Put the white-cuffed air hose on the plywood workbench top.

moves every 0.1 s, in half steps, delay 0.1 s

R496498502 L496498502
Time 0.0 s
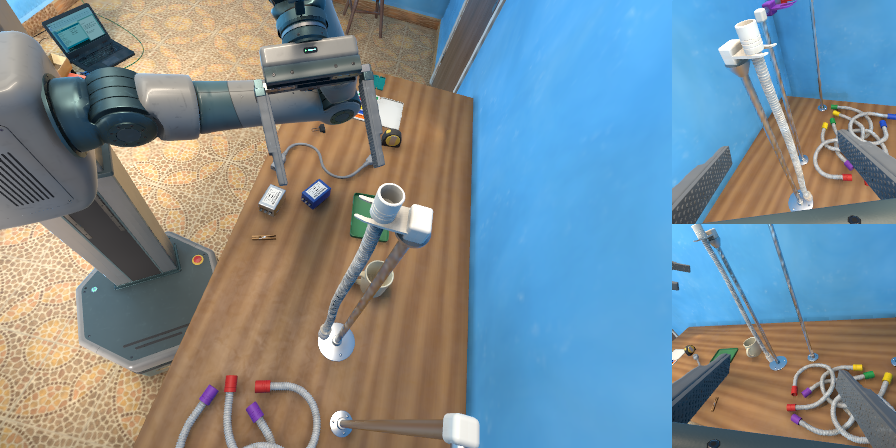C559 R418612230585546527505543410128e314651223 L512595324527554420404510474128e518632412

L494490500501496501500
L493476496504488504497
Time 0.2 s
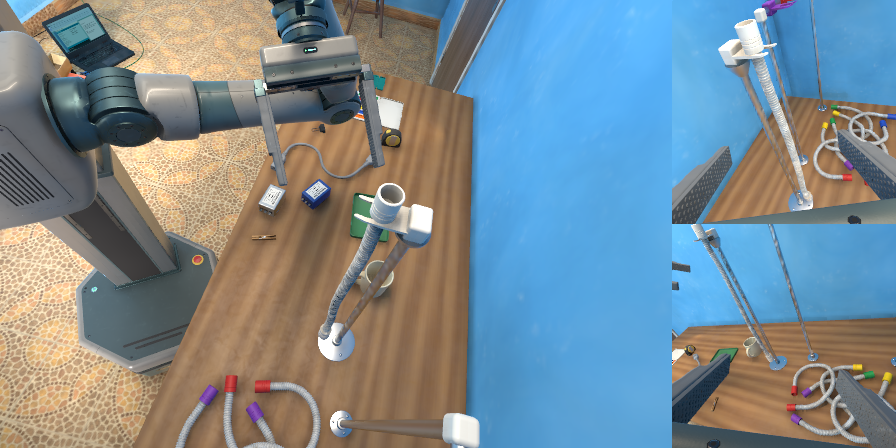C559 R418612230585546527505543410128e314651223 L512595324527554420404510474128e518631412

L490458491506480508500
L485444487509472511490
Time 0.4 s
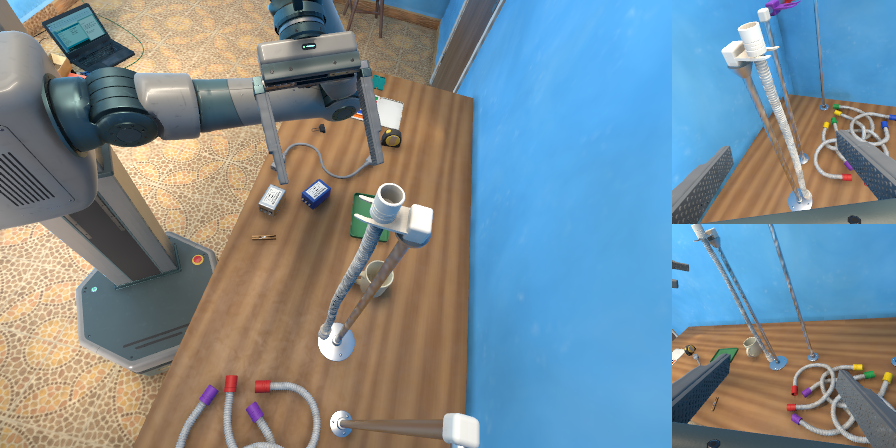C559 R418612230585546527505543410128e314650223 L512593324529555422405509471125e519629412

L485432484509466514500
L485426481511460515488
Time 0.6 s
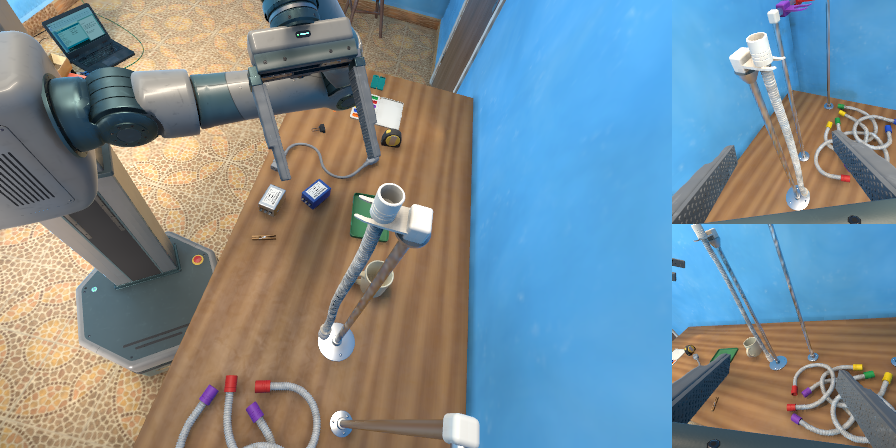C559 R417612230585546527505543410128e314651223 L511587322535560428408506460115e520613409

L485424478512458516500
L486424474512458516490
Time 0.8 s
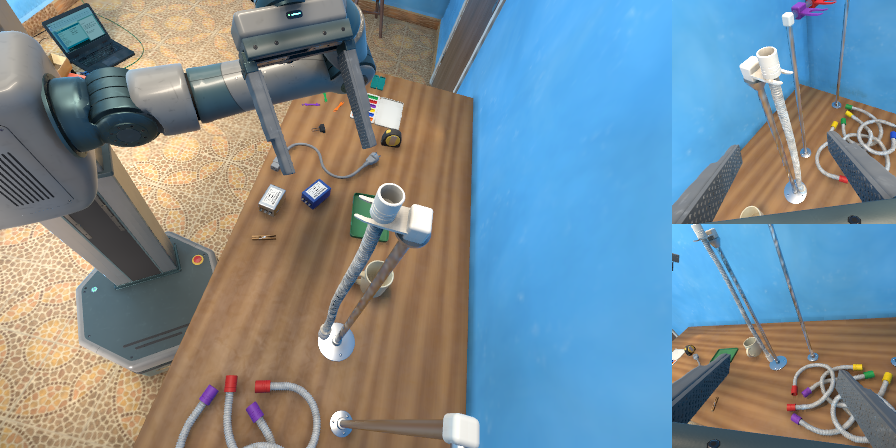C559 R417612230585546527505543410128e314651223 L510582320539563433412504452103e520606408

L487426470514460515500
L491428465514460515497e458348460
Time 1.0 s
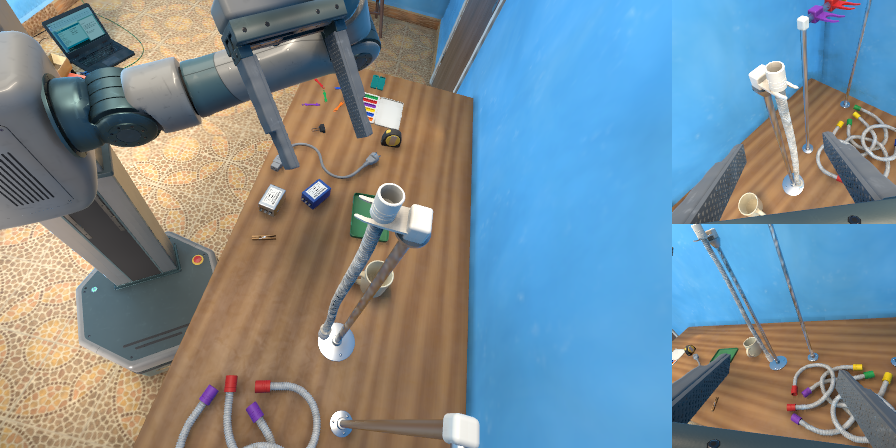C559 R417612230585546527505544410128e314651223 L509574317545569443421501439093e518586402

L495434461514460515500e446352468
L500442457511460515500e437364474
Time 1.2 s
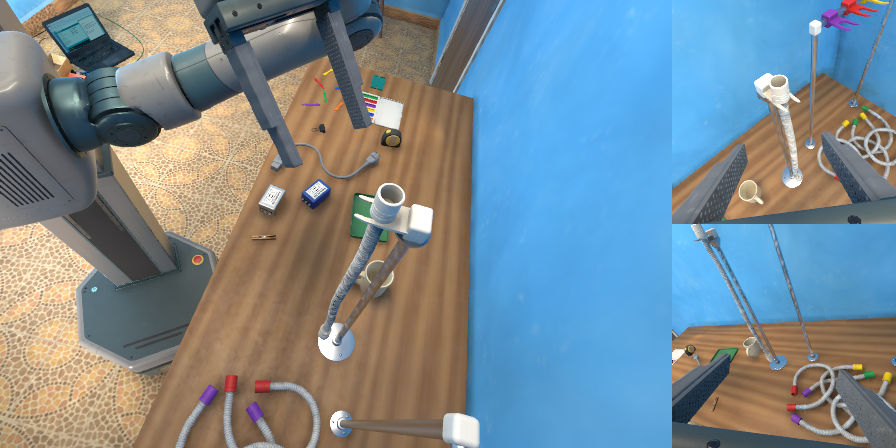C559 R418612230585546527505544410128e314650223 L509569314547573450427501432090e516579401

L506458457508466512500e440386474
L510474461508472509500e449410476
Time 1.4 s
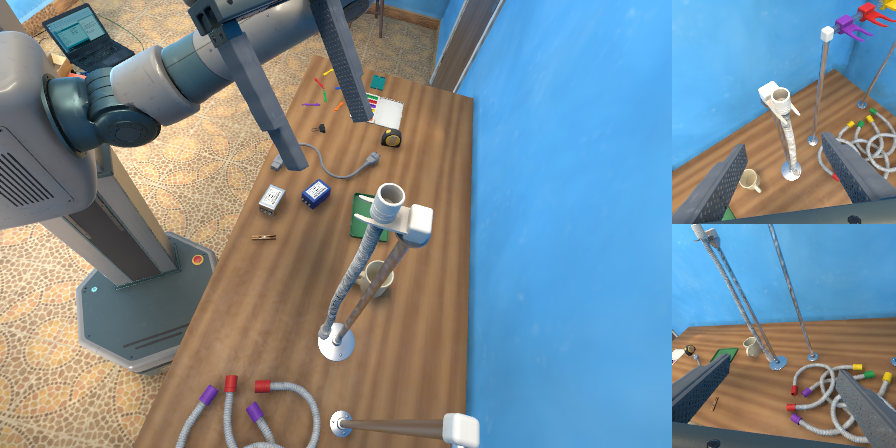C559 R417612230585546527505544410128e314651223 L509565310549577459435500424090e510566398

R499498501 L510486471505480507500e463440481
hold
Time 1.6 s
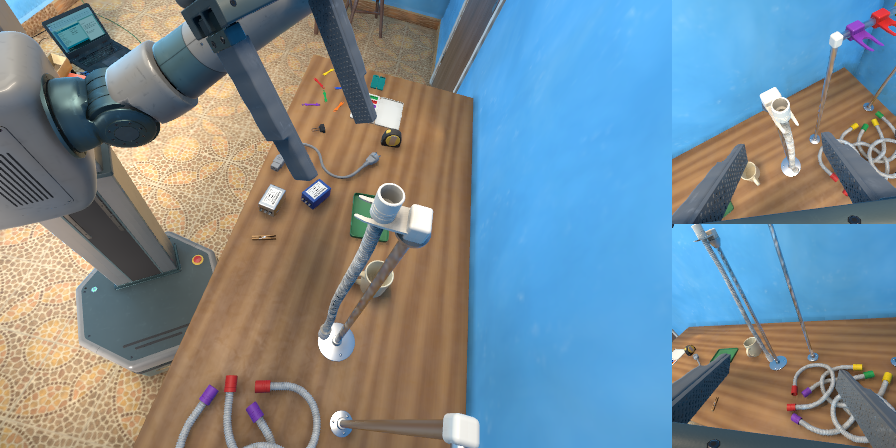C559 R417612229585546527505544410128e314650223 L510563306550580466443500418090e504555396

L501496496
hold
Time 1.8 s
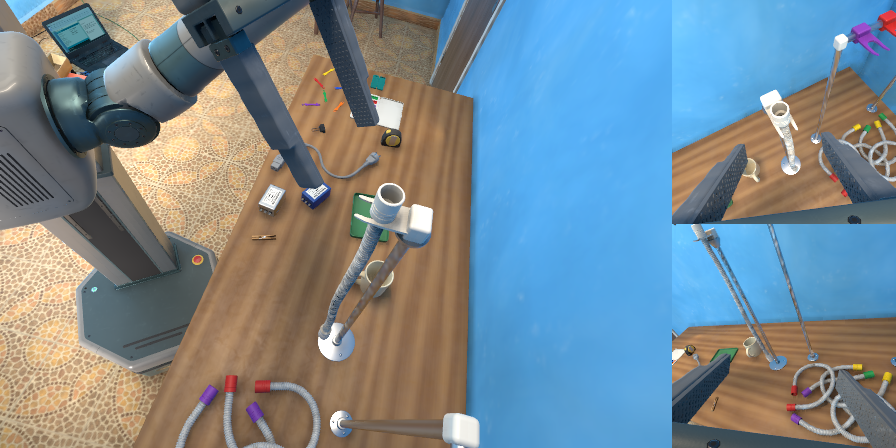C559 R417612229585546527505544410128e314651223 L511563306550580467444500417090e503554395

hold
hold
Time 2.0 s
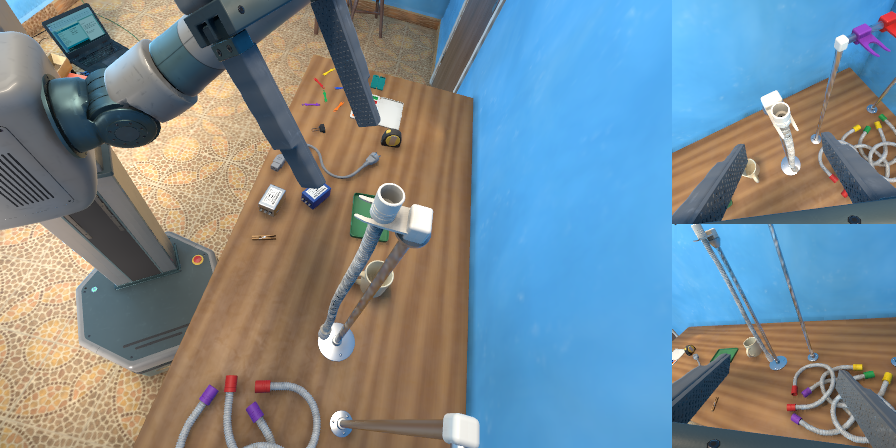C559 R418612230585546527505543410128e314650223 L511563306550580467444500417090e503554395

hold
L494496500
L493496502
L492494503
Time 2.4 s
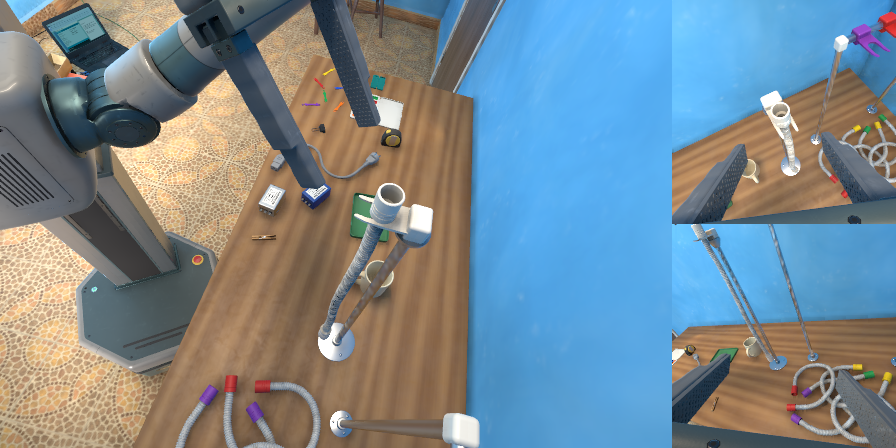C559 R418612230585546527505544410128e314650223 L511563306550580466444500417090e503554395

hold
hold
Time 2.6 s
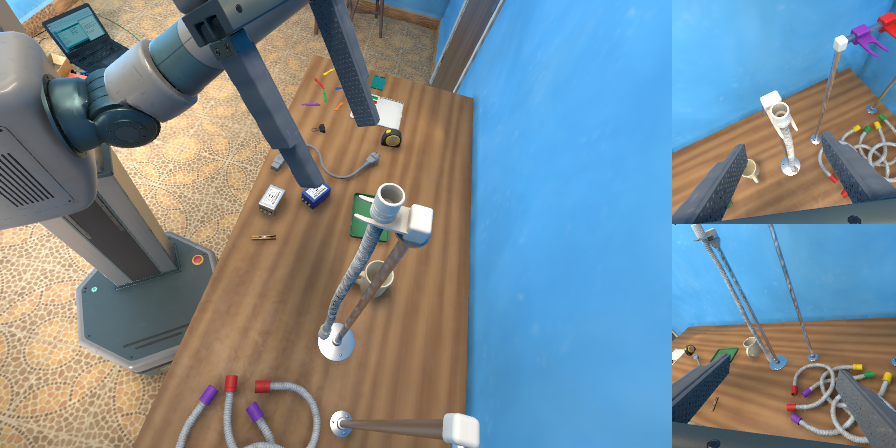C559 R418612230585546527505544410128e314650223 L511562306550580466444500417090e503554395

L496498502
hold
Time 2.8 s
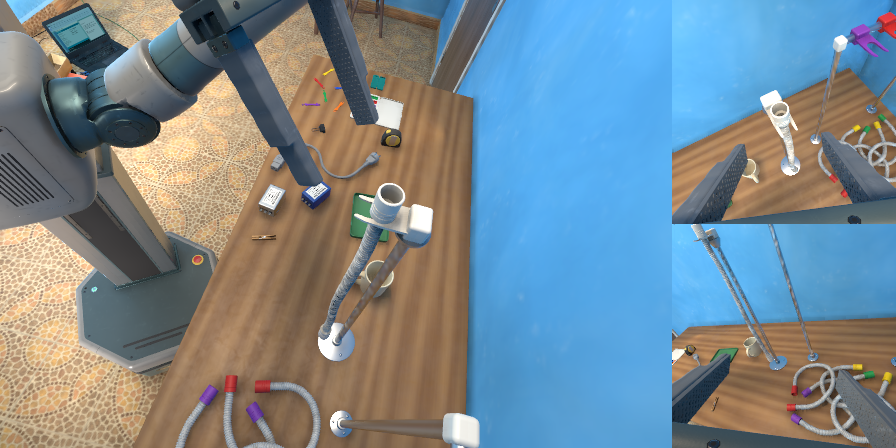C559 R418612230585546527505544410128e314650223 L510562306550580466444500417090e503554395

L497498500500500500488
L509504492e500496497
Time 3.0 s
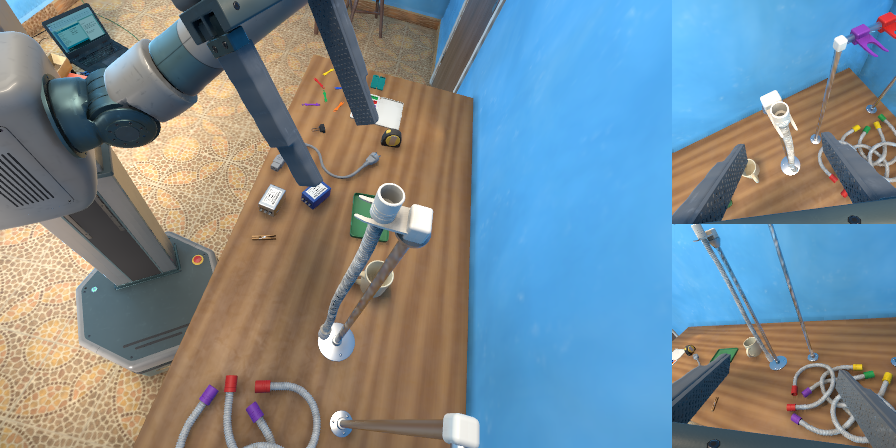C559 R418612230585546527505544410128e314650223 L510562306550580466444500417088e503554395

L524510482500500500485e496494499
L541520472e493490502
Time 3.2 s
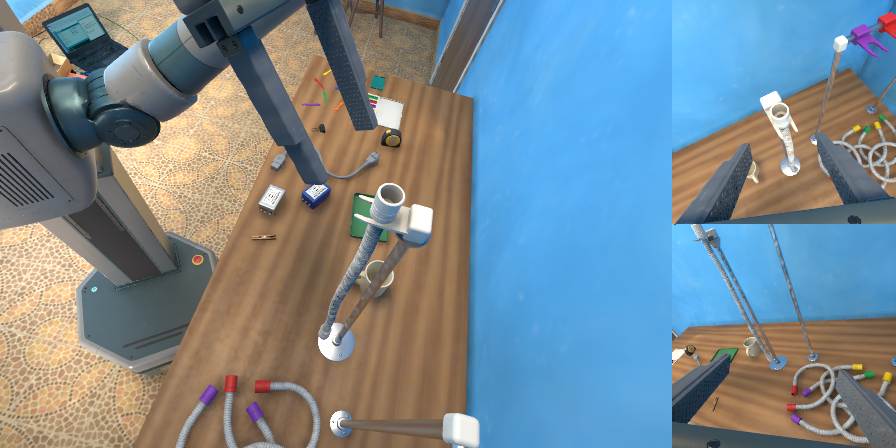C559 R418612230585546527505544410128e314650223 L512563305550580467444500417064e503553395

L549528466501500499489e496494499
L548532467e504502493
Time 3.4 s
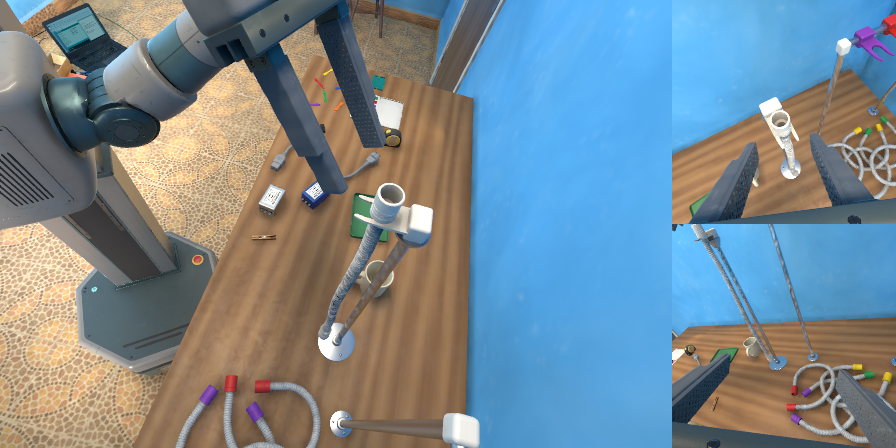C559 R418612230585546527505544410128e314650223 L516565302550580467444500417051e502553396

L539534473499500499494
L529530480
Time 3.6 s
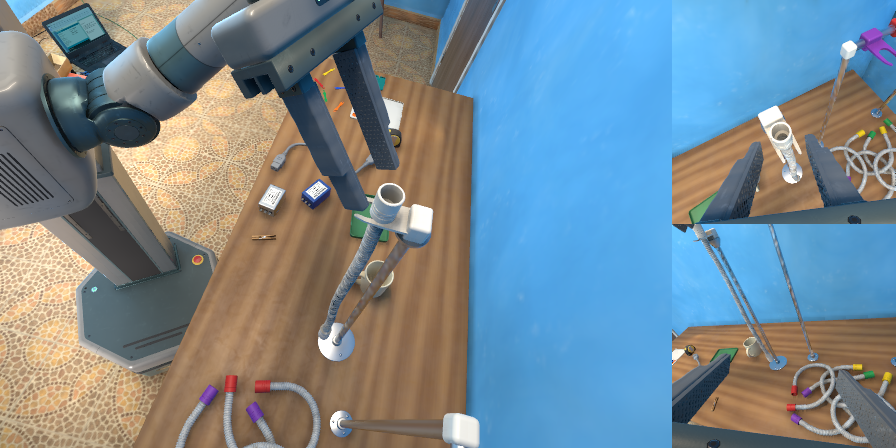C559 R418612229585546527505544410128e314650223 L521569298550580467444501417045e503553395

L520526486
L509516492
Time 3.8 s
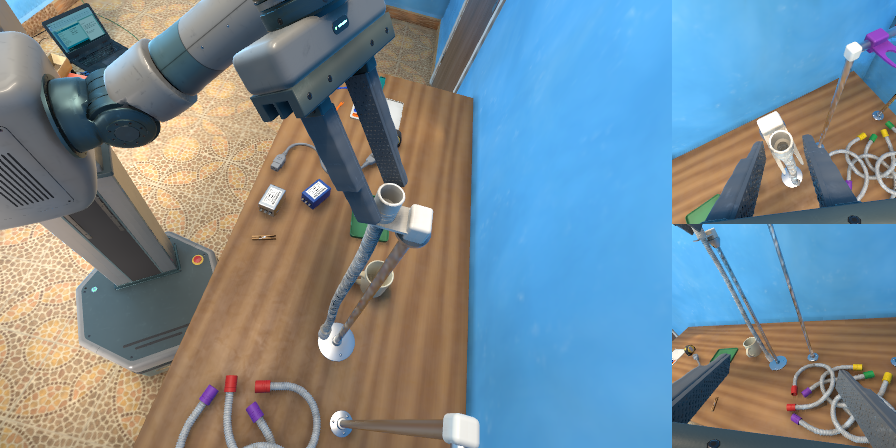C559 R418612229585546527505544410128e314650223 L523571297550580467444500417045e504555395

hold
hold
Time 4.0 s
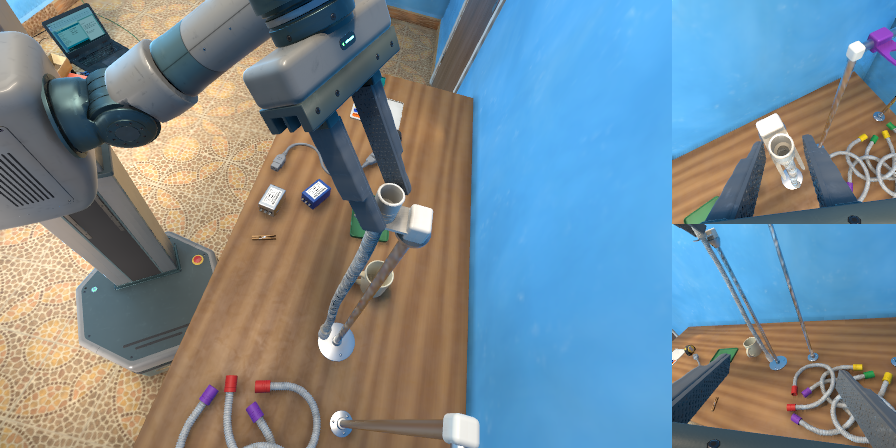C559 R418612230585546527505544410128e314650223 L524573296550580467444500417045e505555394

L496498502500500500460
L497498503500500500460
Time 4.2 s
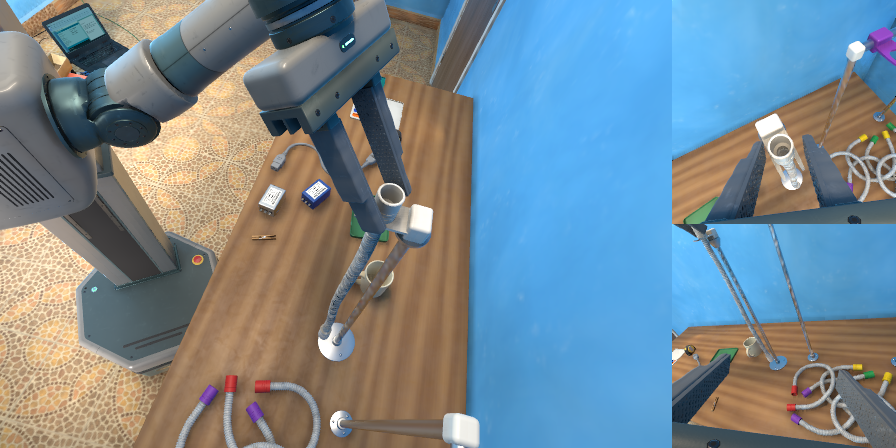C559 R417612230585546527505543410128e314650223 L524573296550580466444500417038e505555394

L497498503500500500462
hold
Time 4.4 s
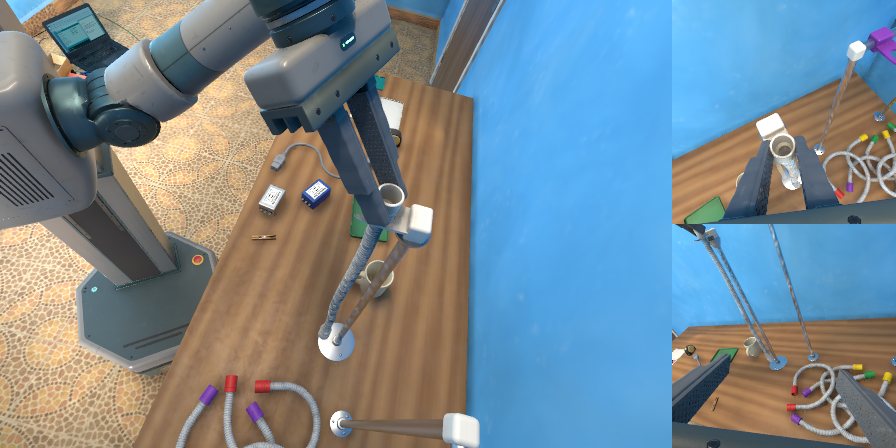C559 R418612230585546527505543410128e314650223 L524573297550580467444500417027e505555395

hold
hold
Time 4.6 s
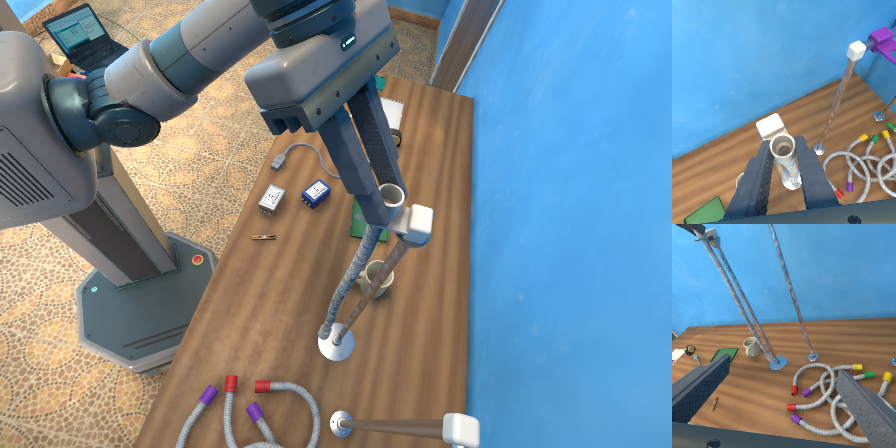C559 R418612230585546527505543410128e314650223 L524573297550580467444500417027e505555395

L494488500
L489478501
L472474505
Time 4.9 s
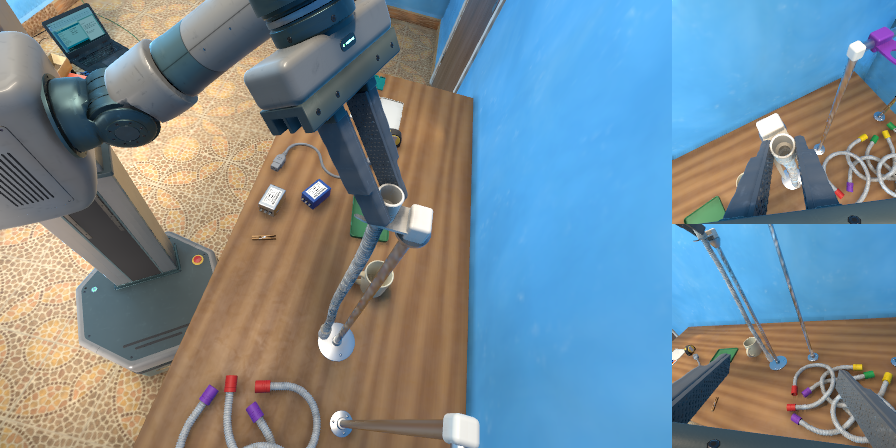C559 R418612230585546527505544410128e314650223 L524572296550580467445500417027e504554394

L452476509
L430484513
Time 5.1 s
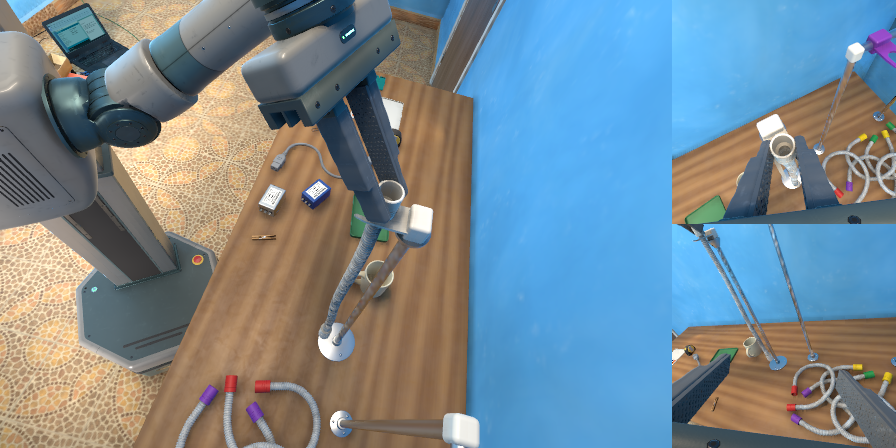C559 R418612230585546527505544410128e314650223 L522570297550580467445500417027e502552394

L419492513500504500500
L411498507500508500500e486484501
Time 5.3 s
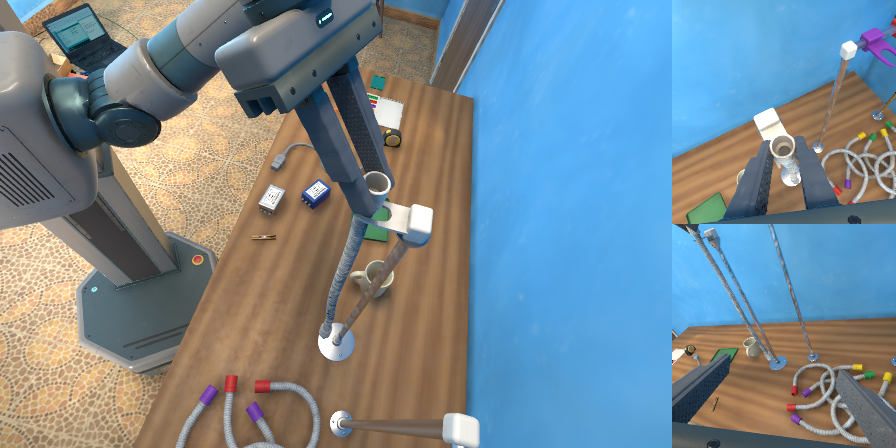C559 R418612230585546527505544410128e314650223 L518569298551580467445500417027e502552395

L411504501500512500500
L410508496501518501500
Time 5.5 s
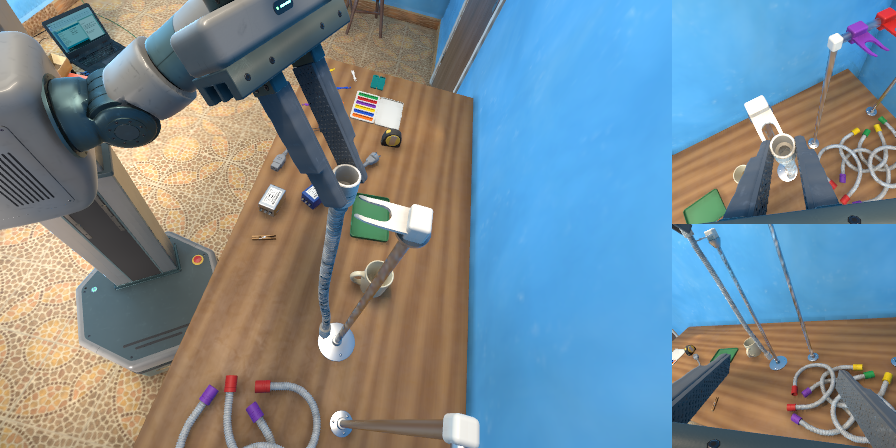C559 R417612230585546527505544410128e314650223 L511569298550579466443500418027e500550396

L412508491500524503500
L410508487500530503500
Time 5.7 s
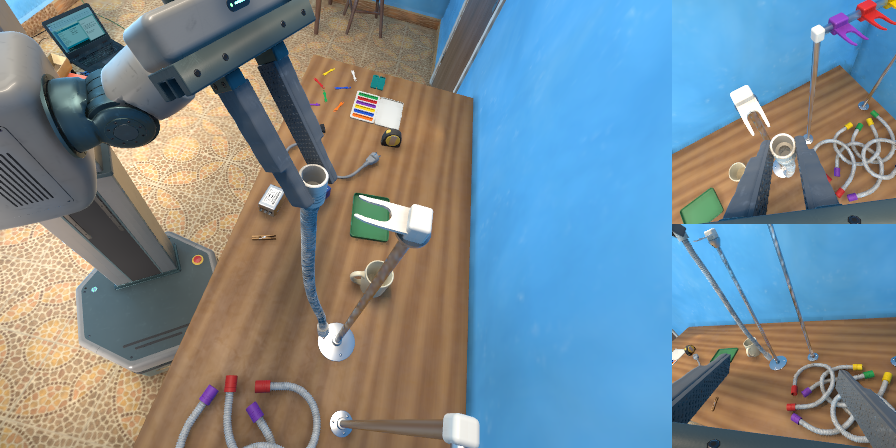C559 R417612229585546527505544410128e314650223 L501570298548580463438501421027e498548396

L407508484499534501500e500496494
L407508482500538500500e502498491
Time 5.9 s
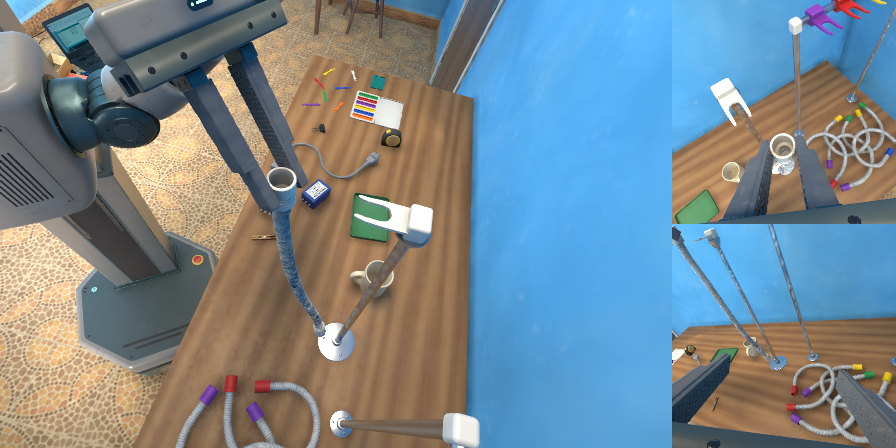C559 R418612230585546527505544410128e314650223 L494571296544580459431500427027e498548396

L407508482500540500500e502498489
L407508482501540501500e501498487
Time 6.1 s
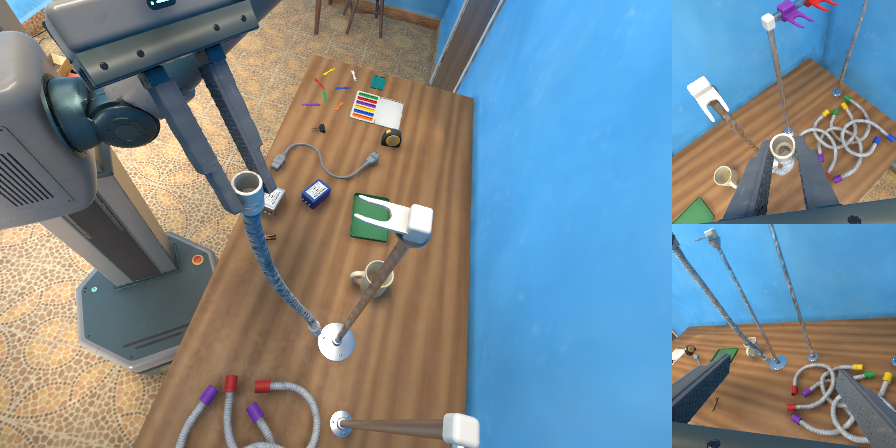C559 R418612230585546527505543410128e314650223 L486572295539579454423501436027e498547395

L408508480500538503500e500496484
L408510480499536501500e497492482
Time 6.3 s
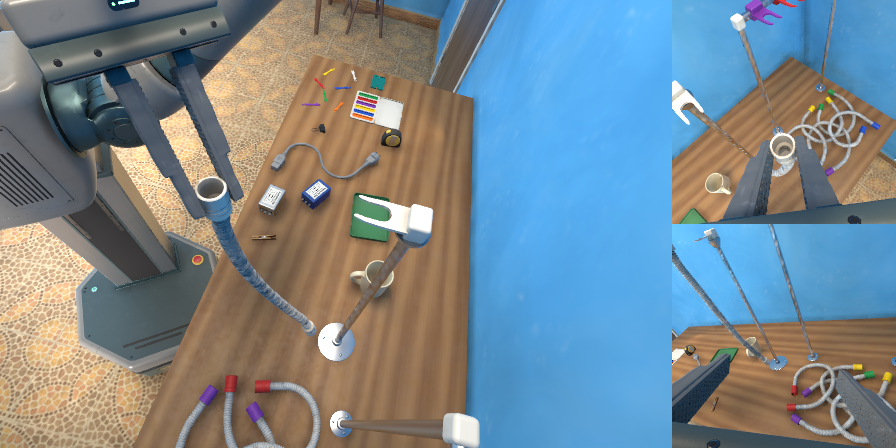C559 R418612230585546527505544410128e314650223 L478573293534580450416501445027e498547394

L410510481500534500500e496488480
L410510481500528500500e489482477
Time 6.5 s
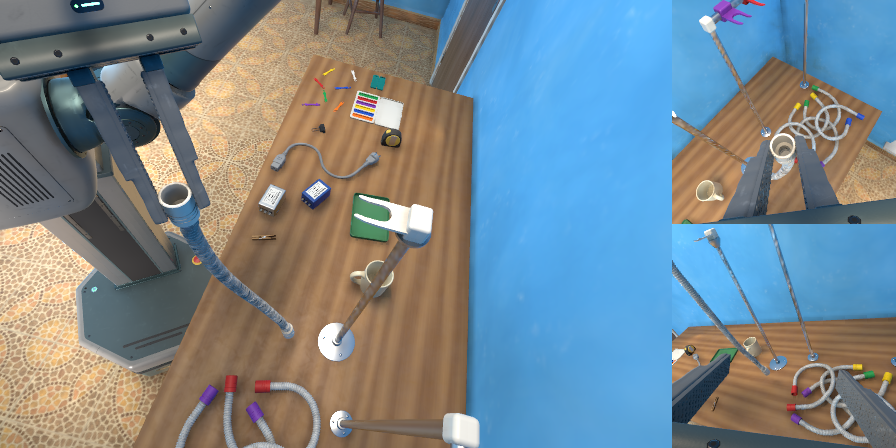C559 R418612230585546527505544410128e314650223 L472573292529580447412501452027e498547394

L412510481500524500500e483476474
L421508484499516501500e480472474
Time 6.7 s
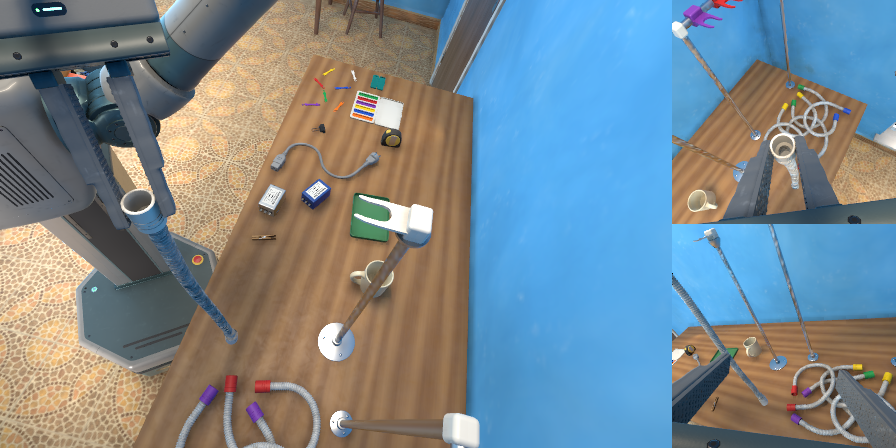C559 R418612230585546527505543410128e314650223 L463575289524580444408501462027e496544391

L434506487499510501500e480474477
L457504494
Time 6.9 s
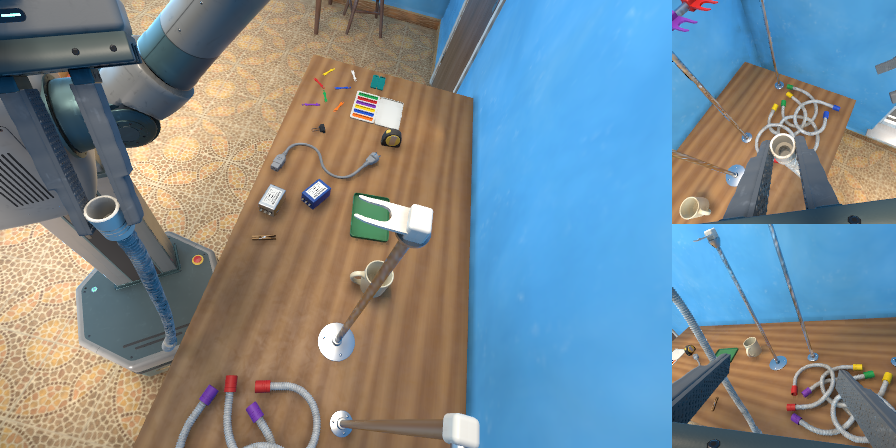C559 R417612229585546527505544410128e314650223 L456575288521580443406501466027e494541389

hold
hold
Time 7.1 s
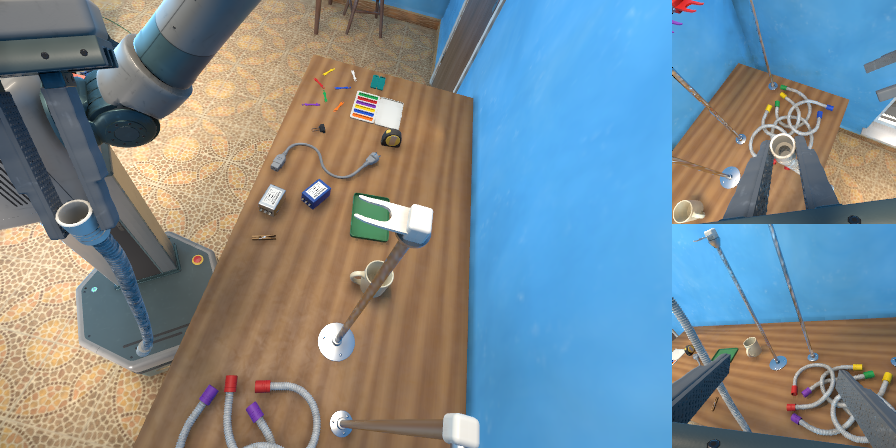C559 R417612229585546527505544410128e314650223 L453576287520580443406501467027e493541389

hold
hold
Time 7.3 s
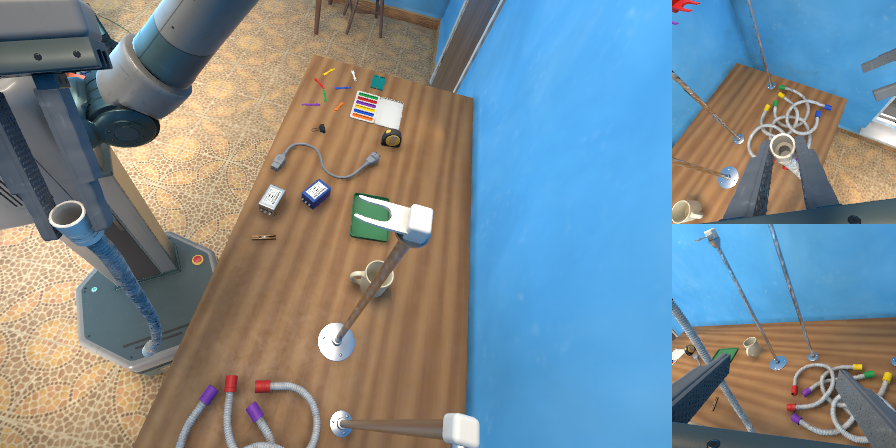C559 R417612229585546527505544410128e314650223 L452576287520580443405500467027e493540389

hold
hold
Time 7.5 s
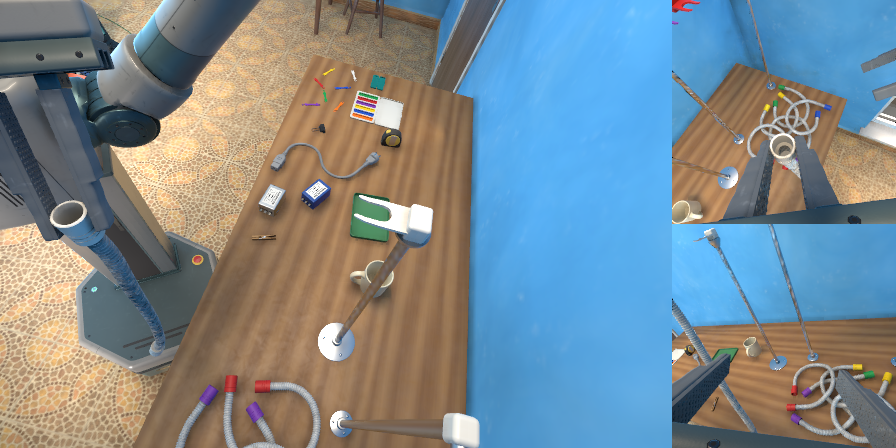C559 R418612230585546527505544410128e314650223 L452576287520580443405500468027e493540389

hold
hold
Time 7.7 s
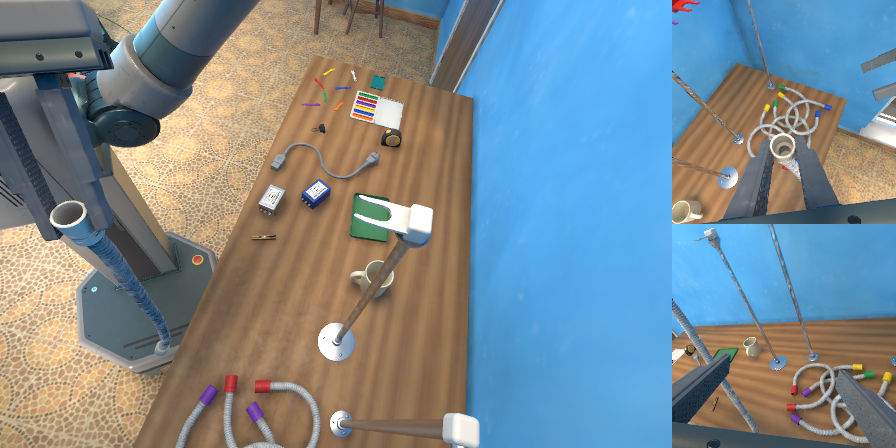C559 R417612229585546527505544410128e314650223 L452576287520580443405500468027e493540389

hold
hold
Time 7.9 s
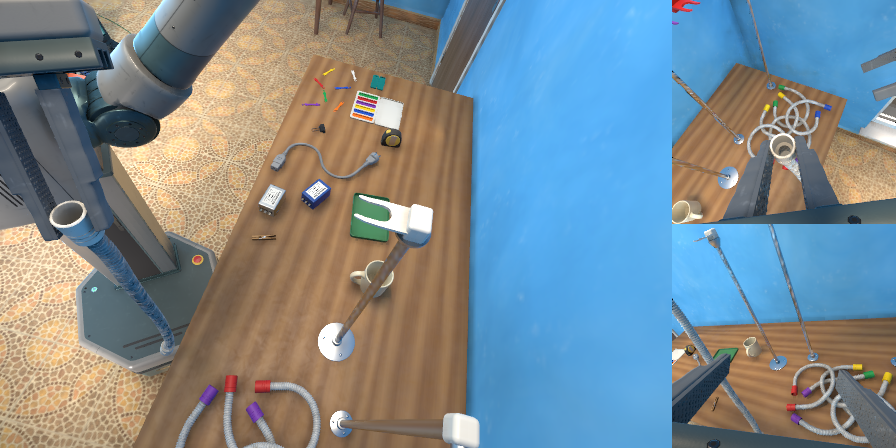C559 R417612229585546527505544410128e314650223 L452576287520580443405500468027e493540389

L499498501
hold
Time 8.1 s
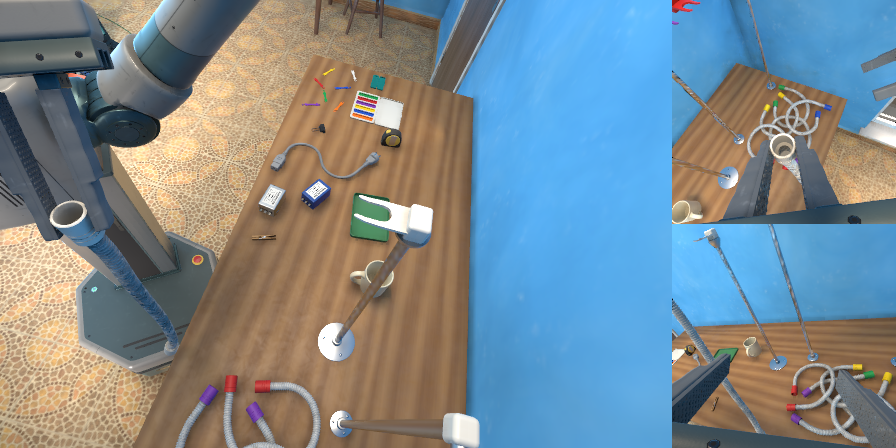C559 R417612229585546527505544410128e314650223 L452576287520580443405500467027e493540389

hold
hold
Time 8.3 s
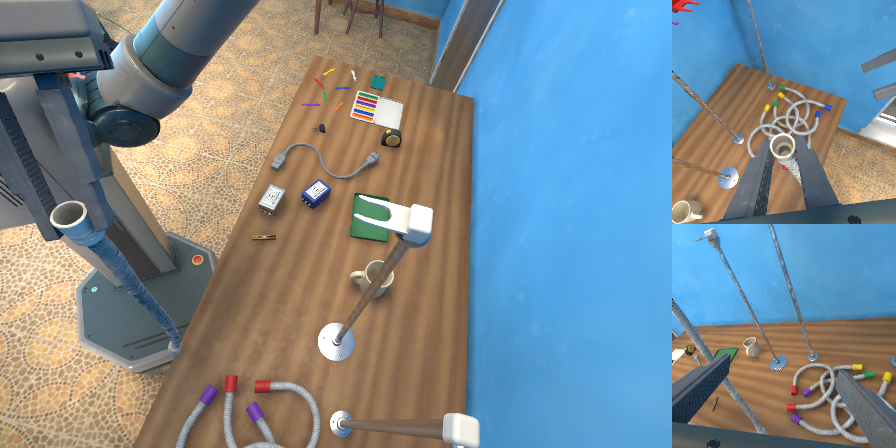C559 R417612229585546527505544410128e314650223 L452576287520580443405500468027e493540389

hold
hold
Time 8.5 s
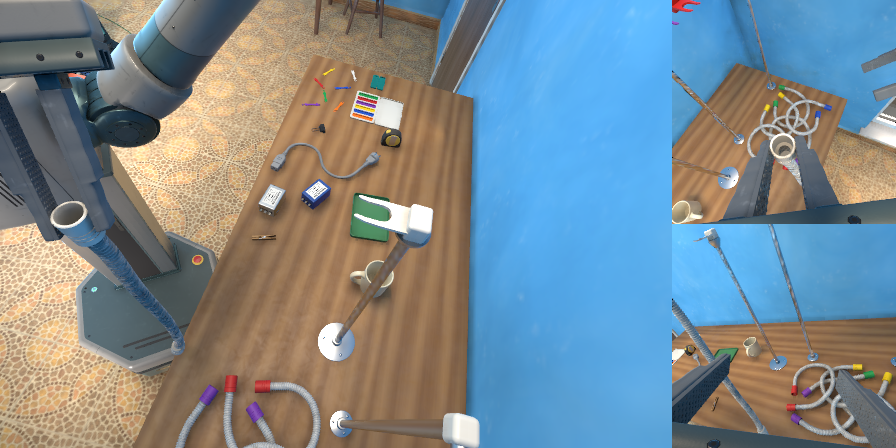C559 R417612229585546527505544410128e314650223 L453576287520580443405500467027e493540389

hold
hold
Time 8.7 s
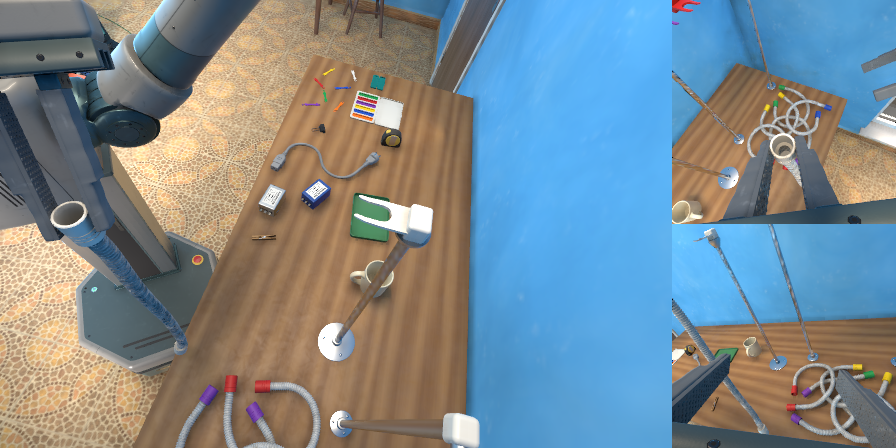C559 R417612229585546527505544410128e314650223 L453576287520580443405500467027e493540389

hold
hold
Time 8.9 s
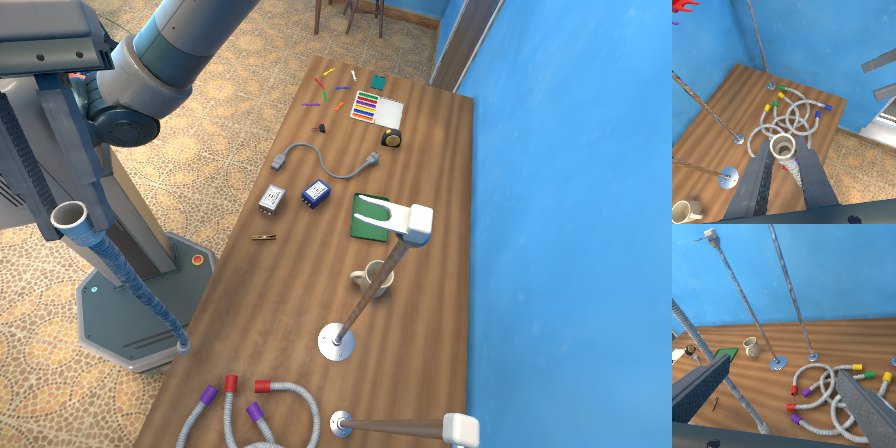C559 R417612229585546527505544410128e314650223 L453576287520580443405500467027e493540389

hold
hold
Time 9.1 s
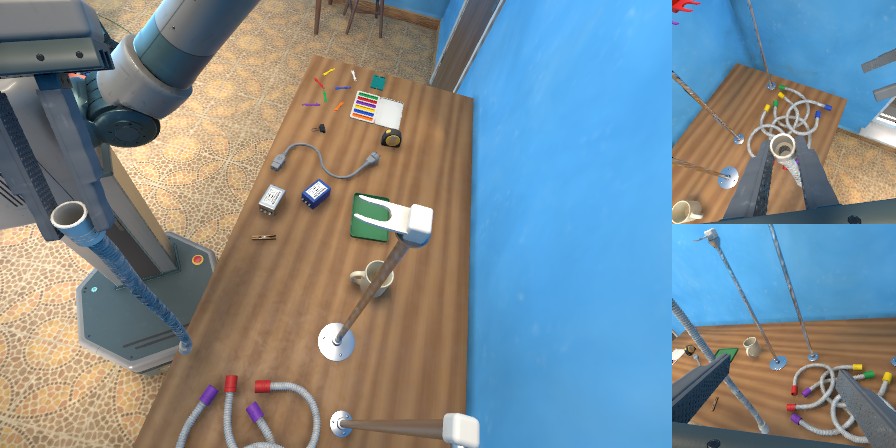C559 R417612229585546527505544410128e314650223 L453576287520580443405500467027e493540389

hold
hold
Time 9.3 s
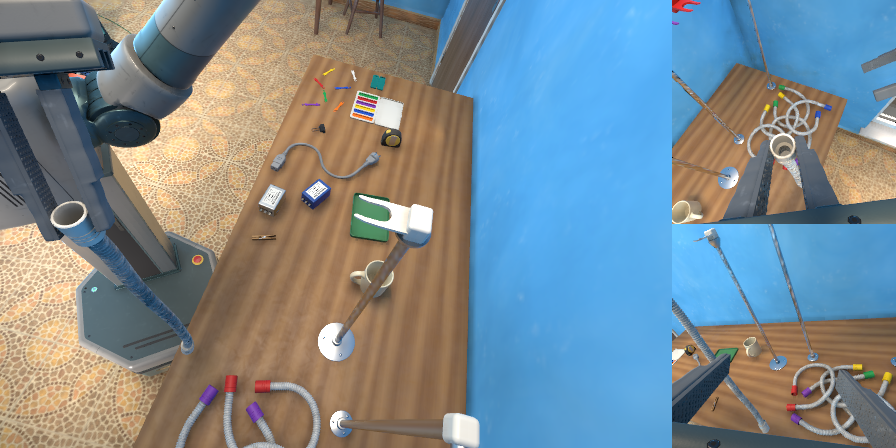C559 R417612229585546527505544410128e314650223 L453576287520580443405500467027e493540389

hold
hold
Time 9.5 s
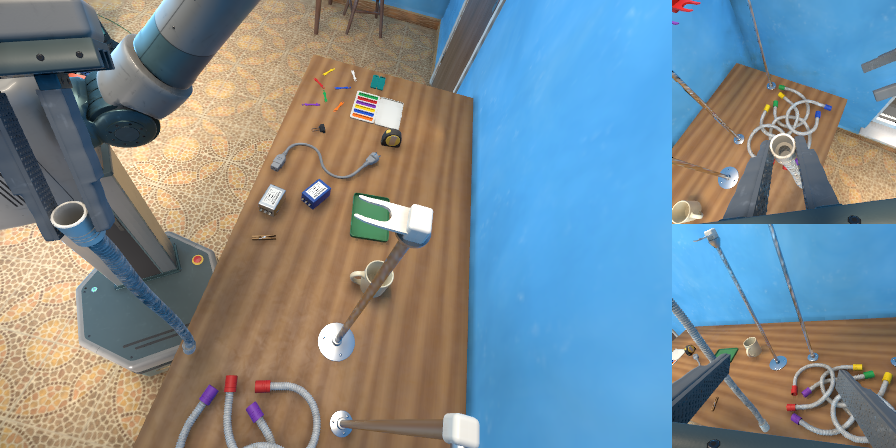C559 R417612230585546527505544410128e314650223 L453576287520580443405500467027e493540389

hold
hold
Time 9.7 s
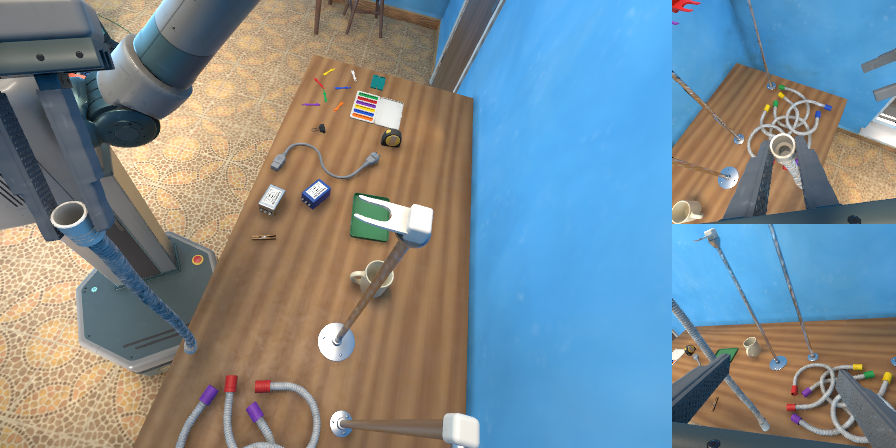C559 R417612229585546527505544410128e314650223 L453576287520580443405500467027e493540389

hold
hold
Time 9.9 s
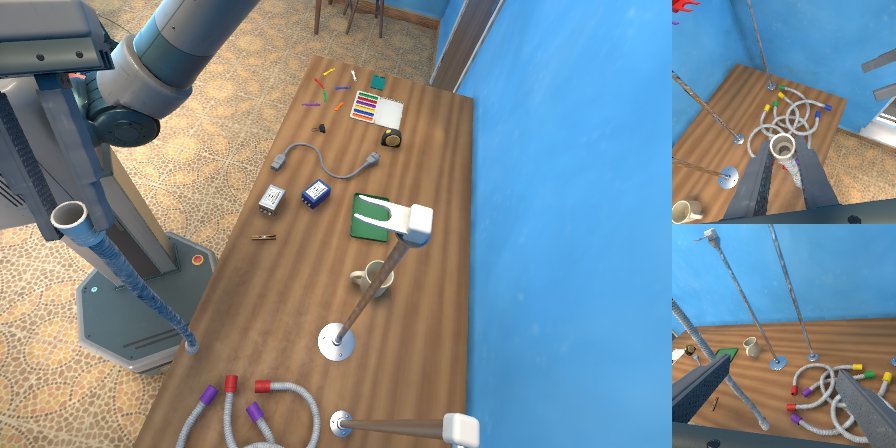C559 R417612229585546527505544410128e314650223 L453576287520580443405500467027e493540389

hold
hold
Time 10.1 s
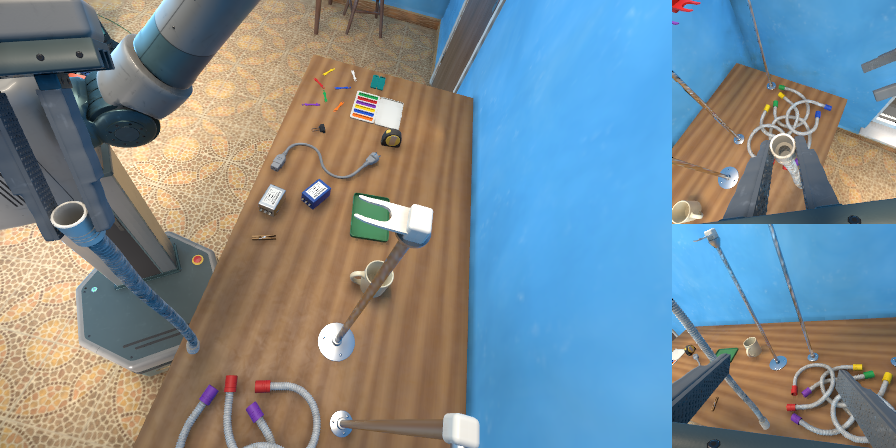C559 R417612229585546527505544410128e314650223 L453576287520580443405500467027e493540389

hold
hold
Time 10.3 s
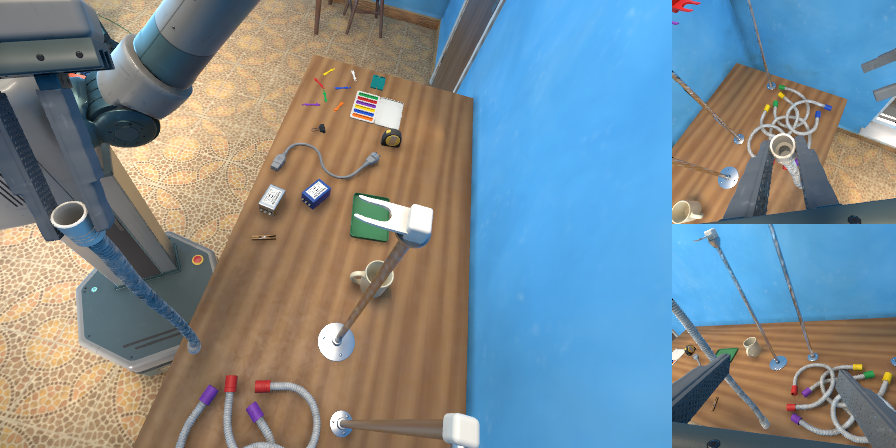C559 R417612229585546527505544410128e314650223 L453576287520580443405500467027e493540389

hold
hold
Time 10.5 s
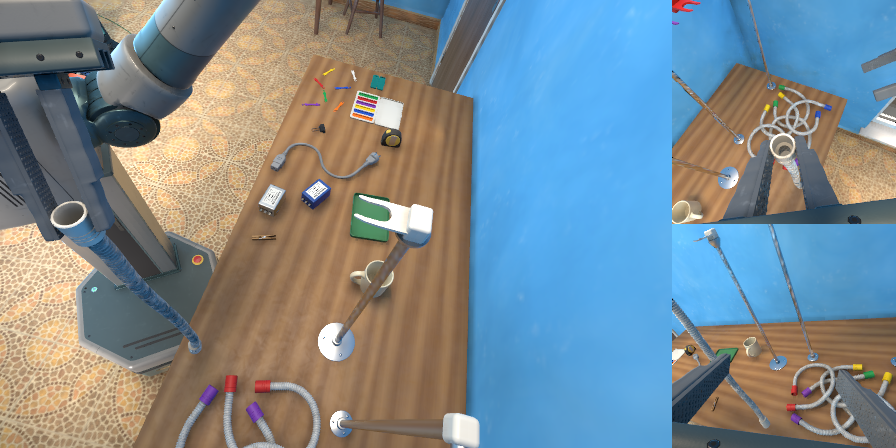C559 R417612229585546527505544410128e314650223 L453576287520580443405500467027e493540389

hold
hold
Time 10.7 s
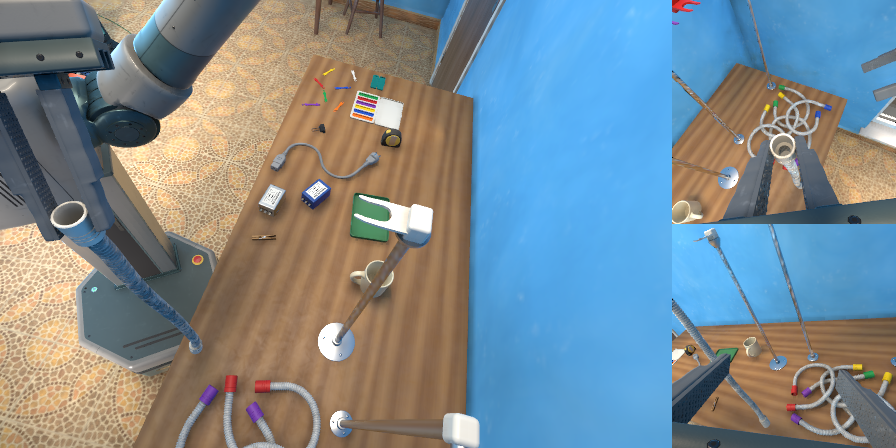C559 R417612229585546527505544410128e314650223 L453576287520580443405500467027e493540389

hold
hold
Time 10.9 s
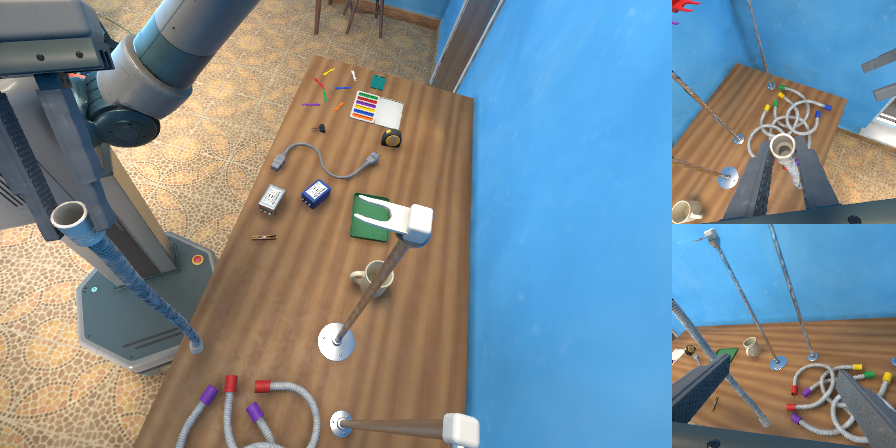C559 R417612229585546527505544410128e314650223 L453576287520580443405500467027e493540389

hold
hold
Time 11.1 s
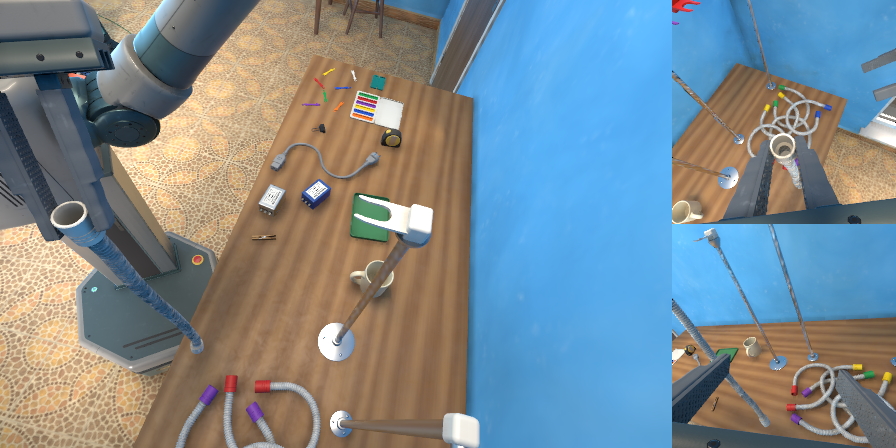C559 R417612229585546527505544410128e314650223 L453576287520580443405500467027e493540389

hold
hold
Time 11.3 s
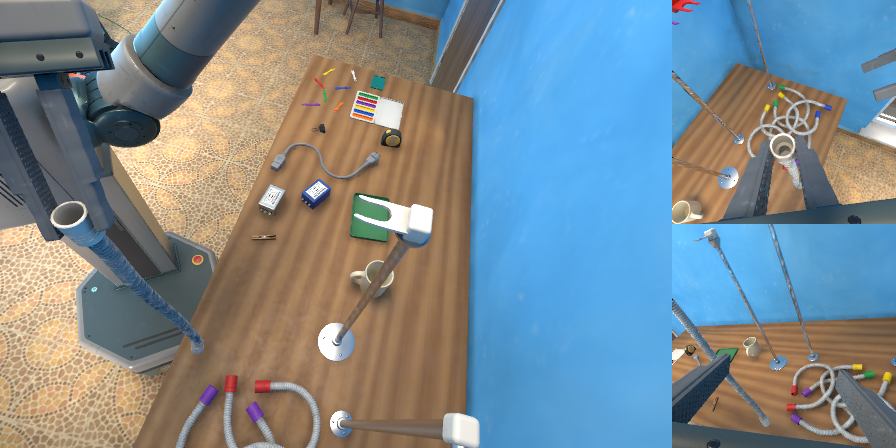C559 R417612229585546527505544410128e314650223 L453576287520580443405500467027e493540389

hold
hold
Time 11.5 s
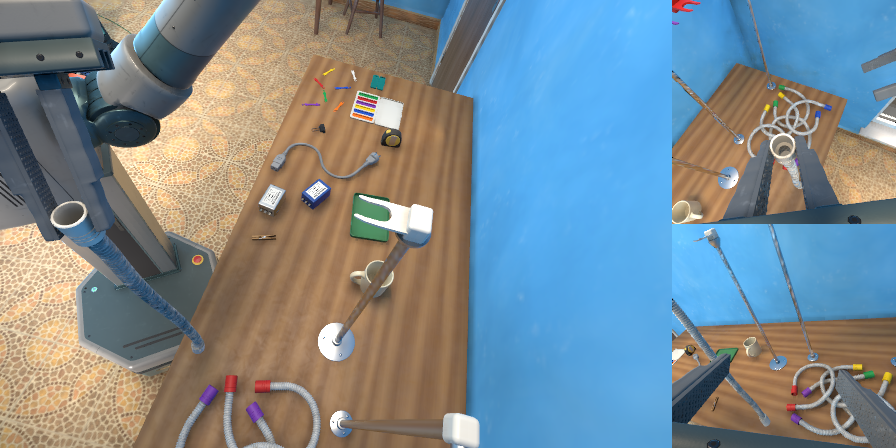C559 R417612229585546527505544410128e314650223 L453576287520580443405500467027e493540389

hold
hold
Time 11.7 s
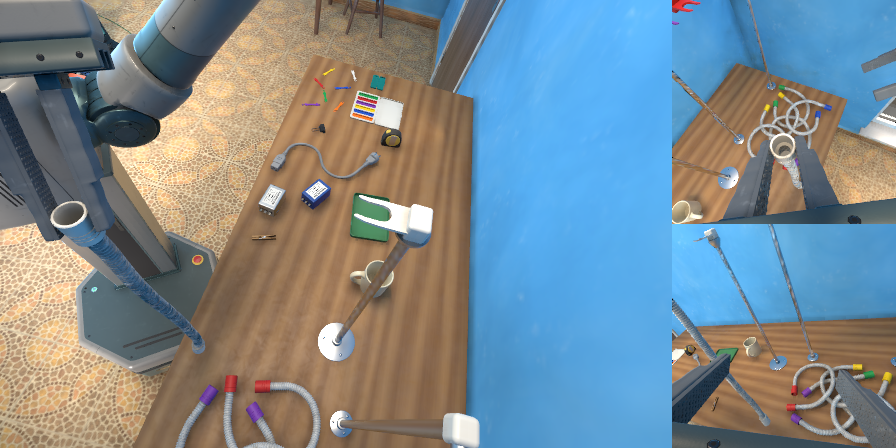C559 R417612229585546527505544410128e314650223 L453576287520580443405500467027e493540389

hold
L514518502500492500500
L535540499500482500500
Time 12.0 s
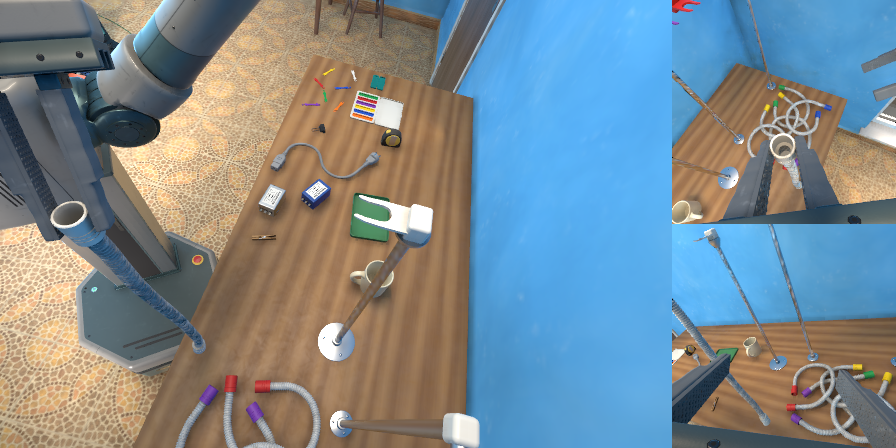C559 R417612229585546527505544410128e314650223 L453576287520580443406500467027e493541389

L558566495500470500500
L575580494499464501500
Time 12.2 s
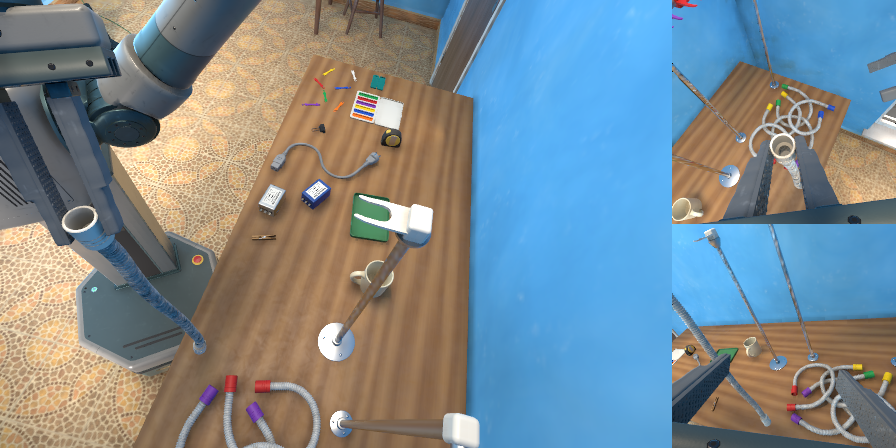C559 R417612230585546527505544410128e314650223 L456580287523580444408500462027e494541389

L592584493497458500500e528524487
L603582492496456502500
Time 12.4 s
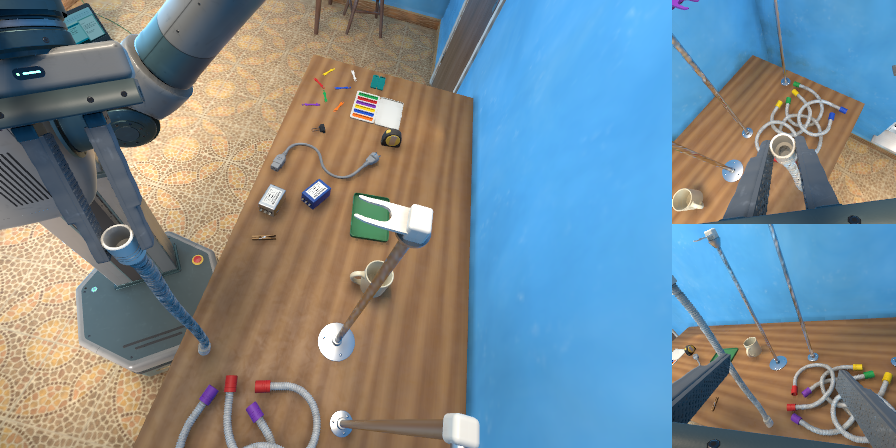C559 R417612230585546527505544410128e314650223 L461586286528580446411500454027e495542389

L610580496496456502500
L613578499495456503500
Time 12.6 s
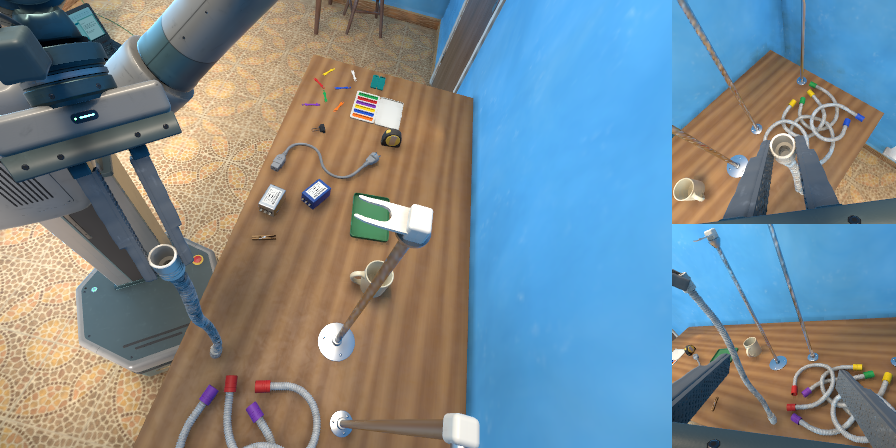C559 R417612229585546527505544410128e314650223 L470593285534579450418499443027e498545388

L614576507492456503500
L611576516492454506500e544554499
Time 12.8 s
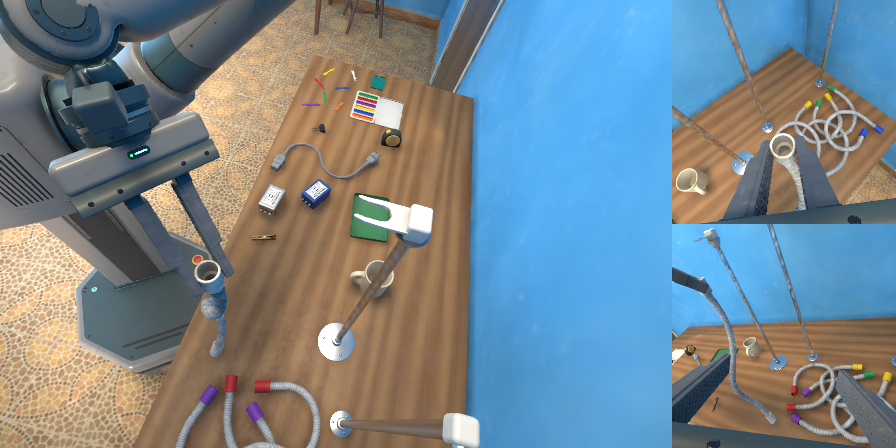C559 R417612229585546527505544410128e314650223 L480601285539579453426497433027e501548387

L608578526492454509500e550568507
L603578538492456512500
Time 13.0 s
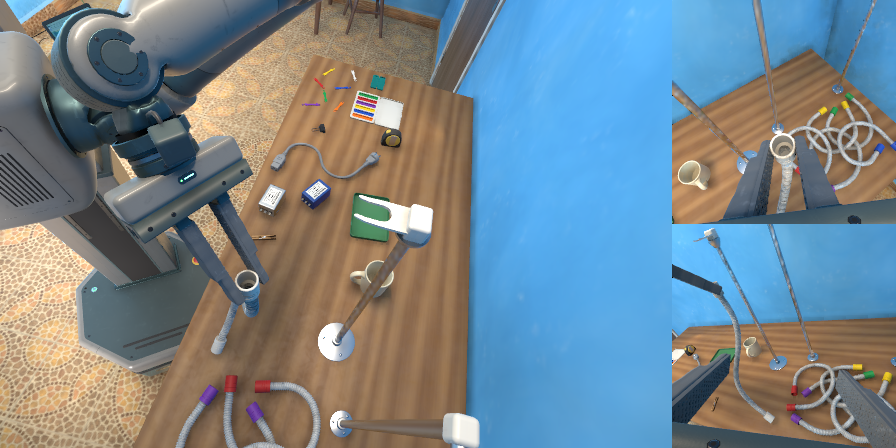C559 R417612229585546527505544410128e314650223 L490607285544579457436493423027e504553388

L595576549490458515500
L586574560488460519500
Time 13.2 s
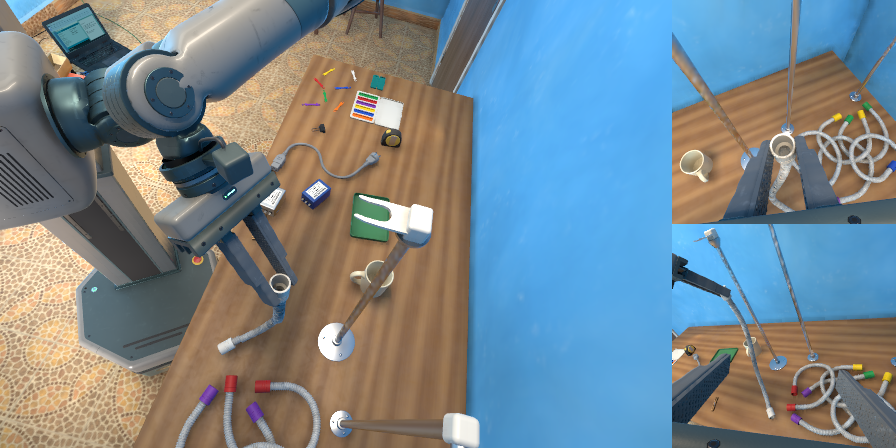C559 R417612229585546527505544410128e314650223 L500615288546580461447489416027e509560389

L572572569487460523500
L563568574486462525500
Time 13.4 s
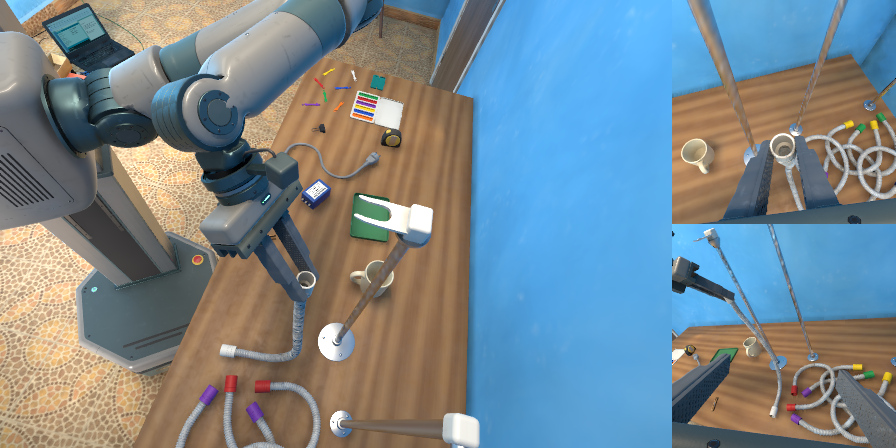C559 R418612229585546527505544410128e314650223 L508621292546581464459484410027e514570394

L553566576486464525500
L544564577487466526500
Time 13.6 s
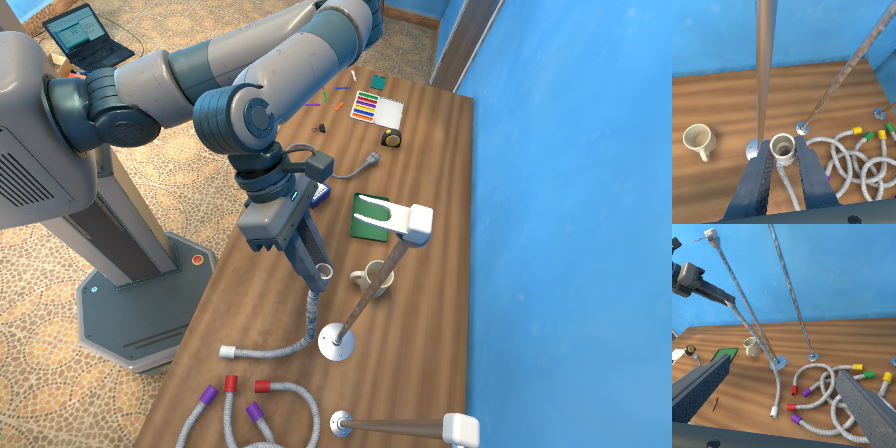C559 R418612230585546527505544410128e314650223 L514628299544583465471477407027e518583400

L534564576487466526500
L526566576489468525500e506716505
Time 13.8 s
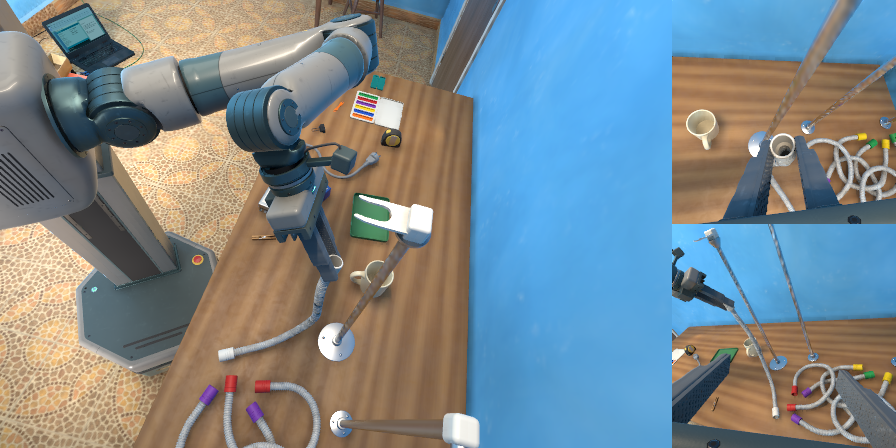C559 R418611230585546527505543410128e314650223 L519635307539585466485469406027e522611405

L520568577487466523500e486696509
L516572581486466525500e465666528
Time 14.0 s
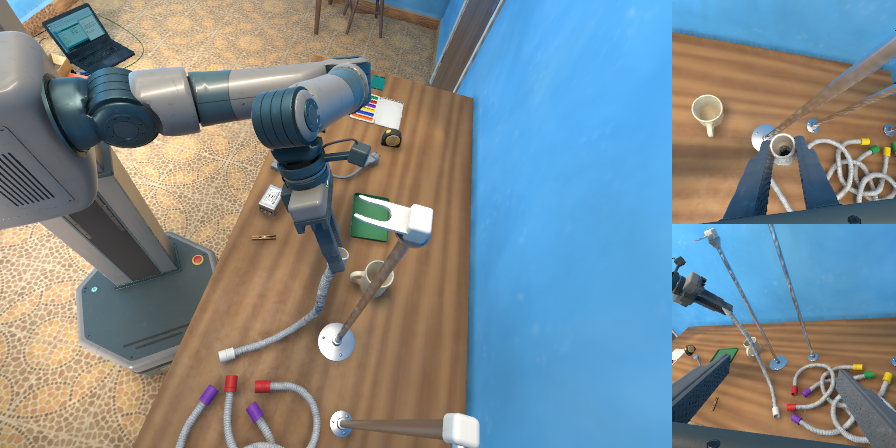C559 R418612230585546527505543410128e314650223 L521639311536586465494465406027e522621405

L512576586485464526500e448642550
L510580589485464526500e434620572
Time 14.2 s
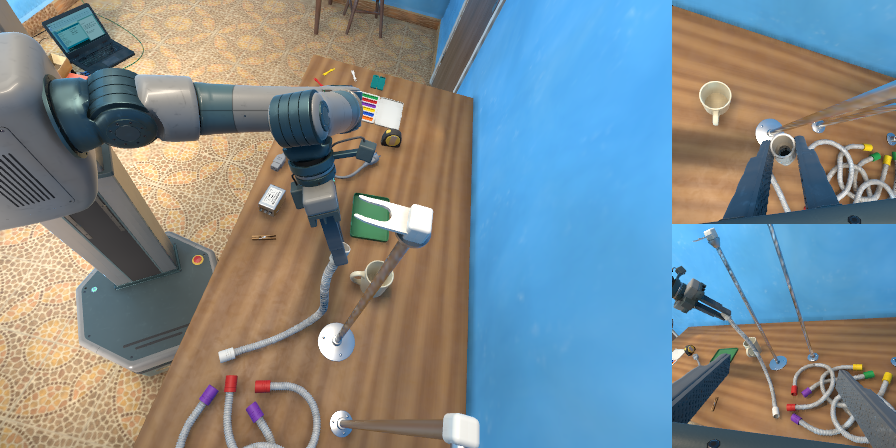C559 R418612229585546527505544410128e314650223 L523647319532588464509460409027e517644408

L508582590483464525500e420602587
L506584590484464524500e410586602
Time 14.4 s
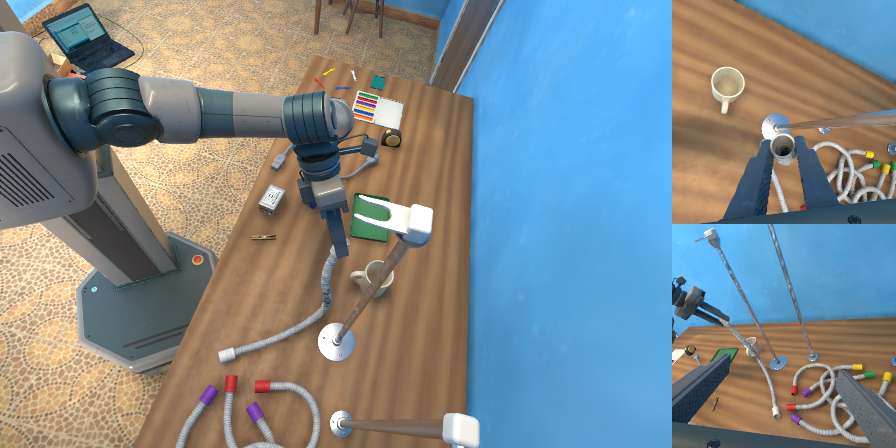C559 R417612229585546527505544410128e314650223 L524653325530588464519457412027e514650412

L501588589483464522500e396570611
L497590588483462522500e384554619
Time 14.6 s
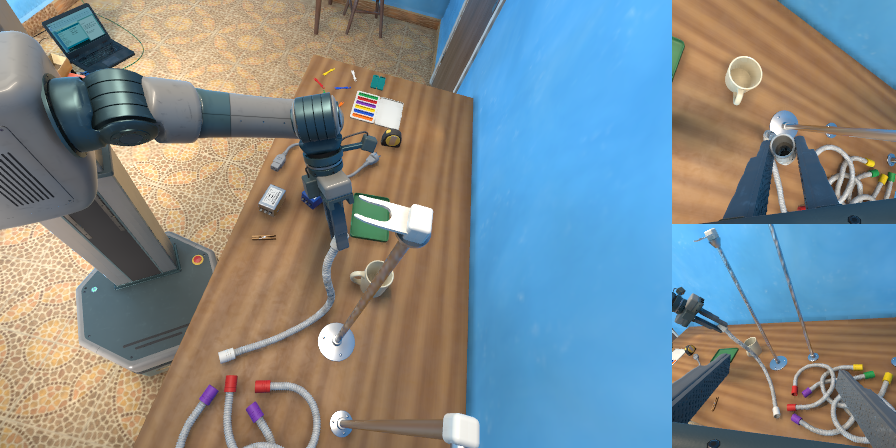C559 R418612230585546527505544410128e314651223 L525660332527588462531455416027e506658420

L494594585481462521500e373538623
L494596585481464521500e366540606
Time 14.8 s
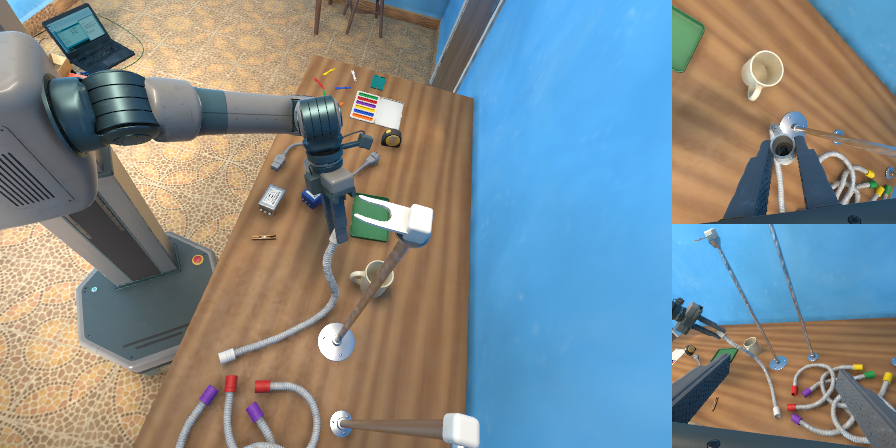C559 R418612230585546527505544410128e314651223 L525669340525588460543453423027e496664431

L495602584483464519500e364558578
L497606582487466518500e368570549
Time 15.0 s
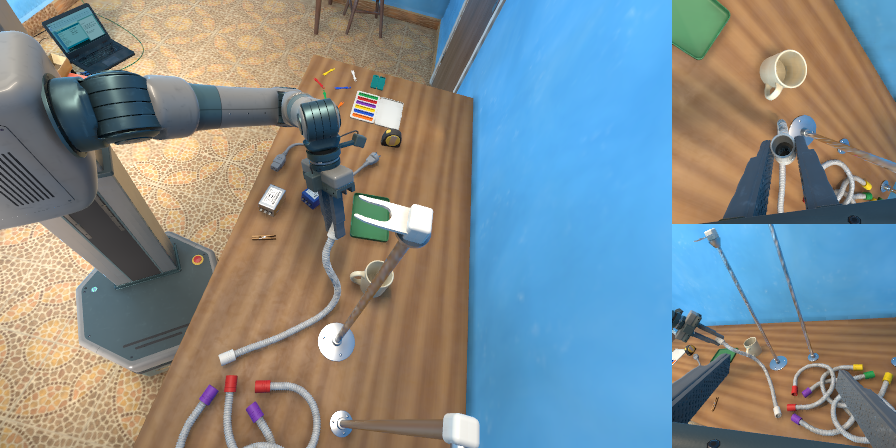C559 R417612230585546527505544410128e314651223 L524679349523587457557452433027e479670444

L498612578493468517500e380566530
L499614577497470519500e395554519
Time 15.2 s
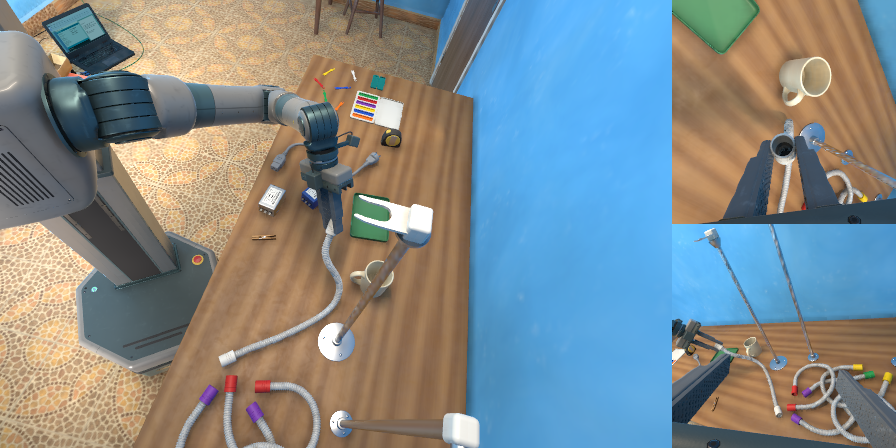C559 R417612230585546527505543410128e314650223 L524689356523587456566453442027e467676447

L500616575500472521500e414556501
L504616573501474523500e430550494
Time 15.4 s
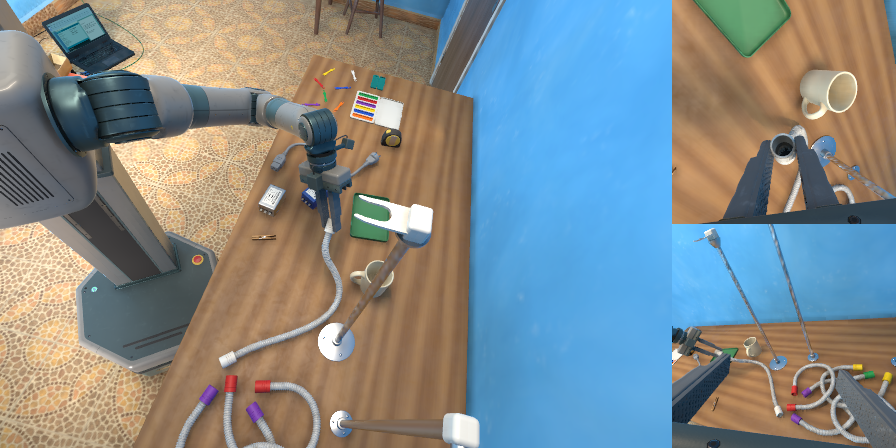C559 R418611230585546527505544410128e314650223 L525697361522587457572456447027e463678448

L506610569499476526500
L508600566496478526500
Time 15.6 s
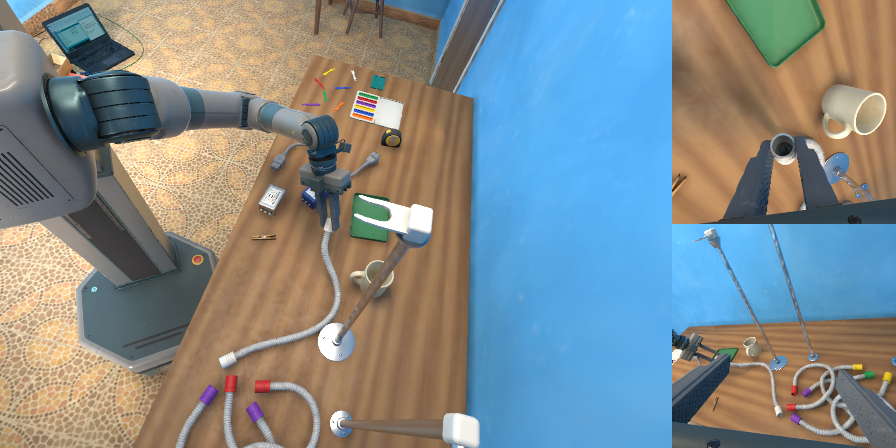C559 R417612230585546527505544410128e314651223 L525709369518589458581462455027e453685448

L506584556490482526500
L506570548487486523500
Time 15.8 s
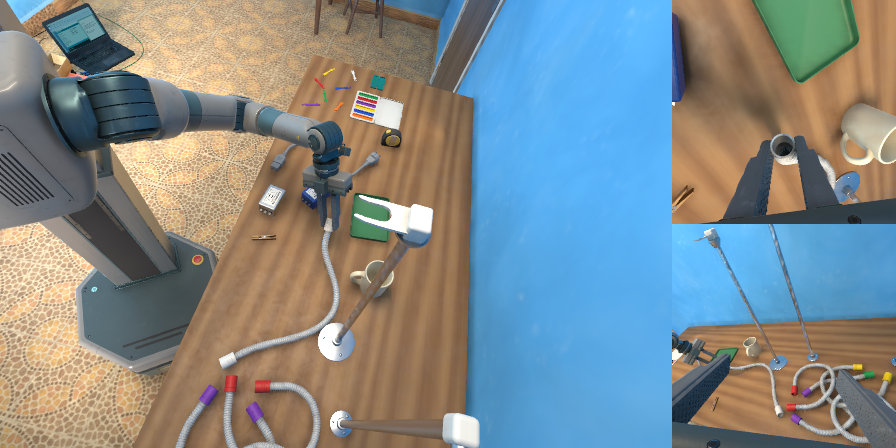C559 R418612230585546527505544410128e314651223 L526718374513590458586469461027e450687447

L504552538488490519500
L502540531490494515500
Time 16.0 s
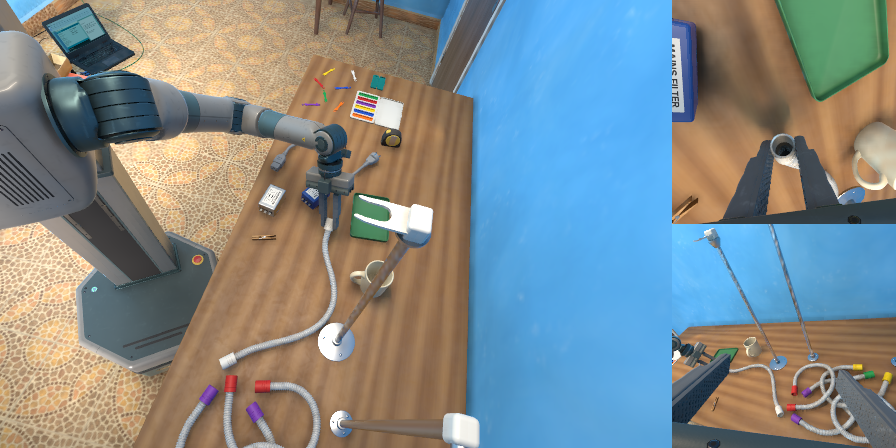C559 R418612230585546527505544410128e314651223 L527723377510589455589472464027e449688447

L501524520
L499512510496498504500
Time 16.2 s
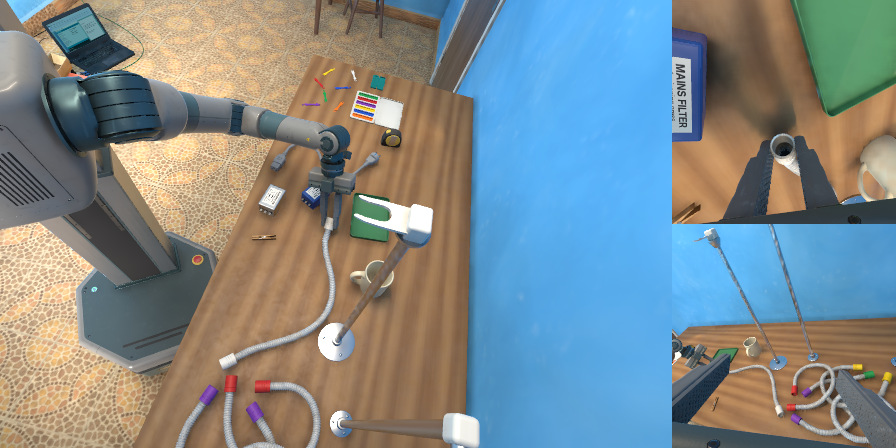C559 R418612230585546527505543410128e314651223 L527728381505587452592477468027e448689446

hold
hold
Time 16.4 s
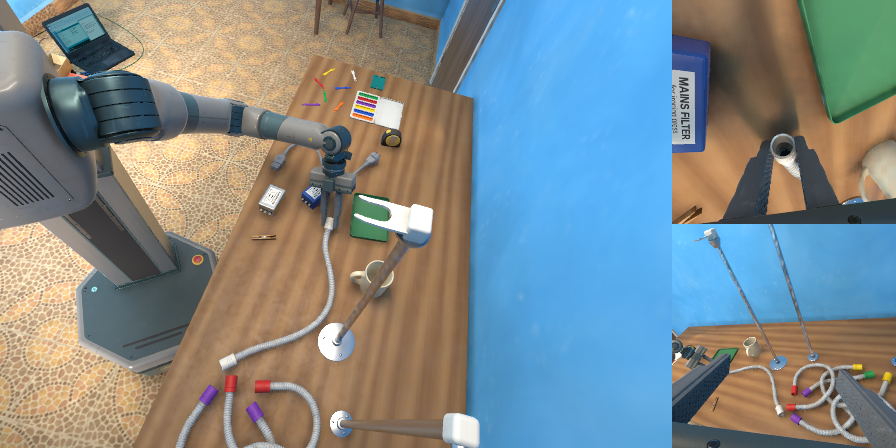C559 R418612230585546527505544410128e314651223 L527729381505587451592477468027e448689446

hold
L499500501504500498500
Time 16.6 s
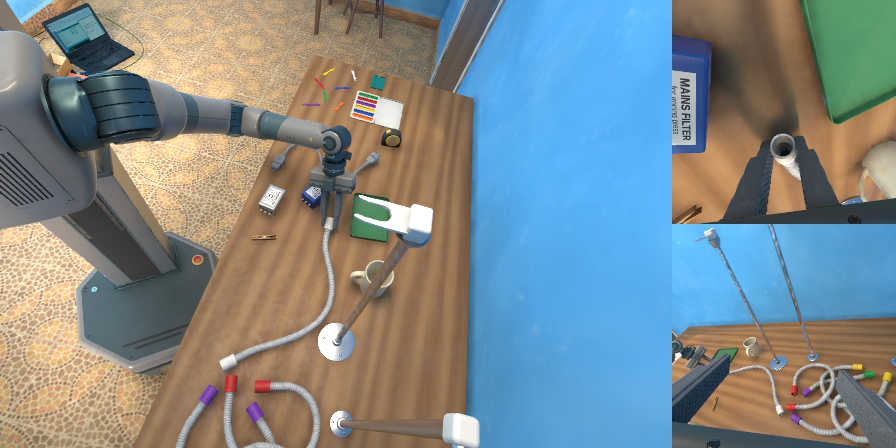C559 R417612229585546527505544410128e314651223 L527729381505587450592477469027e448689446

L499500501504500498519
hold
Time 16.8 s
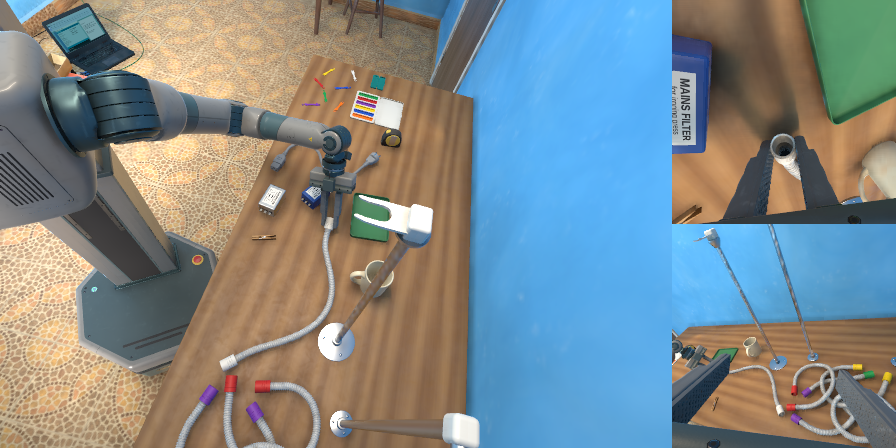C559 R417612230585546527505544410128e314651223 L527729381505587450592477469027e447689446

L497500503
L496488504503500500500
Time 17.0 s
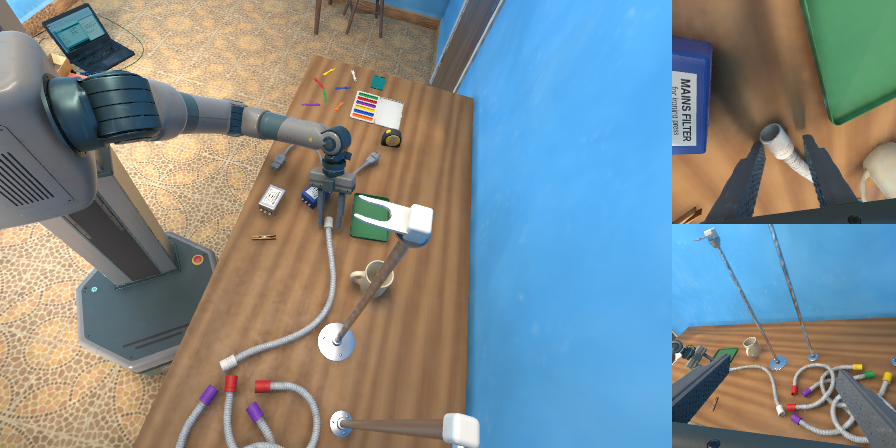C559 R418612230585546527505544410128e314651223 L527729381505587451592477469046e448689446

L496468507503500500500
L496442510
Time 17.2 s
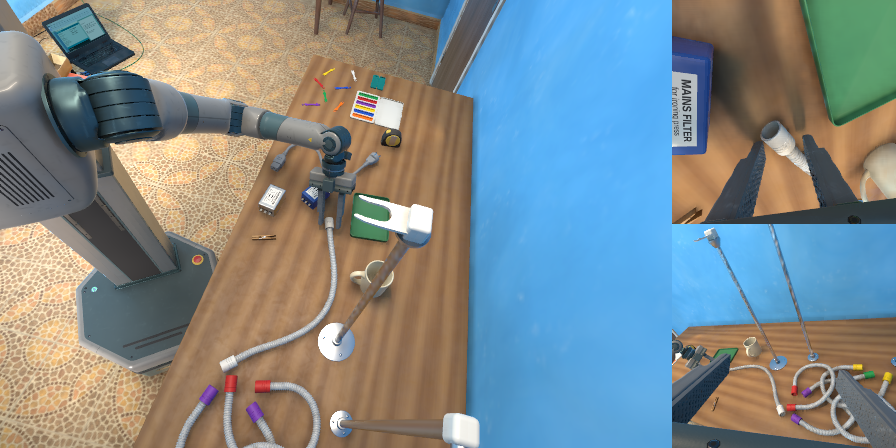C559 R418612230585546527505544410128e314651223 L527728382505588452592477468046e448688447

L497418513501500499520
L497400516500500500500
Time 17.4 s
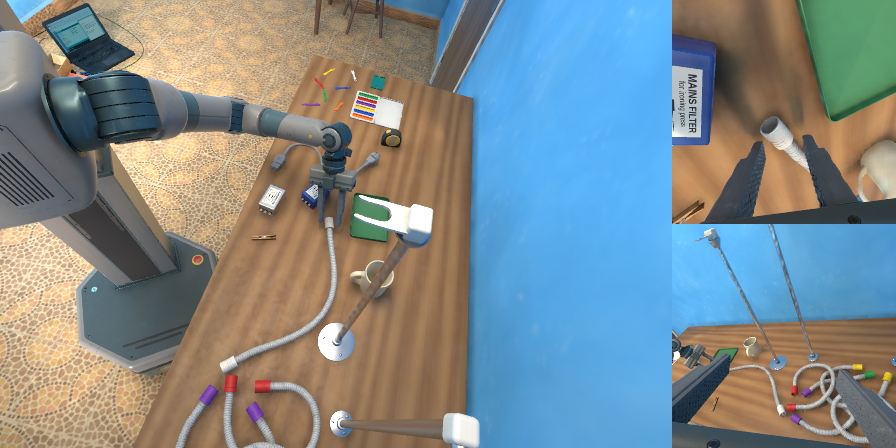C559 R418612230585546527505544410128e314651223 L527723383505588453592478468046e449685449

L495390517500500500540
L497396516500502500529
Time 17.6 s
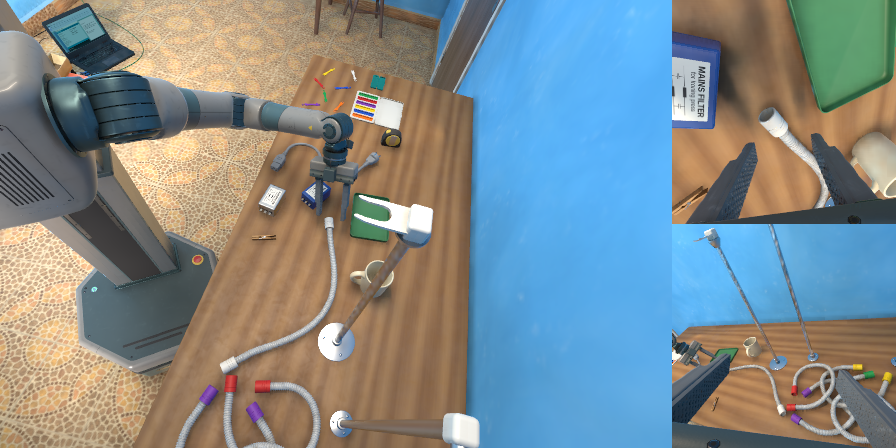C559 R418612230585546527505544410128e314651223 L527717384505588453592477468066e450684450

L495410512
L496436507
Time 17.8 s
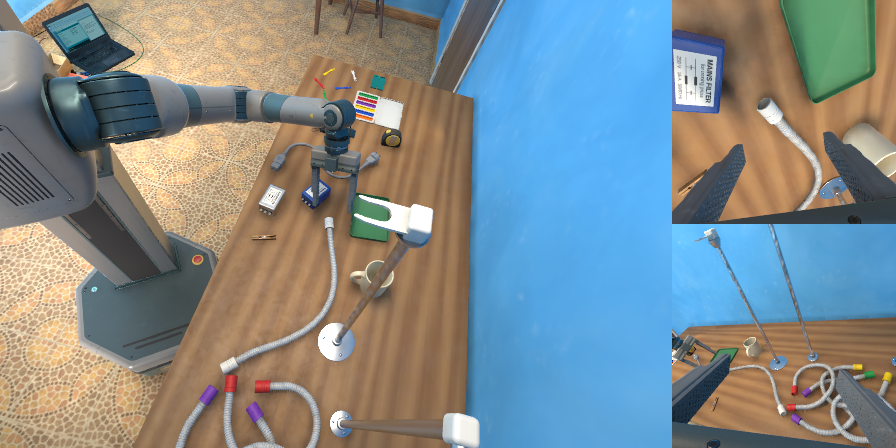C559 R418612230585546527505544410128e314651223 L527707385505588453592477468095e453679452

L497464503499500501500
hold
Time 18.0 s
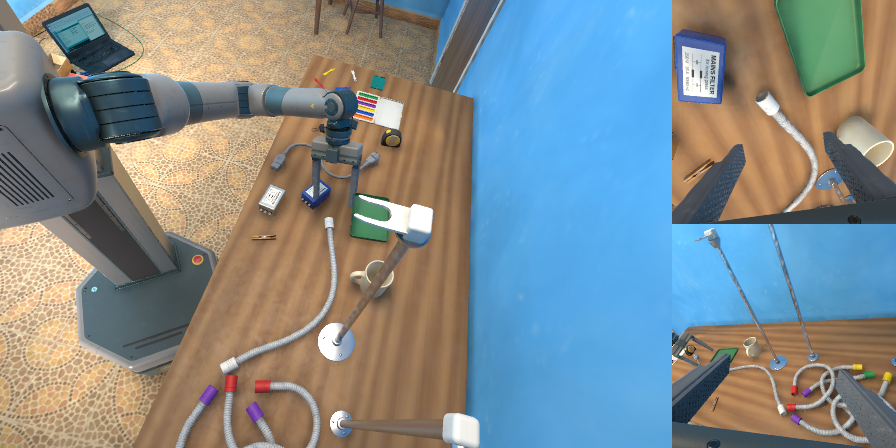C559 R418612230585546527505544410128e314651223 L527701386505588453592477468095e455677454

hold
hold
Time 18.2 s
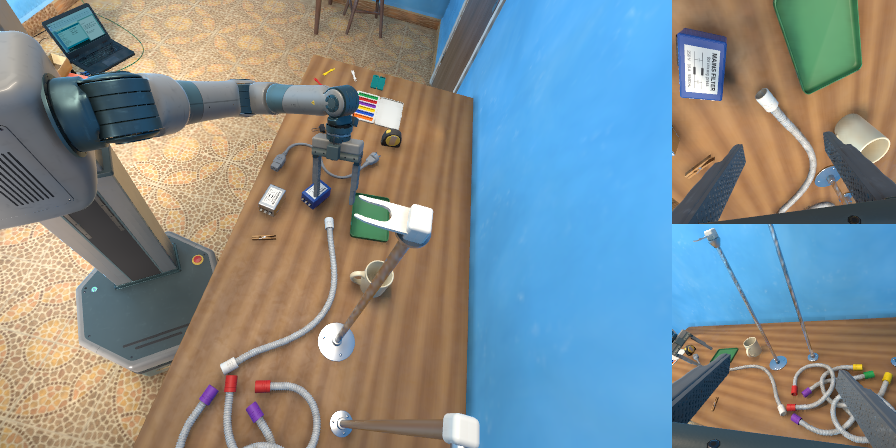C559 R418612230585546527505544410128e314651223 L527699386505588453592478468095e455676454

hold
hold
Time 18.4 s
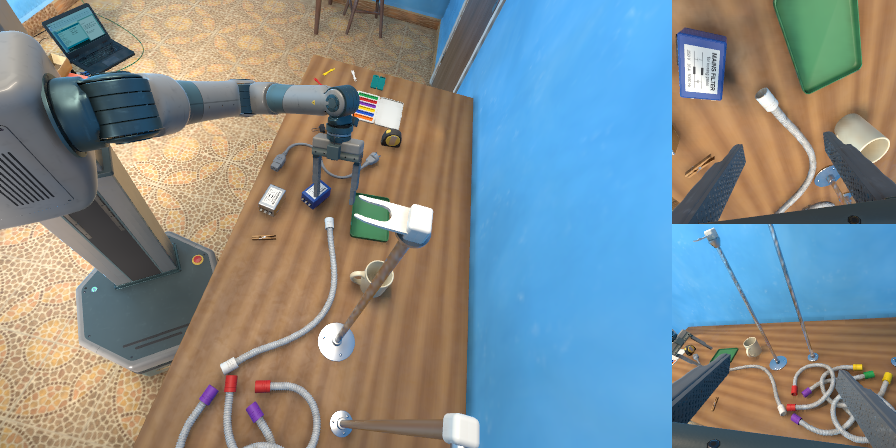C559 R418612230585546527505544410128e314651223 L527699386505588453592478468095e455676454

hold
hold
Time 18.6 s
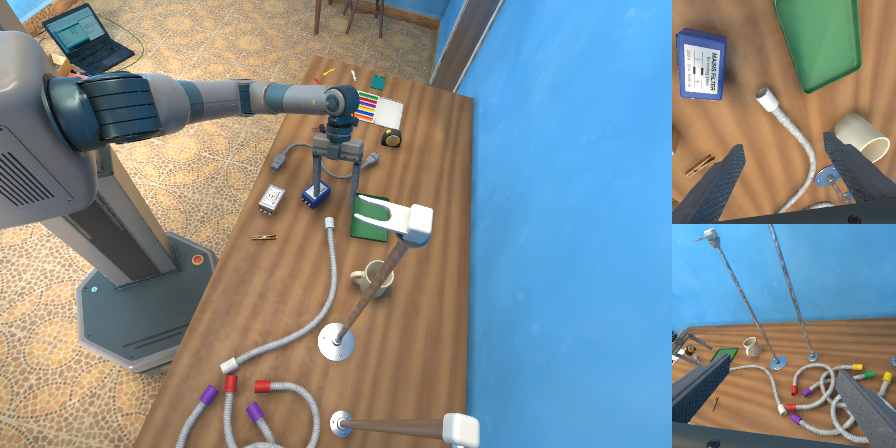C559 R418612230585546527505544410128e314651223 L527699386505588452592478468095e455676454

hold
hold
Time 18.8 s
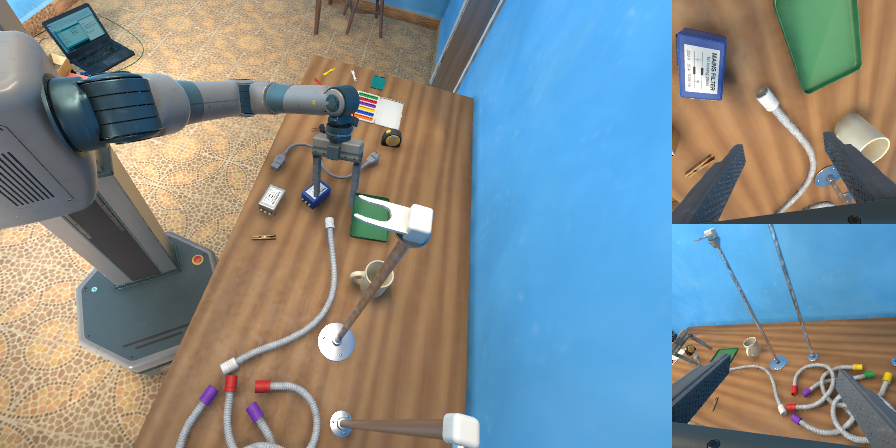C559 R418612230585546527505544410128e314651223 L527699386505588452592478468095e455676454

hold
hold
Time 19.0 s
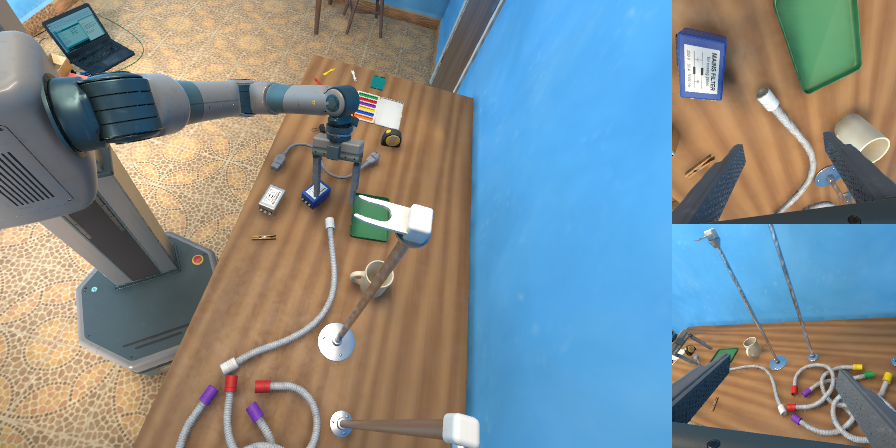C559 R418612230585546527505544410128e314651223 L527699386505588452592478468095e455676454

hold
hold
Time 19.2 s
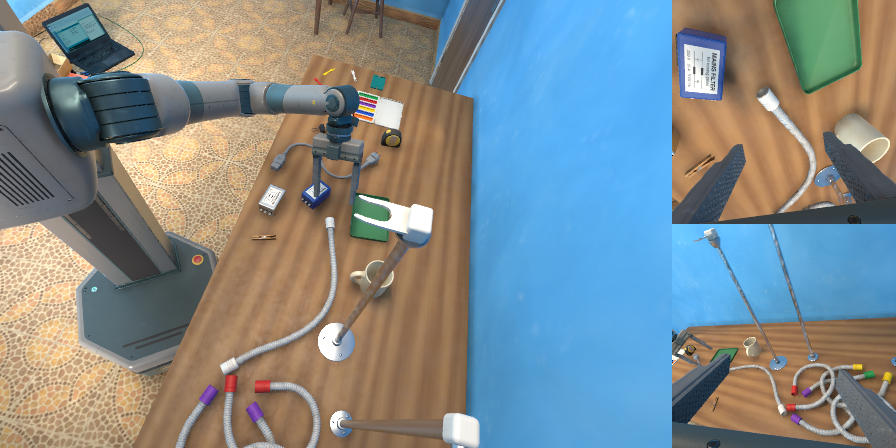C559 R418612230585546527505544410128e314651223 L527699386505588452592478468095e455676454

hold
hold
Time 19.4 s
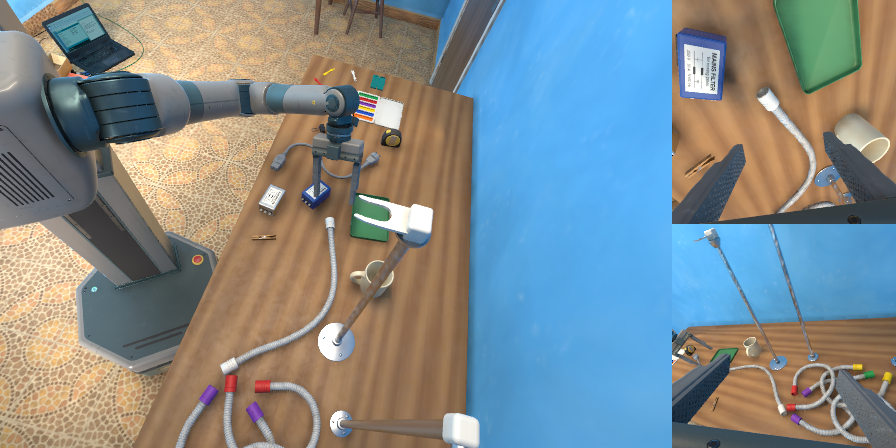C559 R418612230585546527505544410128e314651223 L527699386505588452592478468095e455676454

hold
hold
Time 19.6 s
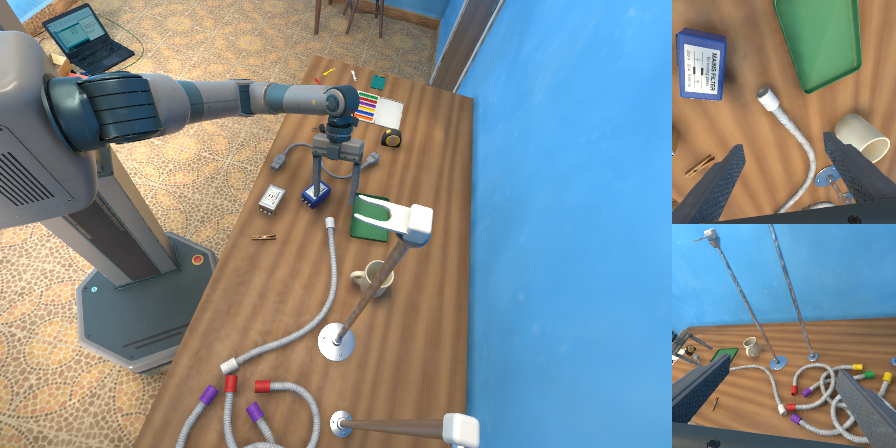C559 R418612230585546527505544410128e314651223 L527699386505588452592478468095e455676454

hold
hold
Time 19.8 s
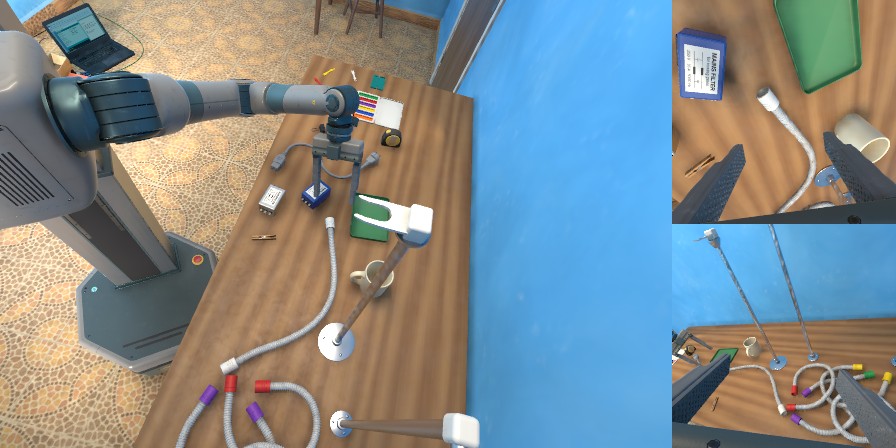C559 R418612230585546527505544410128e314651223 L527699386505588452592478468095e455676454

hold
hold
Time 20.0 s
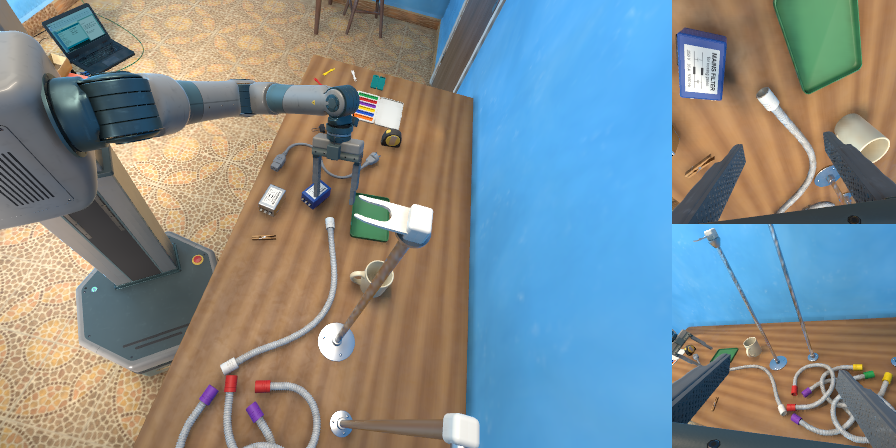C559 R418612230585546527505544410128e314651223 L527699386505588452592478468095e455676454

hold
hold
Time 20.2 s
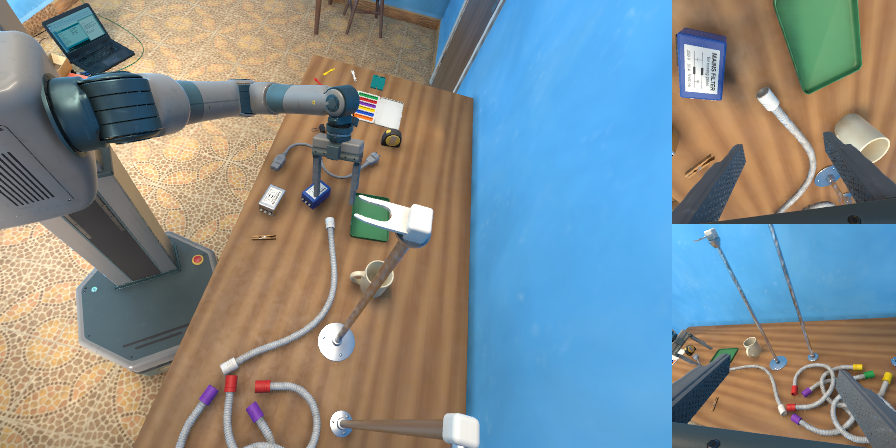C559 R418612230585546527505544410128e314651223 L527699386505588452592478468095e455676454

done
